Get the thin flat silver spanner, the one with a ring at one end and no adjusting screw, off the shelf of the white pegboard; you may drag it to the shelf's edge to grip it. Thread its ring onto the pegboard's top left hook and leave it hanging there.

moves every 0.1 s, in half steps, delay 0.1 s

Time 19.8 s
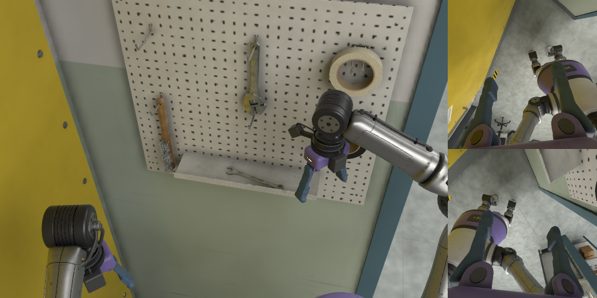C544 R546713430500600500586500551100e612693401 L435710363500600500586500551100e438686289

hold
R500496500 L500496500
R500484500e500484500 L500484500e500484500
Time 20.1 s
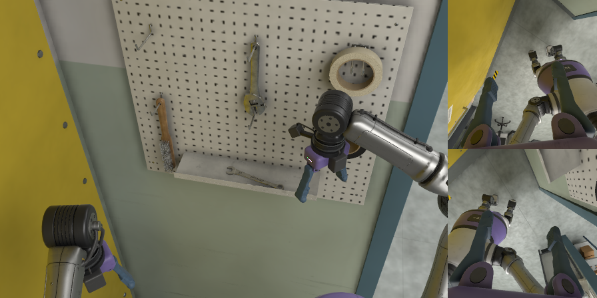C544 R546712430500600500586500551100e612693401 L435710363500600500586500551100e438686289

R500470500e502468501 L500470500e500466500
R500458500e500458500 L500458500e500458500
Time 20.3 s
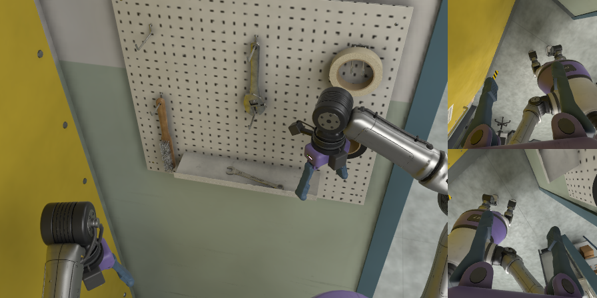C544 R546709430500600500586500551100e612689401 L435706363500600500586500551100e438683289

R500448500e494456498 L500448500e502458505
R500450500e494456498 L500450500e502458505
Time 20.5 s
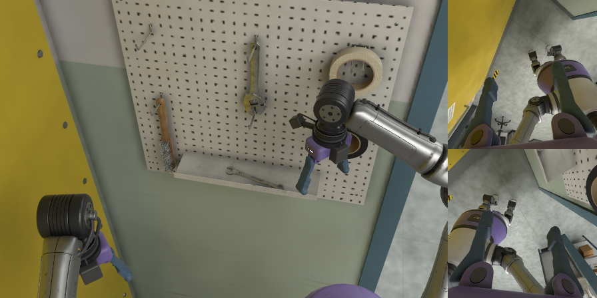C544 R546705430500600500586500551100e612687401 L435702363500600500586500551100e438680289

R500458500e500460500 L500458500e500460500
R500464500e502460501 L500462500e498460499
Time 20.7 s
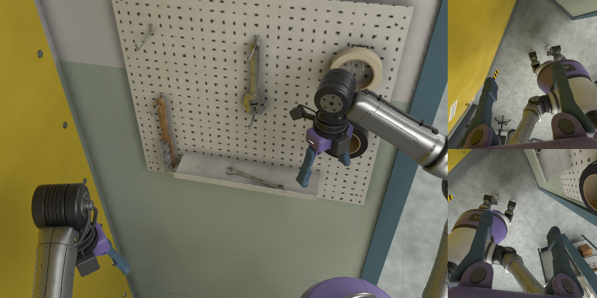C544 R546699430500600500586500551100e611682400 L435697363500600500586500551100e439676290

R500462500e502460501 L500462500e498460499
R500458500e500460500 L500460500e500460500
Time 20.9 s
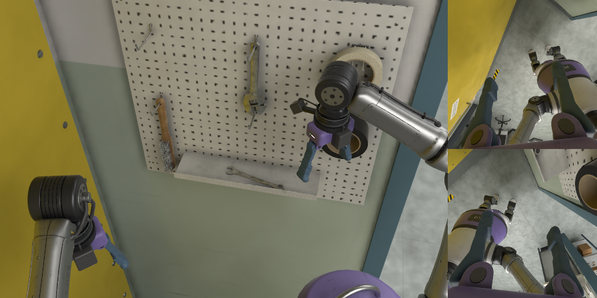C544 R546694430500600500586500551100e611675400 L435691363500600500586500551100e438669290

R500458500e500460500 L500460500e500460500
R500462500e500460500 L500460500e500460500
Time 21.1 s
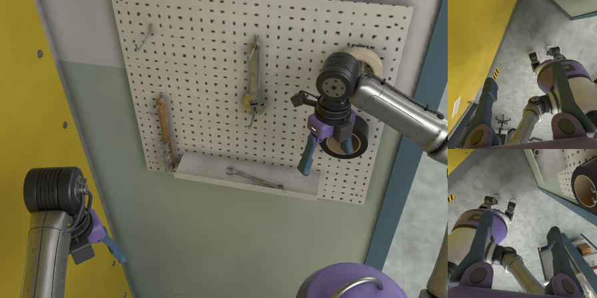C544 R546689430500600500586500551100e611671400 L435686363500600500586500551100e438664290

R500470500e504462501 L500468500e500460496
R500482500e507472503 L500482500e498470495
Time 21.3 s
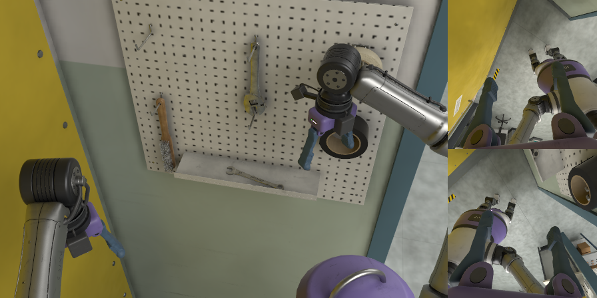C544 R546686430500600500586500551100e611668400 L435683363500600500586500551100e438662290

hold
hold
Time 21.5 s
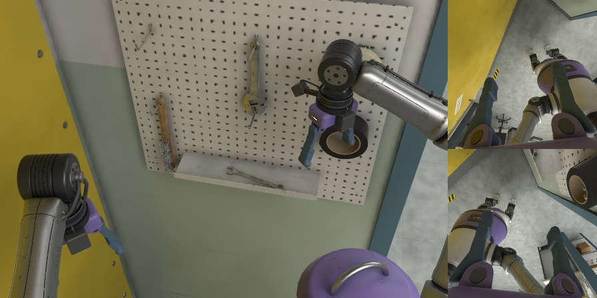C544 R546685430500600500586500551100e612665401 L435682363500600500586500551100e438658289

hold
hold
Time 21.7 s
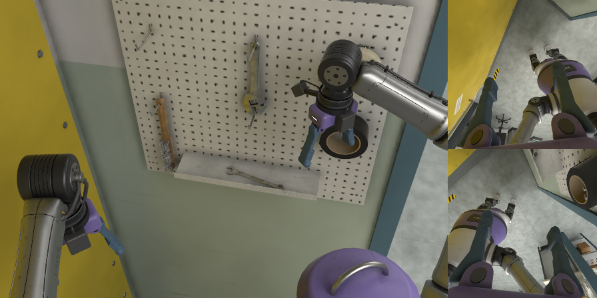C544 R546685430500600500586500551100e612665401 L435682363500600500586500551100e438658289

hold
hold
R501500503506504500500 L500500500
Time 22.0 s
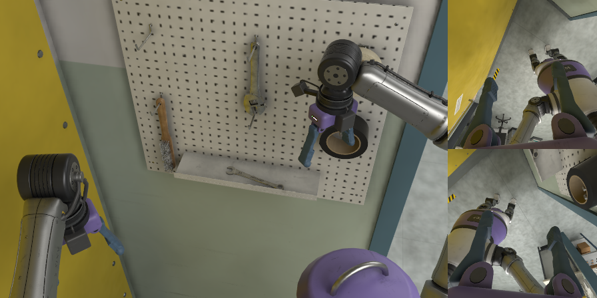C544 R546685430500600500586500551100e612665401 L435682363500600500586500551100e438658289

R505500508515508499500
R510498512525512501500
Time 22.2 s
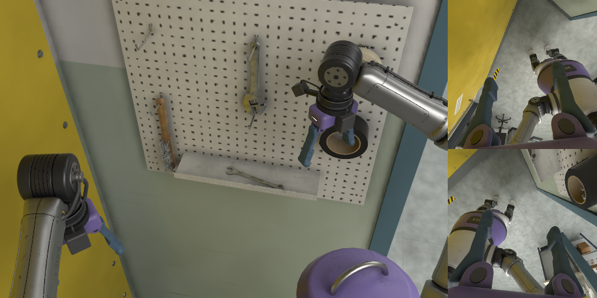C544 R546685431500600506587497549100e613664399 L435682363500600500586500551100e438658289

R513494518535516502500e526486465
R519490524544520503500e533482452
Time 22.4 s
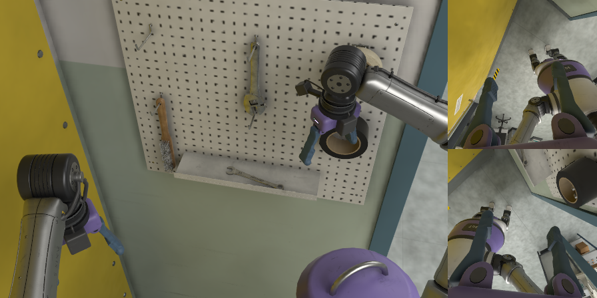C544 R547685432500599515589494544100e615664398 L435682363500600500586500551100e438658289

R524484528551520506500e538484448
R527478529557518508500e547488443
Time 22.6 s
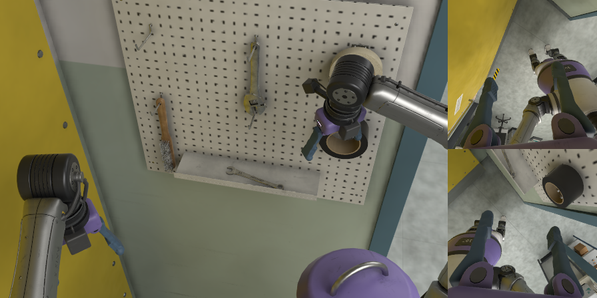C544 R550683436500593537593487533100e621661390 L435682363500600500586500551100e438658289

R532472529560516510500e551492438
R533464525563512513500e553496432
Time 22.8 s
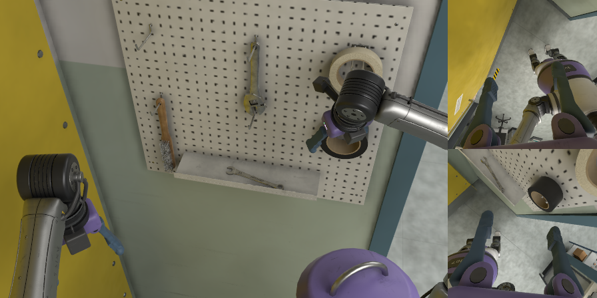C544 R553681438500585553595484526100e623661387 L435682363500600500586500551100e438658289

R530460517563506513500e556504429
R528462506563500513500e556510429
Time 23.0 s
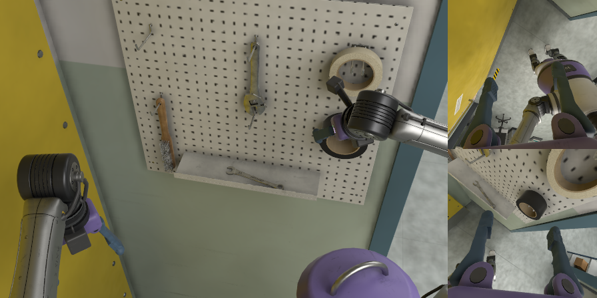C544 R557675441498565576597484517100e632661375 L435682363500600500586500551100e438658289

R521466495559494513500e557516432
R516470487551488513500e553522437
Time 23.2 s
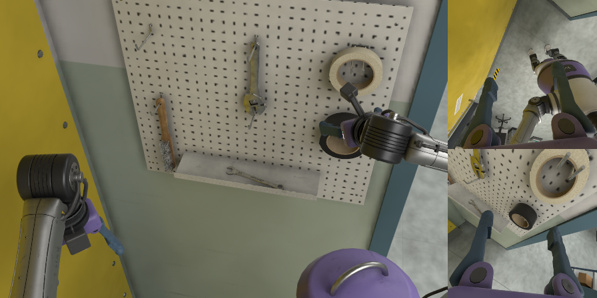C544 R559672441494550587598485515100e635661371 L435682363500600500586500551100e438658289

R508478478546482509500e548526441
R500488470540480506500e544530446
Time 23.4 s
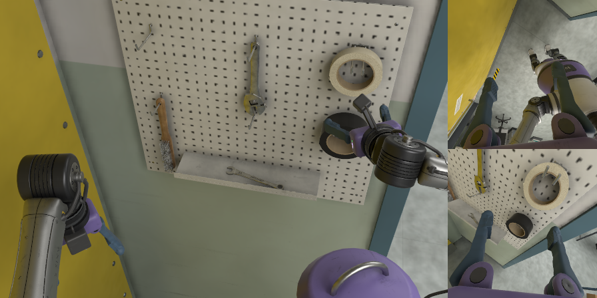C544 R561669439487532594597486518100e641664364 L435682363500600500586500551100e438658289

R495498466532480506500e538530454
R493504467525480503500e531528462
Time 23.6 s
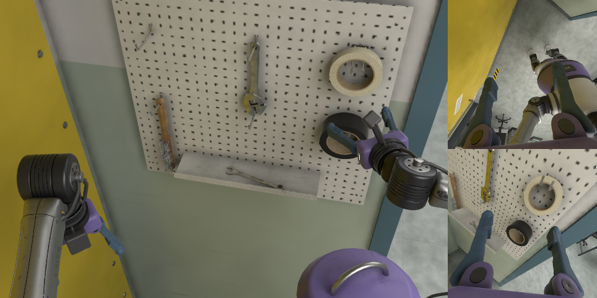C544 R560669435479518596596485524100e646667358 L435682363500600500586500551100e438658289

R493506472518484503500e526522471
R494508476512488502500e518518479
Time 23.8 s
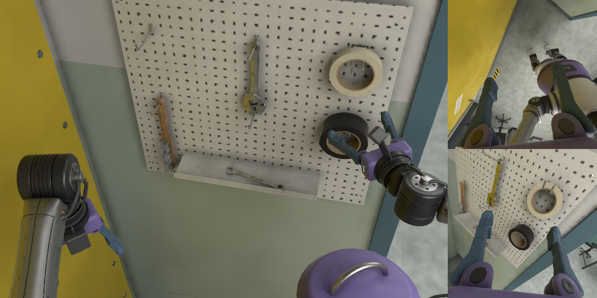C544 R560669431471507595594484530100e651671352 L435682363500600500586500551100e438658289

R496506483506490500500e511512487
R496502492e507506494
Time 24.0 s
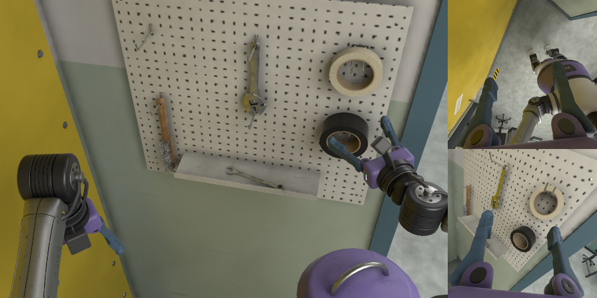C544 R559670429467504594593483533100e653673351 L435682363500600500586500551100e438658289

hold
hold
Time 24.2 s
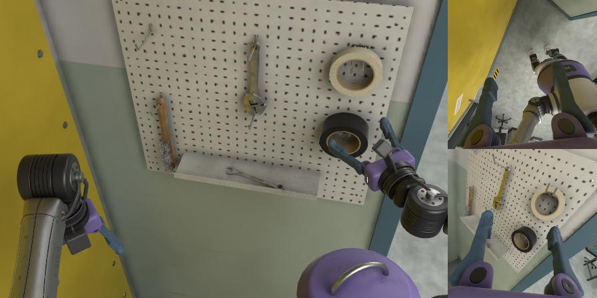C544 R559670429466504594593483534100e653673351 L435682363500600500586500551100e438658289

hold
R500500500503500499500
R502494501504498500500
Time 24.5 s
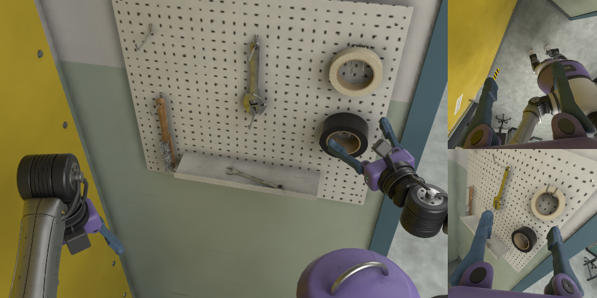C544 R559670429466504594592483534100e653673351 L435682363500600500586500551100e438658289

R505484504506496500500
R509474505511492500500e517518500
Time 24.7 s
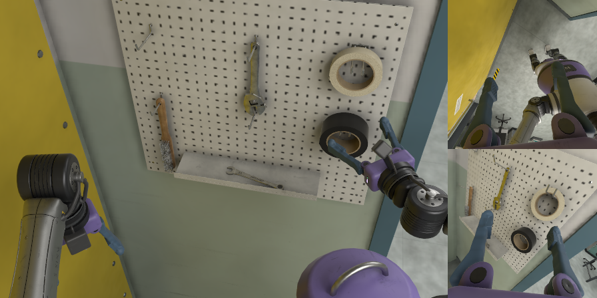C544 R559669429465502594592482534100e654674351 L435682363500600500586500551100e438658289

R514464507518490498500e522526498
R519454507522488498500e528536504
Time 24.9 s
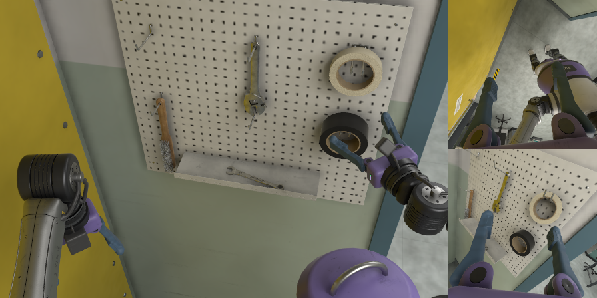C544 R560667429463499593591480536100e655675351 L435682363500600500586500551100e438658289

R523448506527486495500e533546510
R526446505533484493500e536554513
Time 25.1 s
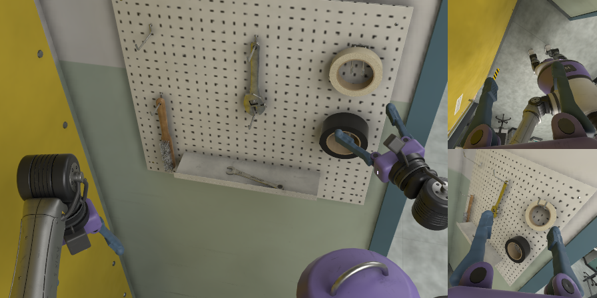C544 R562662430459492591589476538100e658679352 L435682363500600500586500551100e438658289

R530444505538482491500e538562518
R532446501544484486500e536566524
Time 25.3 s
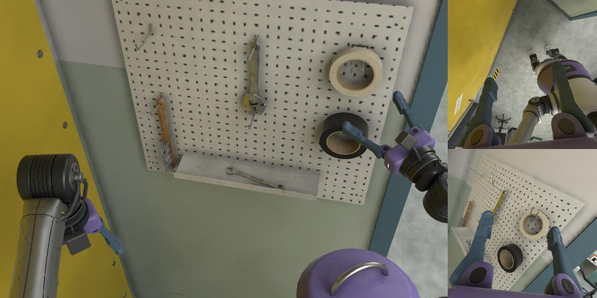C544 R565654431451479585585467541100e664689354 L435682363500600500586500551100e438658289

R530454499549486484500e532572533
R526462495554486482500e530576541
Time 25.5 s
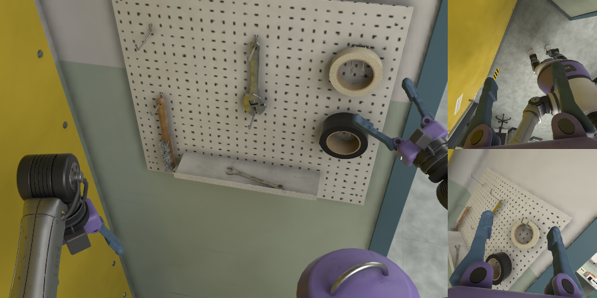C544 R569648431445468577580454539100e668697357 L435682363500600500586500551100e438658289

R518474492558486477500e522578551
R506488489561488474500e516580559
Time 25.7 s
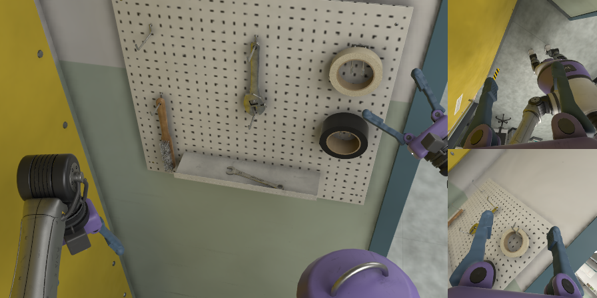C544 R571645430439460569576444534100e670701359 L435682363500600500586500551100e438658289

R490502486567488469500
R474518484570488466500
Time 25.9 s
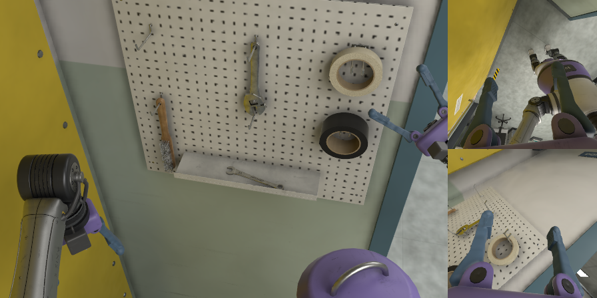C544 R572644429430450551565427519100e672714369 L435682363500600500586500551100e438658289

R455536479573490463500
R438550473577490458500
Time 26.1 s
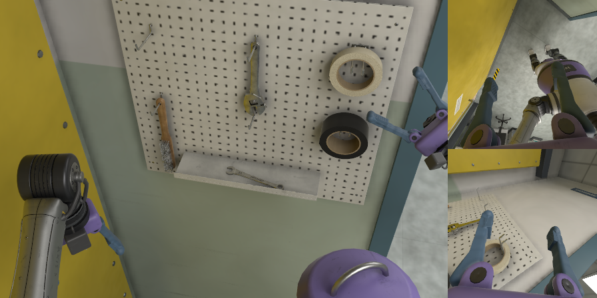C544 R568647427421449533554416499100e670721378 L435682363500600500586500551100e438658289

R424566470581488455500e469534582 Le498500499
R414582468583486454500e463526587
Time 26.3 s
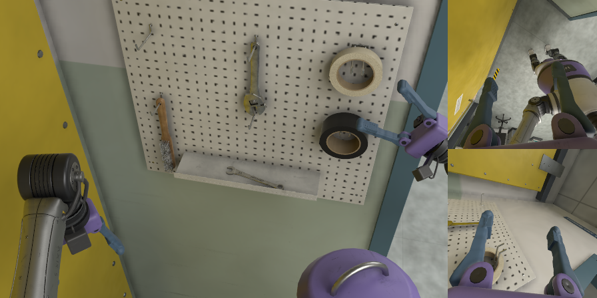C544 R561653424412455515540412474100e667724387 L435682363500600500586500551100e438658289

R407596468584484452500
R409610470585482450500e451498576
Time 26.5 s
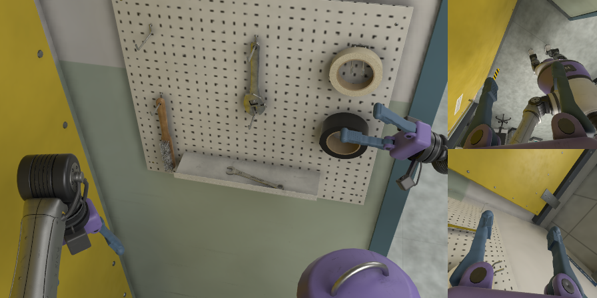C544 R551663420405470497527419448100e662726397 L435682363500600500586500551100e438658289

R415618475585480450500e449484568 Le497494497
R427622484585480449500e449474558
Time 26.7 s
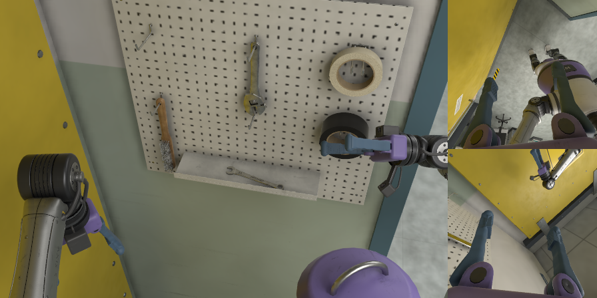C544 R541675417402491484518436426100e656724404 L435682363500600500586500551100e438657289

R441622493583480448500e449466551
R455618507578478446500e449458545
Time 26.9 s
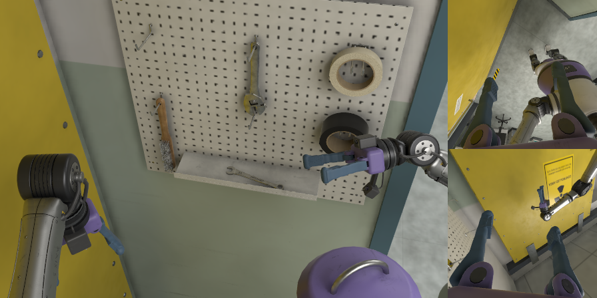C544 R535685415403510478515454413100e653723408 L435682363500600500586500551100e438658289

R471608519573478448500e451450535
R488594527568480450500e457450524
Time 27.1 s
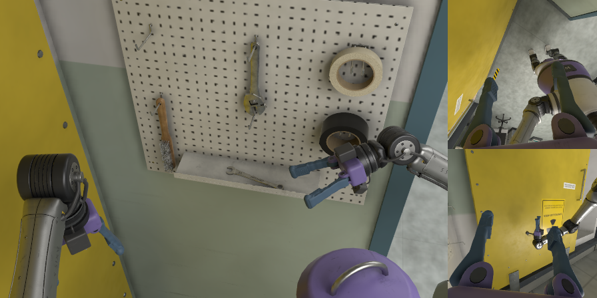C544 R529699416410536477516479404100e648718413 L435682363500600500586500551100e438658289

R500580534560484452500e461452518
R509564540553486454500e465454513
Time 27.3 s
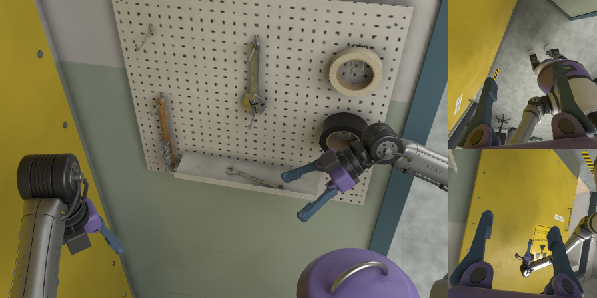C544 R528712420423562485524506403100e641710416 L435682363500600500586500551100e438658289

R513548539545488459500e469456508
R516534538539490465500e475462504
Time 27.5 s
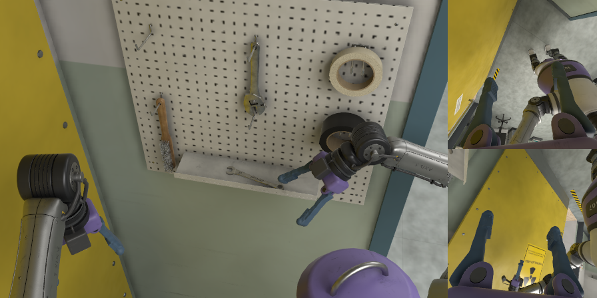C544 R529717423433574492530518406100e639708417 L435682363500600500586500551100e438658289

R518524532530494471500e480470501
R514516525522496476500e485478501
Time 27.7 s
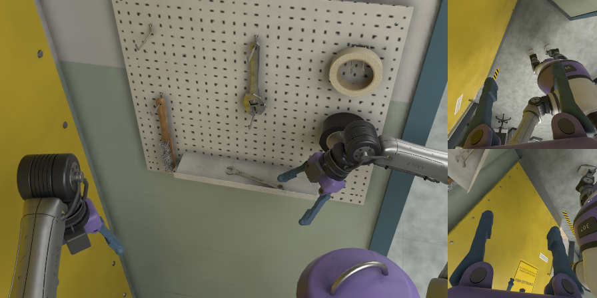C544 R531722429446584504538529412100e635702418 L435682363500600500586500551100e438658289

R509508516514498484500e489484500
R505504508507498492500
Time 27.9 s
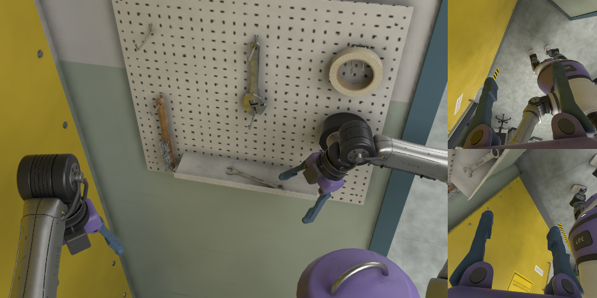C544 R532723431453588509542532415100e634700418 L435682363500600500586500551100e438659289

hold
hold
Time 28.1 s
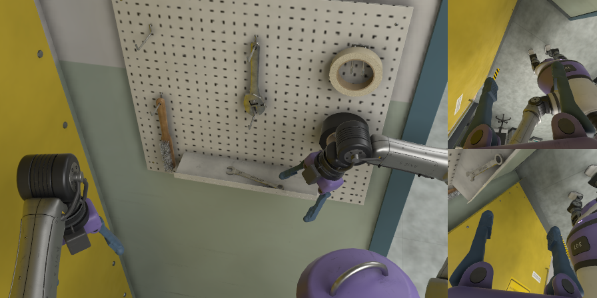C544 R533723432454588511543532416100e634700418 L435682363500600500586500551100e438658289

hold
R498502506503506499493
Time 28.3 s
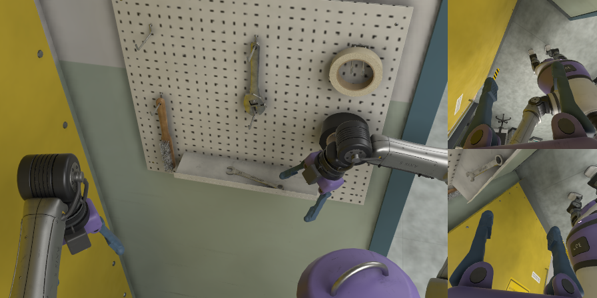C544 R533724432454588511543532416100e634700418 L435682363500600500586500551100e438658289

R496506511506514496473
R492512521507526492500
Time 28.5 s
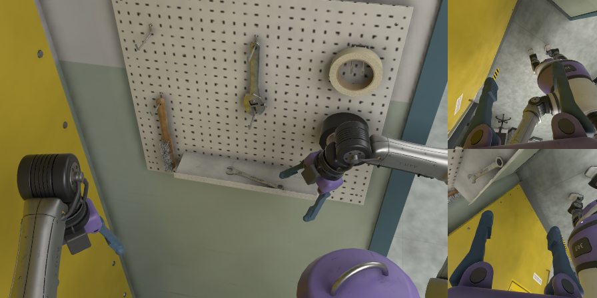C544 R532724433456589515539534414097e633699418 L435682363500600500586500551100e438659289

R489516530511536489460
R485520539514546486466
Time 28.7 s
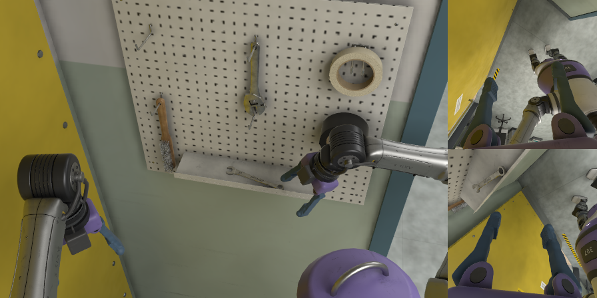C544 R531726436463590524528536411057e629696419 L435682363500600500586500551100e438659289

R483522545517554483461e438452507
R484524548520558482500e424448504
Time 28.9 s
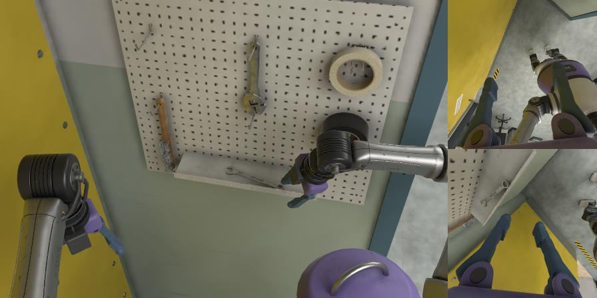C544 R530728440471590533516538409033e626694419 L435682363500600500586500551100e438658289

R486524548520558482486
R488524549520556482500
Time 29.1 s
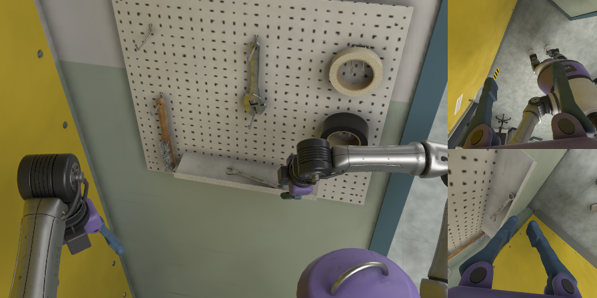C544 R528731447491588546495546411005e613686420 L435682363500600500586500551100e438658289

R491526552517554483495
R496528556516546487500
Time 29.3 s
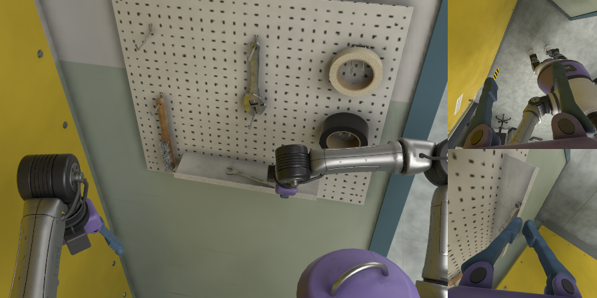C544 R527734453507585552480553417000e603684421 L435682363500600500586500551100e438658289

R504528559513538488500
R510526555510530491500
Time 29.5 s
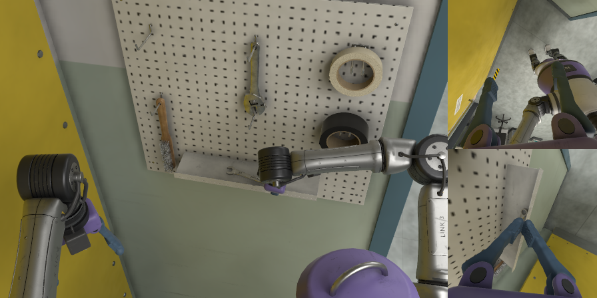C544 R527737459519582555471558424000e596684422 L435682363500600500586500551100e438658289

R512522549507520494500
R510516536505510498500
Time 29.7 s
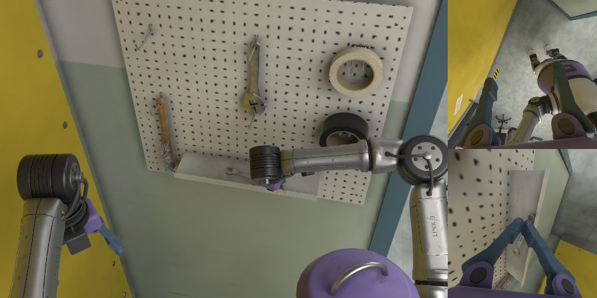C544 R528739464525580555467560427000e594685422 L435682363500600500586500551100e438658289

R507512522503506499500
R503504510
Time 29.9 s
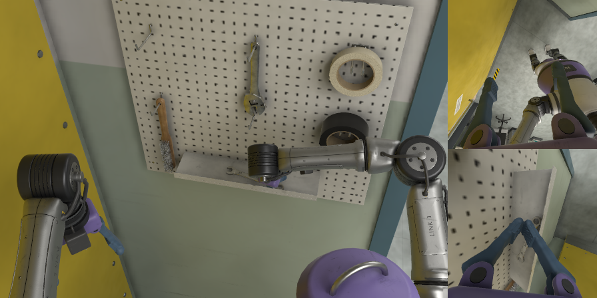C544 R529741468528579555464561430000e592687423 L435682363500600500586500551100e438658289

hold
hold
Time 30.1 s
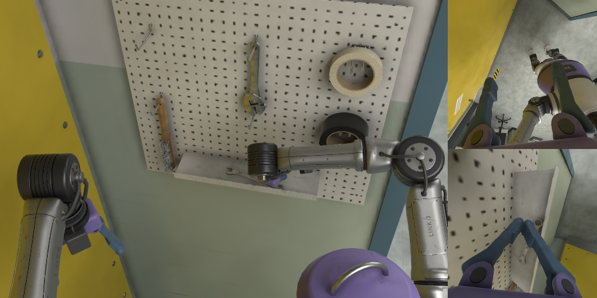C544 R529741468528579555464562430000e592687423 L435682363500600500586500551100e438658289

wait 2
R500508500
R498518499
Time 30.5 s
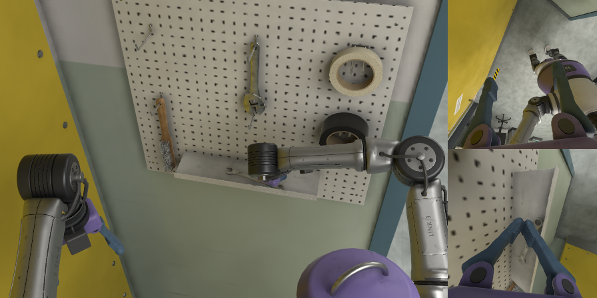C544 R529741468528579555464562430000e592687424 L435682363500600500586500551100e438658289

R498528499
R500534500e494506504
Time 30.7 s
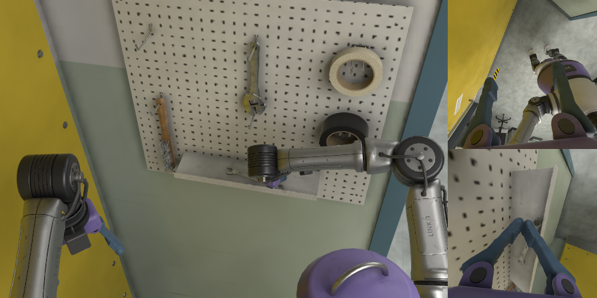C544 R529744468528579555464561430000e591688424 L435682363500600500586500551100e438658289

R500530500
R498524499
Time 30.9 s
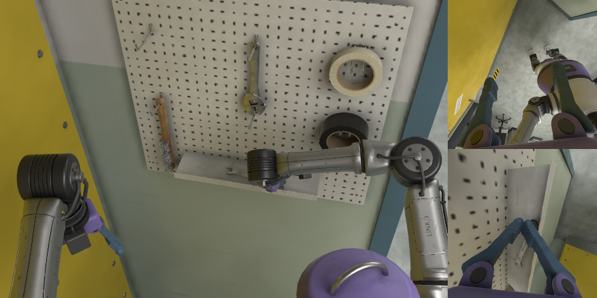C544 R529747468528579555464562430000e591688424 L435682363500600500586500551100e438658289

R501516498
R500508500
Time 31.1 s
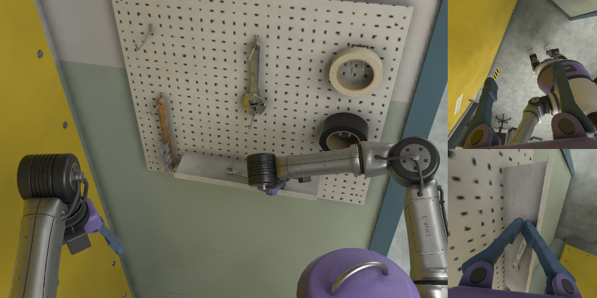C544 R529750468528579555464562430000e591689425 L435682363500600500586500551100e438658289

R490504505500496500500
R479504511500492500500
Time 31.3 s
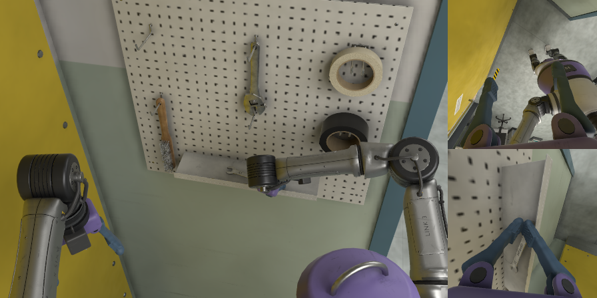C544 R529750468528579555464562430000e591689425 L435682363500600500586500551100e438658289

R463504520500486500500
R449504528500480500500
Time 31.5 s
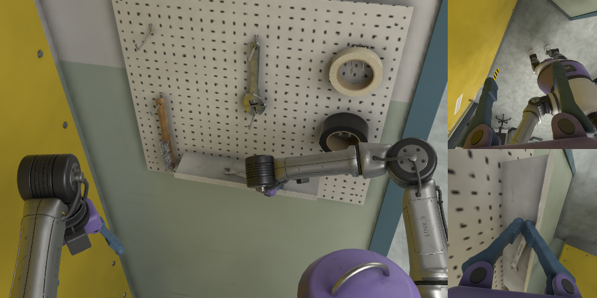C544 R526750469526579556467562428000e588690425 L435682363500600500586500551100e438658289

R443504532500476500500
R443504532500476500500
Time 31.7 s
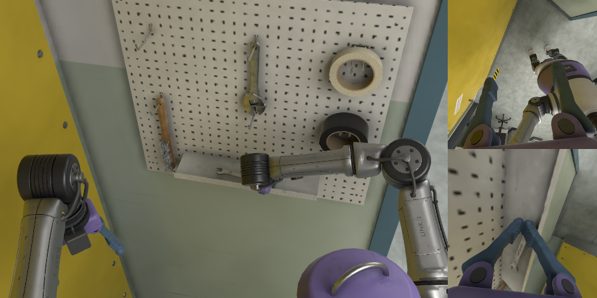C544 R521750472523579558472562427000e586691425 L435682363500600500586500551100e438658289

R441504532500476500500
R441504532500476500500
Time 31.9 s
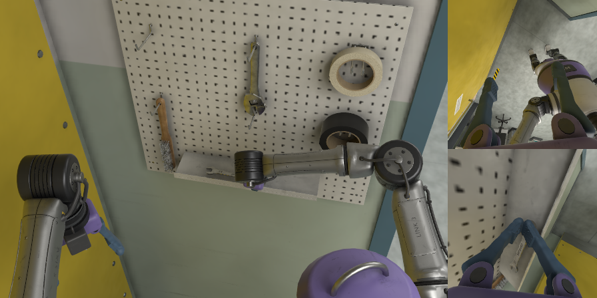C544 R513750476516579560480562424000e580693426 L435682363500600500586500551100e438658289

R441504532500478500500
R441504532501480503500
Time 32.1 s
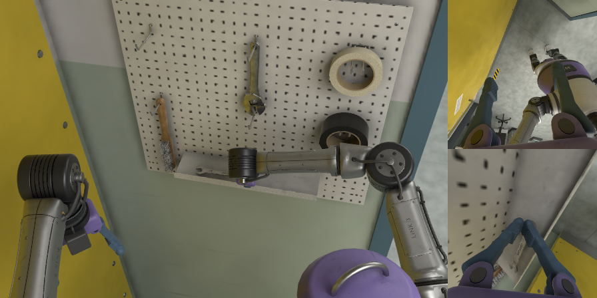C544 R507750479511579561487562422000e576695426 L435682363500600500586500551100e438658289

R441504532501482503500
R444504530500484500500
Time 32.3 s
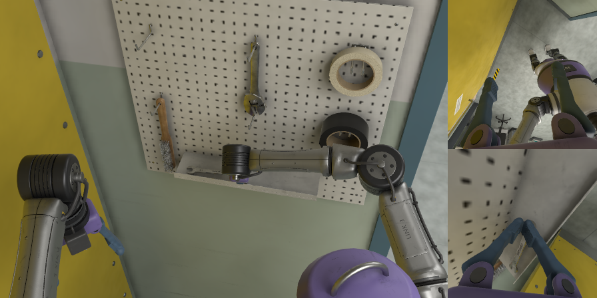C544 R501750482506579561492562422000e572697426 L435682363500600500586500551100e438658289

R446504529500480500500
R447502527500476500500
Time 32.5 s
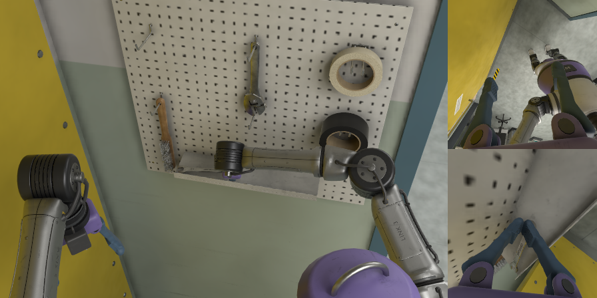C544 R496750485504579561495562421000e569698426 L435682363500600500586500551100e438658289

R450502526502474501500
R452502525502474501500
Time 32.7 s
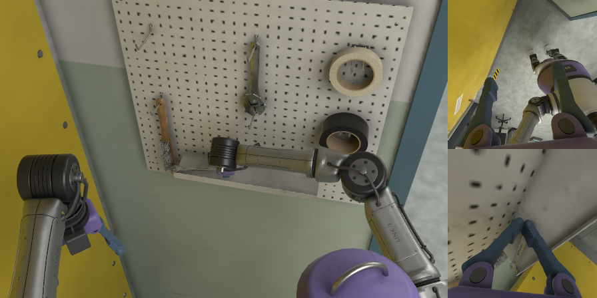C544 R489750488497579561504561421000e564702425 L435682363500600500586500551100e438658289

R463504520500480500500
R474502514499486502500
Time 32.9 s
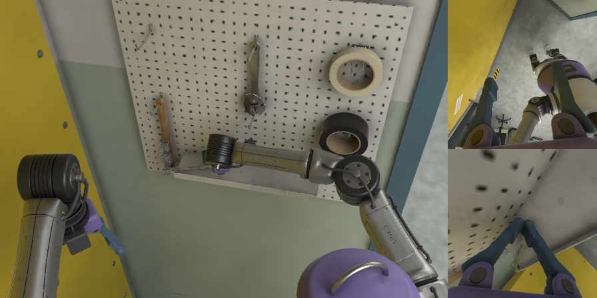C544 R484750491492579561512562422000e562704425 L435682363500600500586500551100e438658289

R485494507
R493484502502496501510
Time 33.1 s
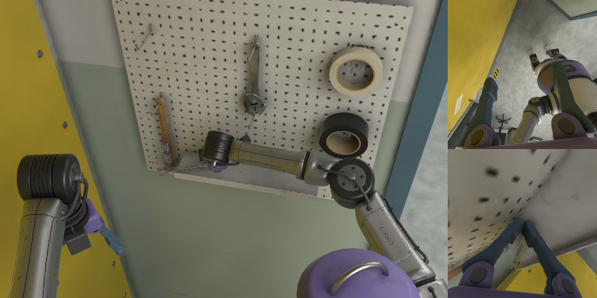C544 R482750492489579560514561422000e561704425 L435682363500600500586500551100e438658289

R488472493504498501508
R477464483507500503516
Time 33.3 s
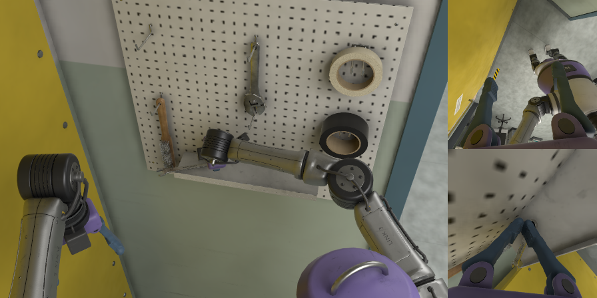C544 R481748492488578561515562423009e560703424 L435682363500600500586500551100e438658289

R460470470512502502500
R444480462516500502522
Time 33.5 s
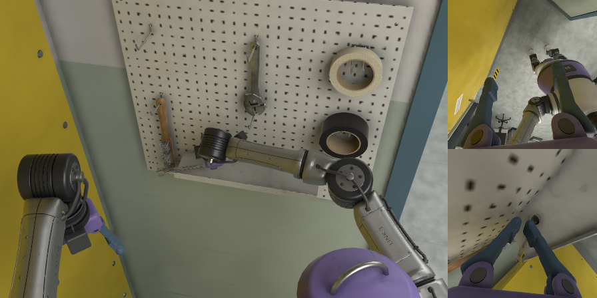C544 R478744489487576564514565425006e557701422 L435682363500600500586500551100e438658289

R435486457518500503500
R436490455518500504509e452490467
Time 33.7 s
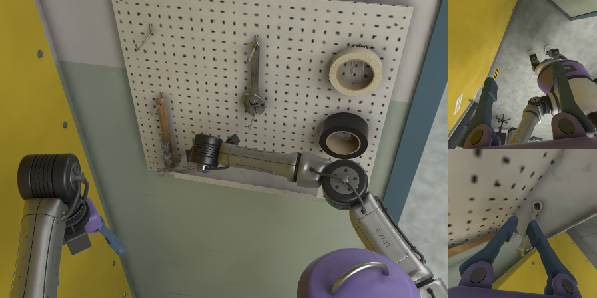C544 R471742485487572568514570430028e552701419 L435682363500600500586500551100e438658289

R438494455518500504500
R441494457516500504503
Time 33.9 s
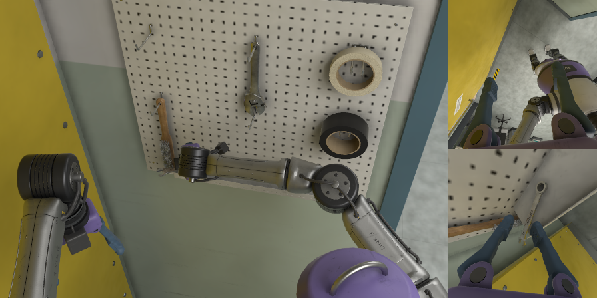C544 R466741481486568572513573433037e550700417 L435682363500600500586500551100e438658289

R454496468512500502500
R471498481508500501500
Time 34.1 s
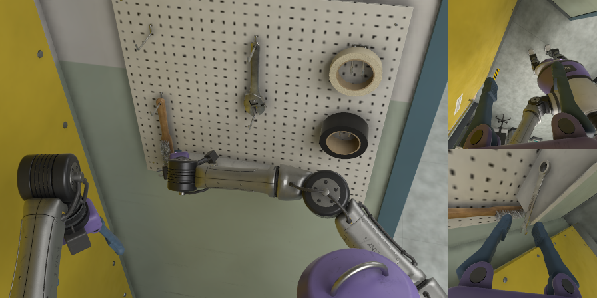C544 R458741475485562577512578439040e542701412 L435682363500600500586500551100e438658289

R488500491
R497500497
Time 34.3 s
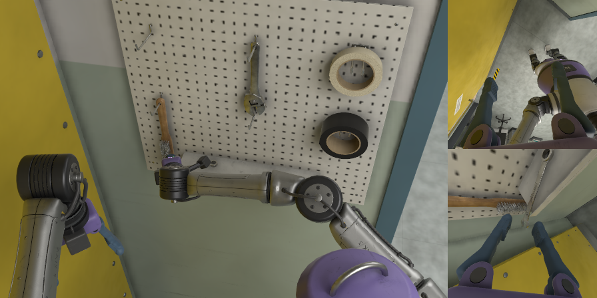C544 R455740474485560578511580441040e541701411 L435682363500600500586500551100e438658289

R500500500
hold
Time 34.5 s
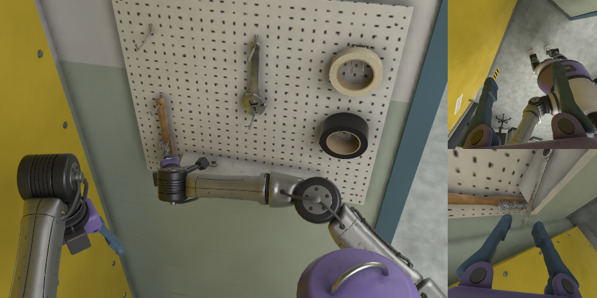C544 R455740473485560578511580441040e541701411 L435682363500600500586500551100e438658289

hold
R498504499506500500500
R496510500512500502500
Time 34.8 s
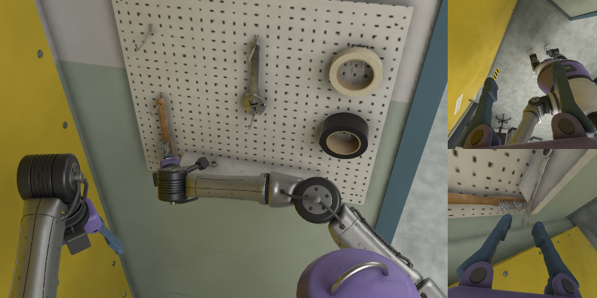C544 R455740473485560579511580441040e541701411 L435682363500600500586500551100e438658289

R494518500520500503500
R491522501528500504500
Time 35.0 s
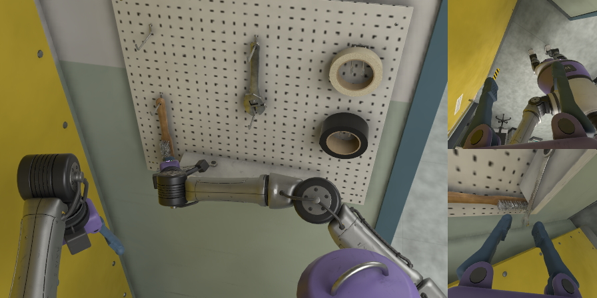C544 R454741473484556581511583445040e541701411 L435682363500600500586500551100e438658289

R489526500532500506500e486520497
R489526500531502507500e485534501
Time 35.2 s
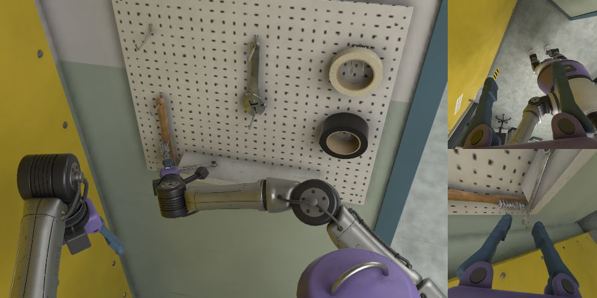C544 R454744473484547587509588454040e540702410 L435682363500600500586500551100e438658289

R490526503531502507500e484544503
R491526507532500506500e485546501
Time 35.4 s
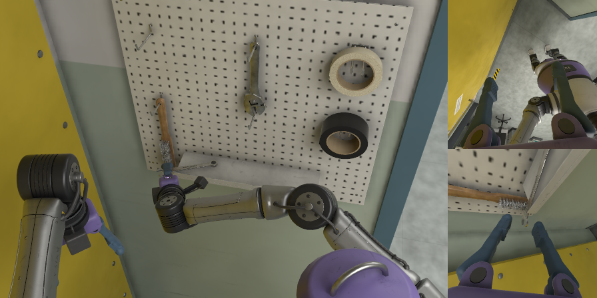C544 R452748473483533593506594468040e537708410 L435682363500600500586500551100e438658289

R493524514532500506500e484546496
R497520520530500505500
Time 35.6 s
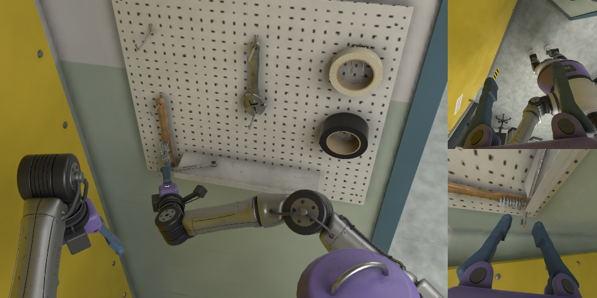C544 R451751475482521596504598479040e535713410 L435682363500600500586500551100e438659289

R495514524522500504500
R495508530516500504500
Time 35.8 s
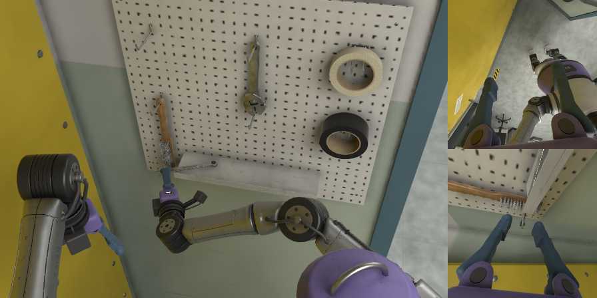C544 R451753477482510598502599490040e533718409 L435682363500600500586500551100e438659289

R494506532512500502500
R495504530510500502500
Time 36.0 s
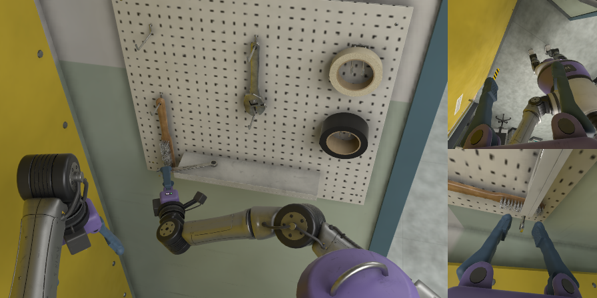C544 R450753481482505598501600495040e532722408 L435682363500600500586500551100e438659289

R495502524508498501500
R496502516
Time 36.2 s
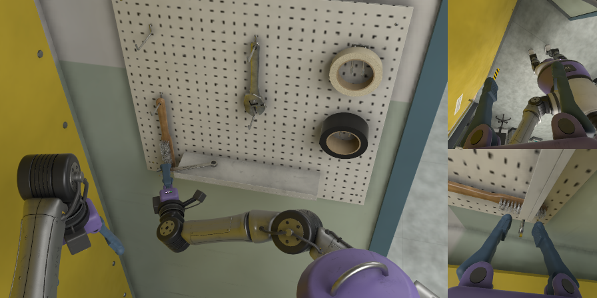C544 R450754484482501598500600499040e531725408 L435682363500600500586500551100e438659289

hold
hold
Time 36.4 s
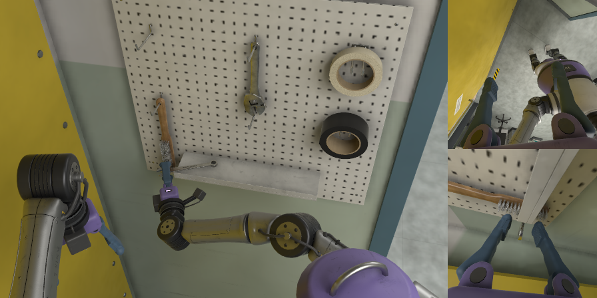C544 R449754485482500598500600500040e531726407 L435682363500600500586500551100e438659289

R500500500500500500460
hold
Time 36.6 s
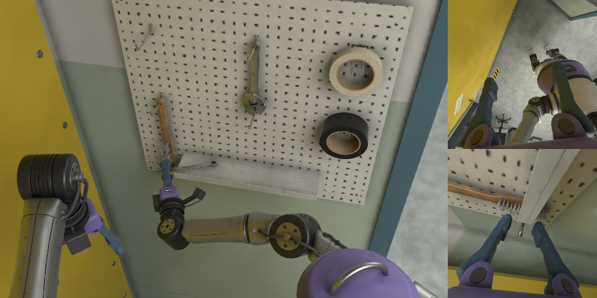C544 R449754485481500598500600500040e531726407 L435682363500600500586500551100e438659289

R500500500
hold
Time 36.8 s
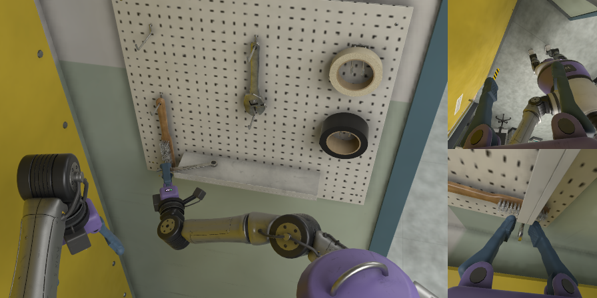C544 R449754485481500598500600500005e531726407 L435682363500600500586500551100e438659289

hold
hold
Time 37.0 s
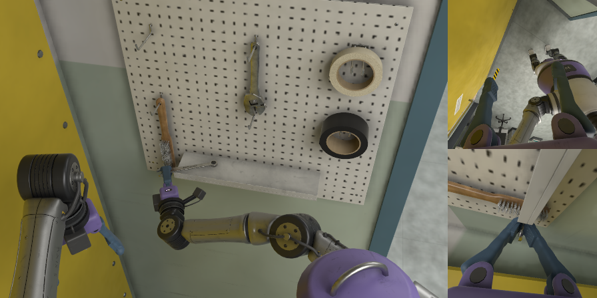C544 R449754485481500598500600500004e531726407 L435682363500600500586500551100e438659289

hold
R500492500
R500484500
R500468496
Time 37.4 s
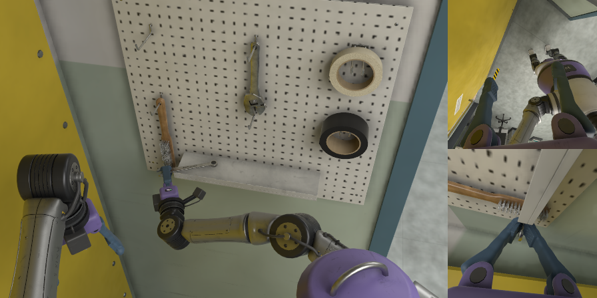C544 R449753485481500598500600500004e531724408 L435682363500600500586500551100e438659289

R498458489
R498460489
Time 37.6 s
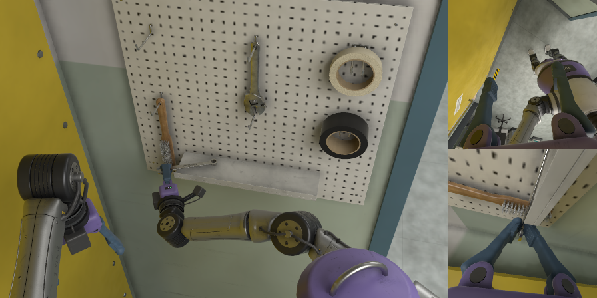C544 R449749485481500598500600500004e532721408 L435682363500600500586500551100e438659289

R497474490
R498488495
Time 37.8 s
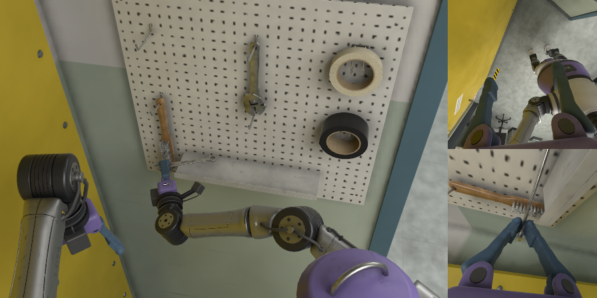C544 R449745483481500598500600500004e532719408 L435682363500600500586500551100e438659289

hold
R500498500
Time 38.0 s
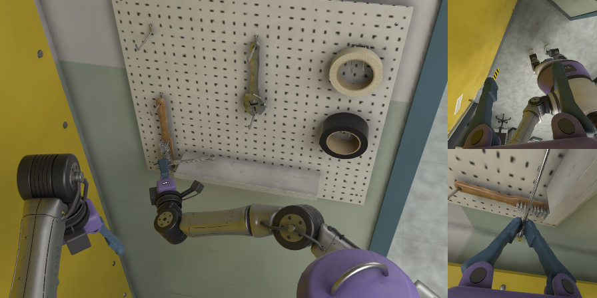C544 R448744483481500598500600500004e532718408 L435682363500600500586500551100e438659289

hold
R501498498
R497492490
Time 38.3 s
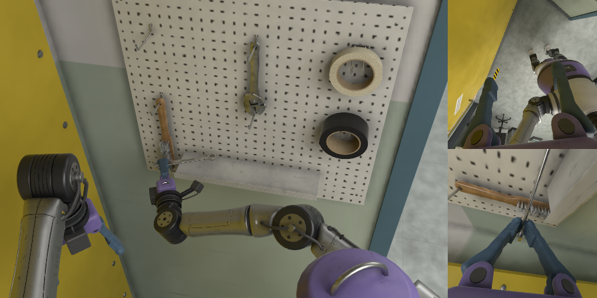C544 R448744483481500598500600500004e532718408 L435682363500600500586500551100e438659289

R492482480503498499500
R486468463503496497500
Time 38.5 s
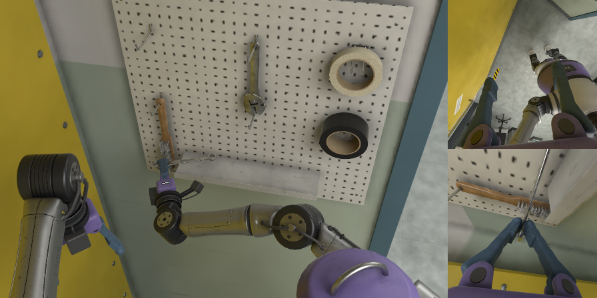C544 R448743481481500598500600500004e532716407 L435682363500600500586500551100e438659289

R482454446501494496500
R478438434502490494500
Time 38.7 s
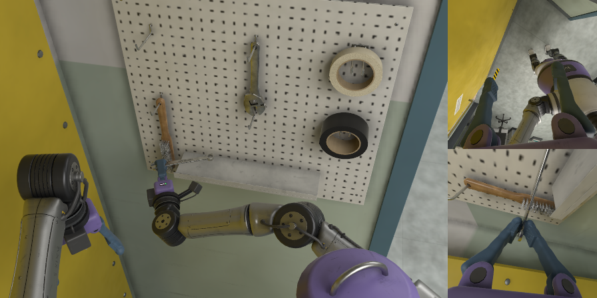C544 R446739476479499598501600501004e532712406 L435682363500600500586500551100e438659289

R473426428505486491500
R473416435508484490500
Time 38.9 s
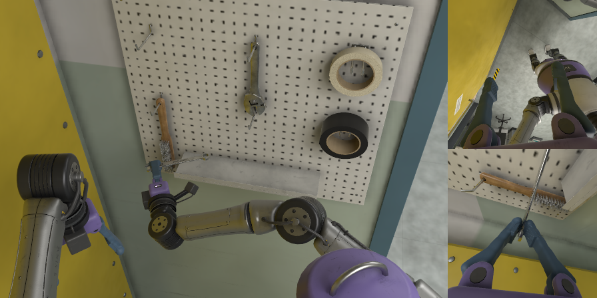C544 R444733471476499597503600502004e533708406 L435682363500600500586500551100e438659289

R475408442509480488500
R476402450509476486500
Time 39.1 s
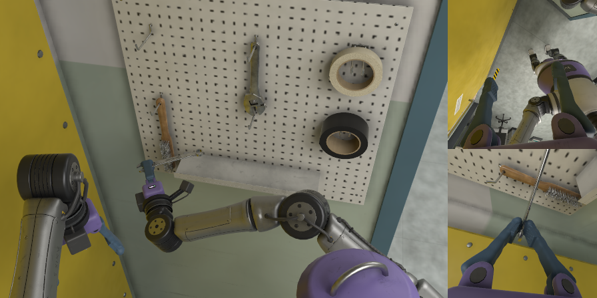C544 R440721461468496595507600506004e535697403 L435682363500600500586500551100e438659289

R475396459510472485500
R475394465511468483500
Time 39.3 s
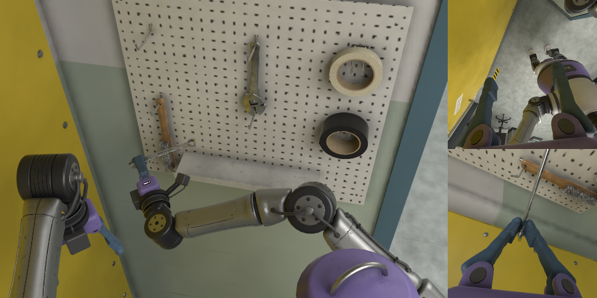C544 R438710456459495591512599511004e539690402 L435682363500600500586500551100e438659289

R473394471513466481500e540440489
R469392480514462480500e538448491
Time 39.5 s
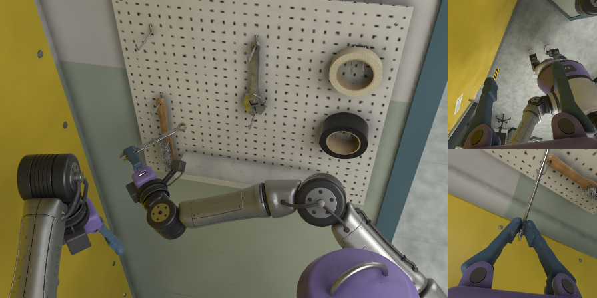C544 R436701453450495587516598515004e541686401 L435682363500600500586500551100e438659289

R469392491514462480500e536462496
R474396501511464481500e527474497
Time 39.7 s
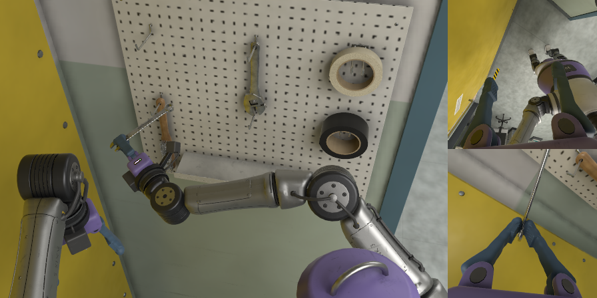C544 R431686450435495576522594525004e547679400 L435682363500600500586500551100e438658289

R479402511511468483500e514482492
R484418520512472485500e503496497
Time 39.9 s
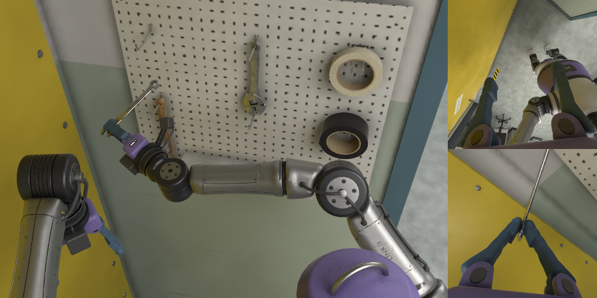C544 R429675451426497567525591532004e549676399 L435682363500600500586500551100e438658289

R490440526509478488500e493510506
R496464528505484493500e493518512
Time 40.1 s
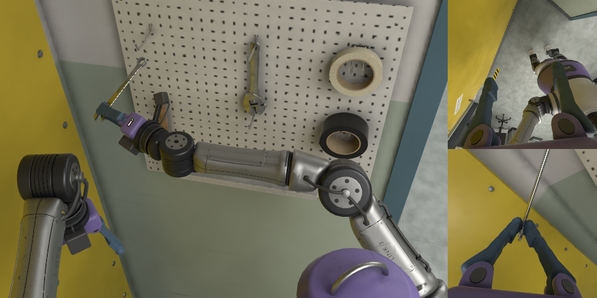C544 R427668452420498560526589537004e549676399 L435682363500600500586500551100e438658289

R499484525506490496500e496518516
R501494520
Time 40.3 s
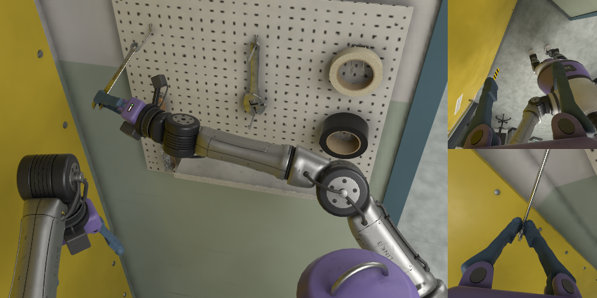C544 R427663456416500554526587541004e548679401 L435682363500600500586500551100e438658289

R502500511503498499500
R500500504
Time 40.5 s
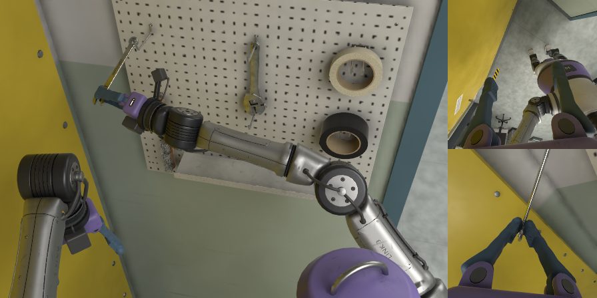C544 R427663458415500553526587542004e548680402 L435682363500600500586500551100e438658289

hold
hold
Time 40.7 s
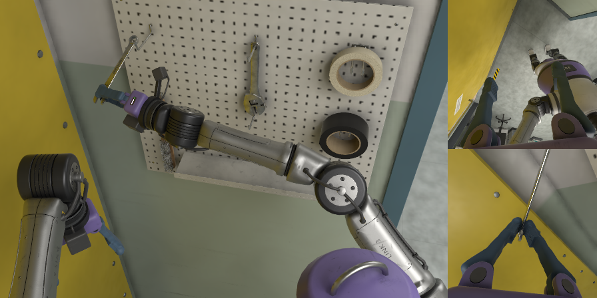C544 R427663458415499553526586543004e547680402 L435682363500600500586500551100e438658289

hold
hold
R501506503
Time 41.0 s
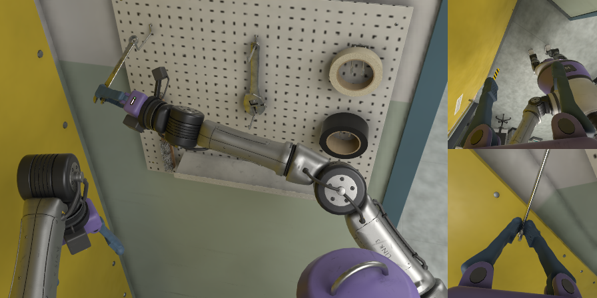C544 R427663458415499553526587543004e547680402 L435682363500600500586500551100e438658289

R502512505
R502516507
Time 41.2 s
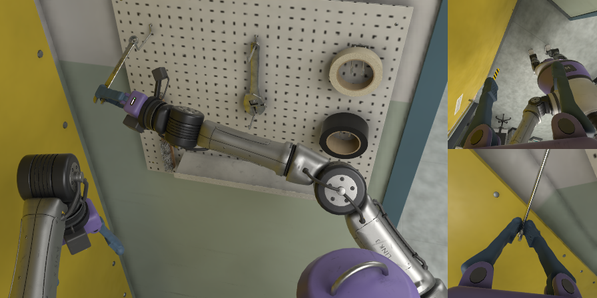C544 R427664458415500553526587543004e548680402 L435682363500600500586500551100e438658289

R502518507
R505522510501500496500
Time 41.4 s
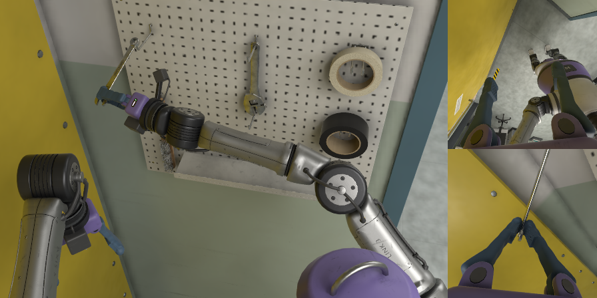C544 R427665459415499553526587543004e548681403 L435682363500600500586500551100e438658289

R506526513507498494500
R508526514512498492500e513512522
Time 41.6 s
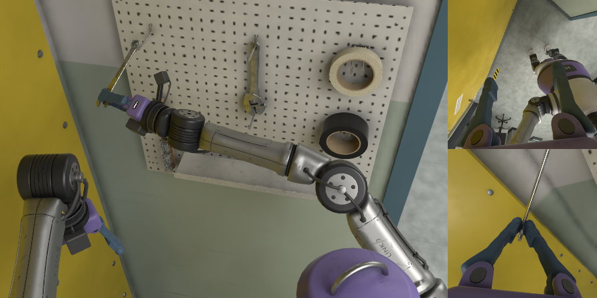C544 R428668460415500553528586544004e549681404 L435682363500600500586500551100e438658289

R510526514515500488500e513512522
R512528515516500487500e512506513
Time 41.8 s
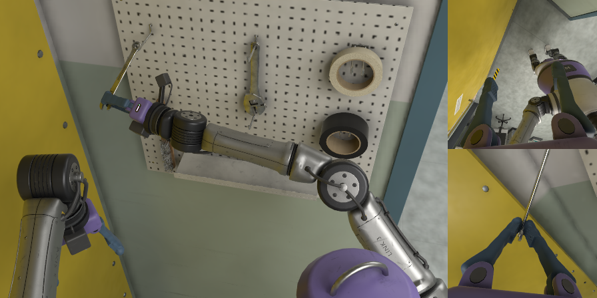C544 R428671462415500552529583547004e550682406 L435682363500600500586500551100e438658289

R512528515518500487500e512502509
R513526518520500486500e512500509
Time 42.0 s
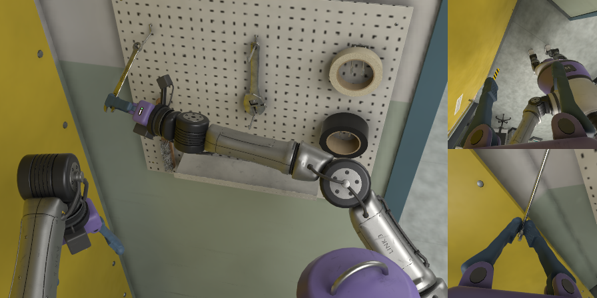C544 R430675464415502552534577553004e552683408 L435682363500600500586500551100e438659289

R516526521521500482500e512498509
R518526521520500482500e515502512
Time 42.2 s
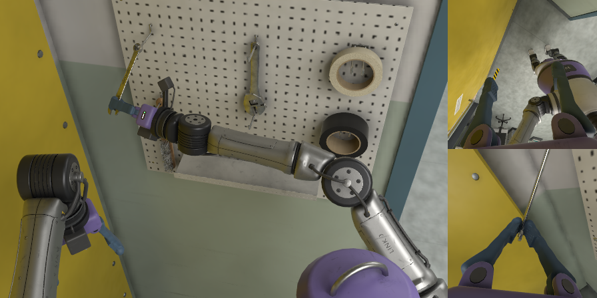C544 R431678466415502553539570560004e554683409 L435682363500600500586500551100e438658289

R516526521520500482500e513508516
R517522523521500482500e513508516
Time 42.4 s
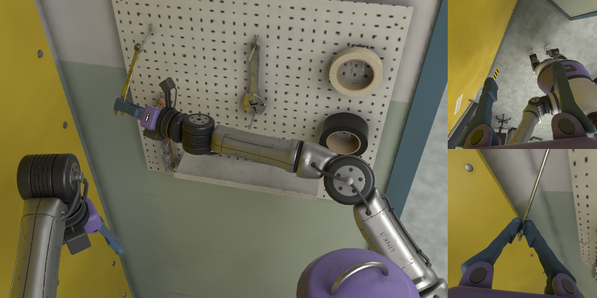C544 R433680468415504553542565563004e554683410 L435682363500600500586500551100e438658289

R519518524521500482500e515506512
R519516524521500482500e512504509
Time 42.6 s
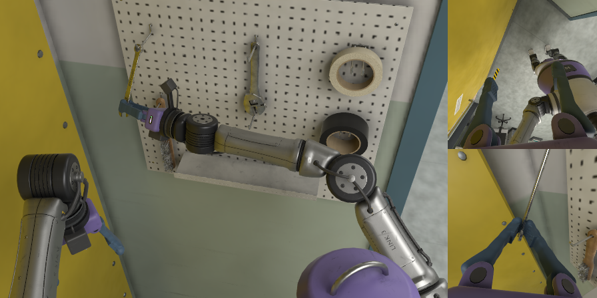C544 R435683471415505553547554570004e557684412 L435682363500600500586500551100e438658289

R520516527521500482500e512504509
R520514527520500482500e511506511
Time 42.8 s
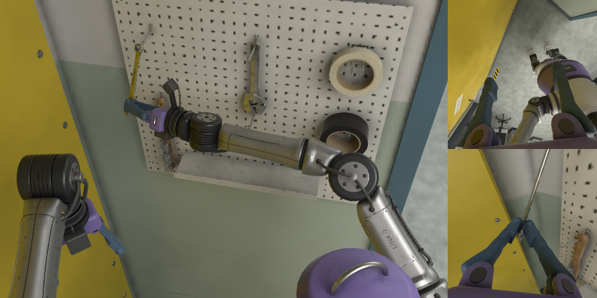C544 R437684473416506553550547573004e557685413 L435682363500600500586500551100e438658289

R520514527519500484500e511506511
R521510529519502484500e509506510
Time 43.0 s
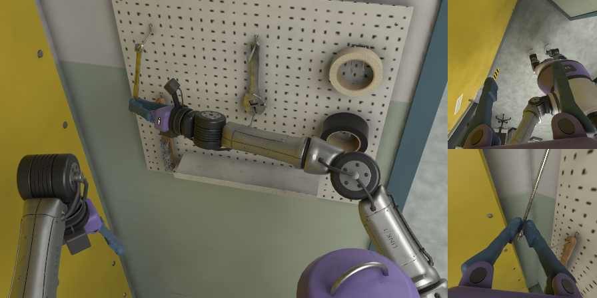C544 R439686476416508554553537576004e558685414 L435682363500600500586500551100e438658289

R519508529519502484500e509508510
R519506529516500485500e508512512
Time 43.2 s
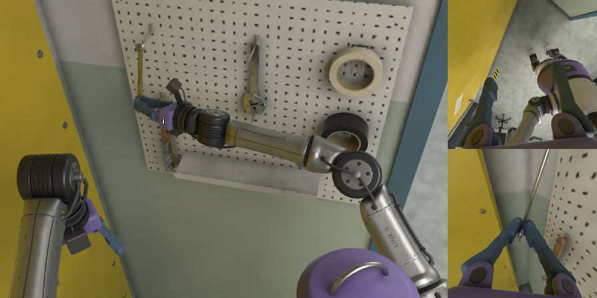C544 R442687480417510555556526579004e560687416 L435682363500600500586500551100e438658289

R519506530514500486500e508516514
R517506530512502490500e506516513
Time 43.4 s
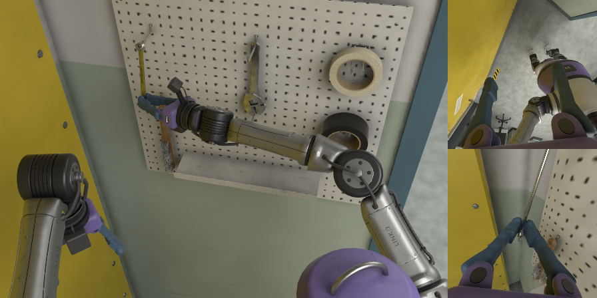C544 R444688484418511556557518580004e561688417 L435682363500600500586500551100e438659289

R514504526512502492500e503512510
R512502524509500493500e500510506
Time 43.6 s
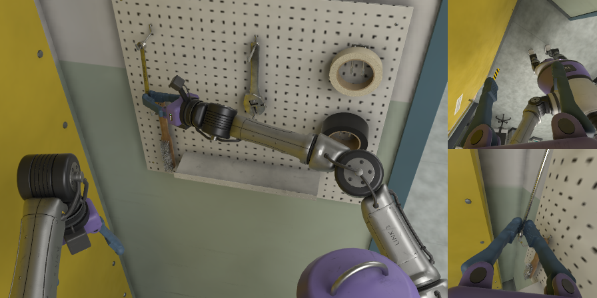C544 R446689487419512557558512581004e561690418 L435682363500600500586500551100e438658289

R508502518506500496500e500508504
R505502510
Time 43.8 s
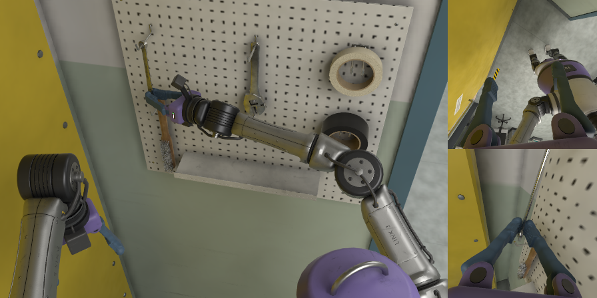C544 R447689489419512557558508581004e562691419 L435682363500600500586500551100e438658289

R501500503
hold
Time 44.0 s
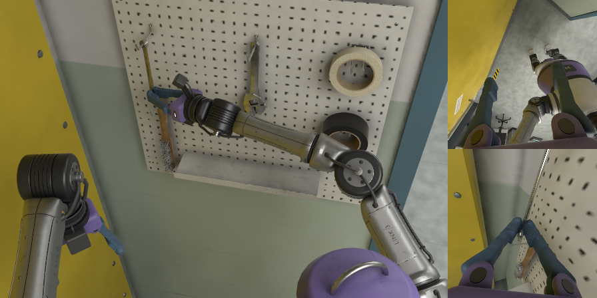C544 R447689490419512557558508581004e562691419 L435682363500600500586500551100e438658289

hold
hold
R500500500501500498534
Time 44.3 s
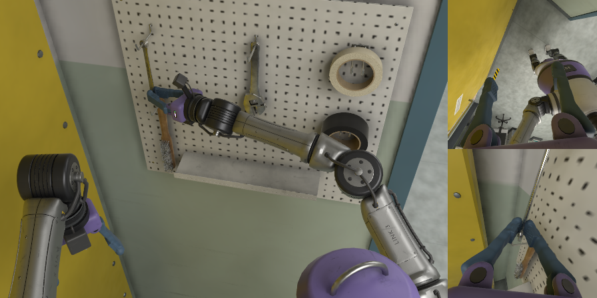C544 R447689490419512557558508581004e562691419 L435682363500600500586500551100e438658289

hold
hold
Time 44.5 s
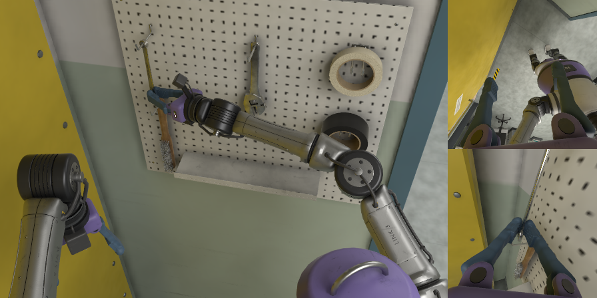C544 R447689490419512557558507581004e561691419 L435682363500600500586500551100e438658289

hold
hold
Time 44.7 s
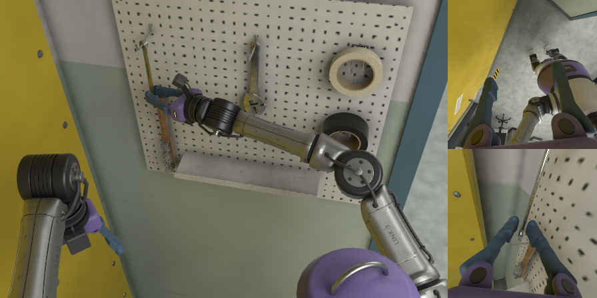C544 R447689490419513557558507581039e561691419 L435682363500600500586500551100e438658289

R500500500
hold
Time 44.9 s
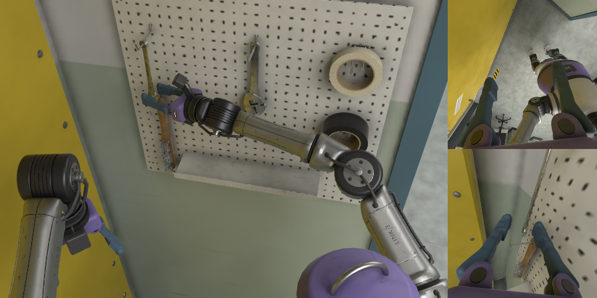C544 R447689490419513557558507581040e561691419 L435682363500600500586500551100e438658289

R506498496
R514498490
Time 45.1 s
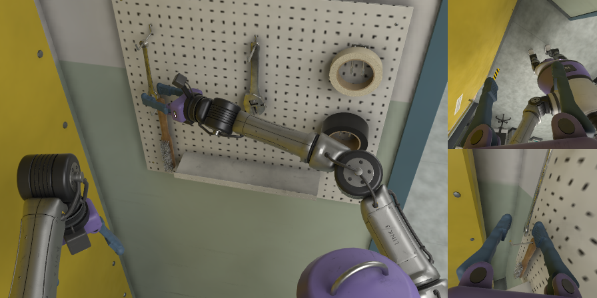C544 R447689490419513557558507581040e561691419 L435682363500600500586500551100e438658289

R525496484e536478501
R533494474500500500511e550482508
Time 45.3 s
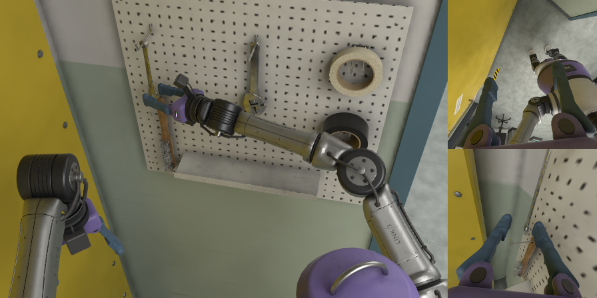C544 R449689489419513558559507581040e564689419 L435682363500600500586500551100e438658289

R538494461e562484510
R540494449498500499533
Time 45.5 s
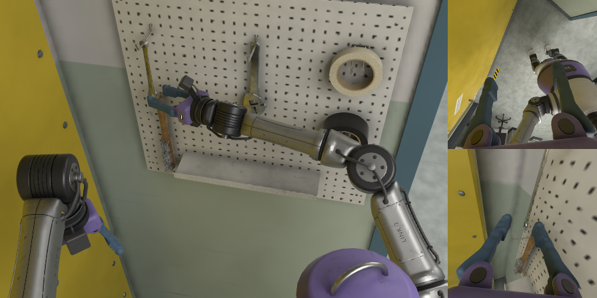C544 R452688486419512558559507581040e569687420 L435682363500600500586500551100e438658289

R539492436
R536494426500500500526
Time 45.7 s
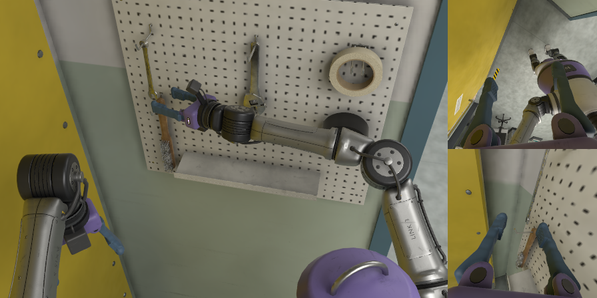C544 R457688481419513558559507581066e577685421 L435682363500600500586500551100e438658289

R532494426
R529494434500498500513
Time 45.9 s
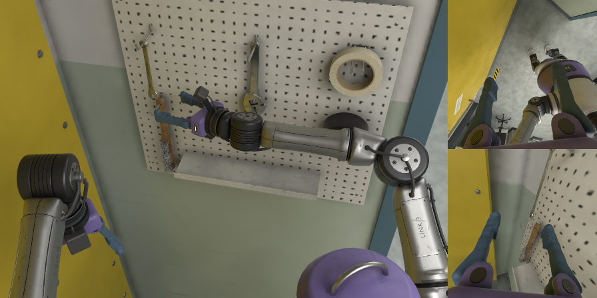C544 R462687470419512558559507581092e586683421 L435682363500600500586500551100e438658289

R521496450
R511500470
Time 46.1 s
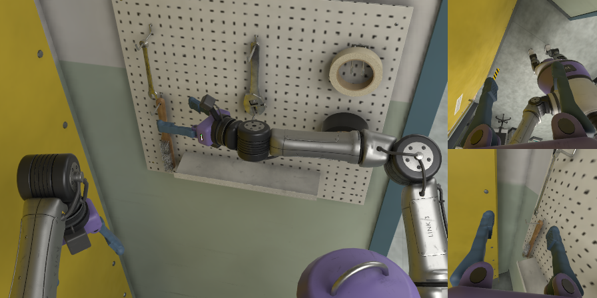C544 R465686463419512557558507581100e590683421 L435682363500600500586500551100e438658289

R503500486
hold
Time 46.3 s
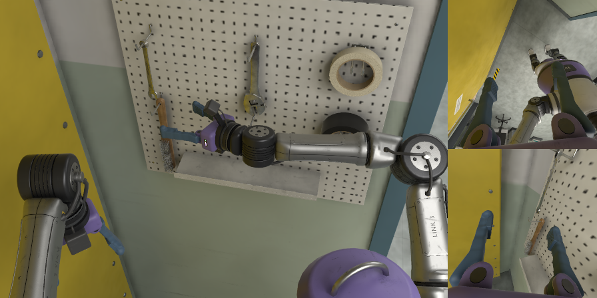C544 R466686461419512557558507581100e591682421 L435682363500600500586500551100e438658289

R500500500
hold
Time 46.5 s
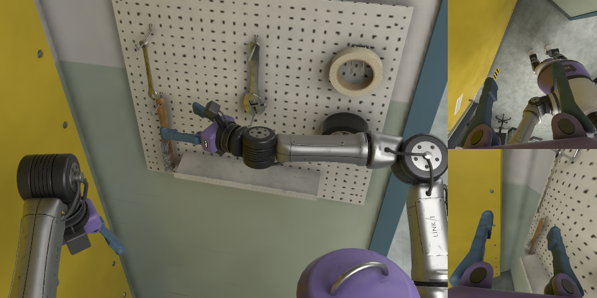C544 R466686461419512557558507581100e591682421 L435682363500600500586500551100e438658289

hold
hold
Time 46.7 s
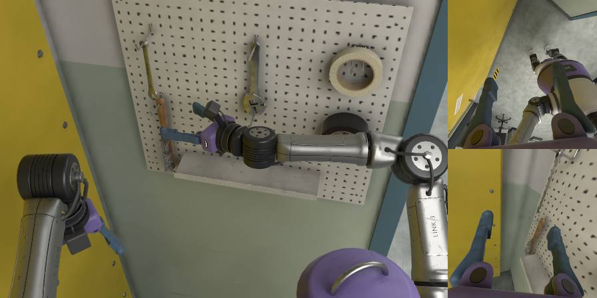C544 R466686460419512557558507581100e591682421 L435682363500600500586500551100e438658289

hold
hold
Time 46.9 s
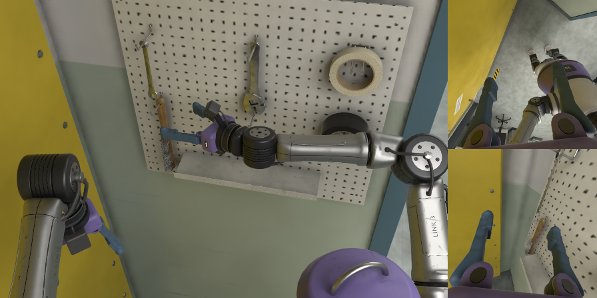C544 R466686461419512557558507581100e591682421 L435682363500600500586500551100e438658289

hold
hold
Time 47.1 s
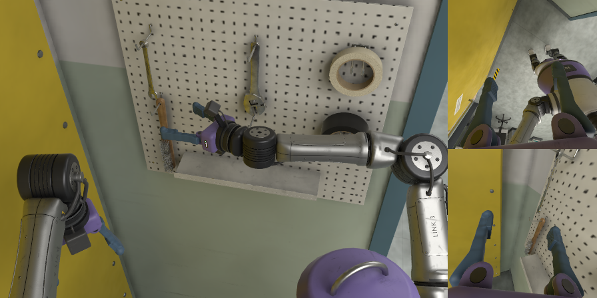C544 R466686461419512557558507581100e591682421 L435682363500600500586500551100e438658289

done
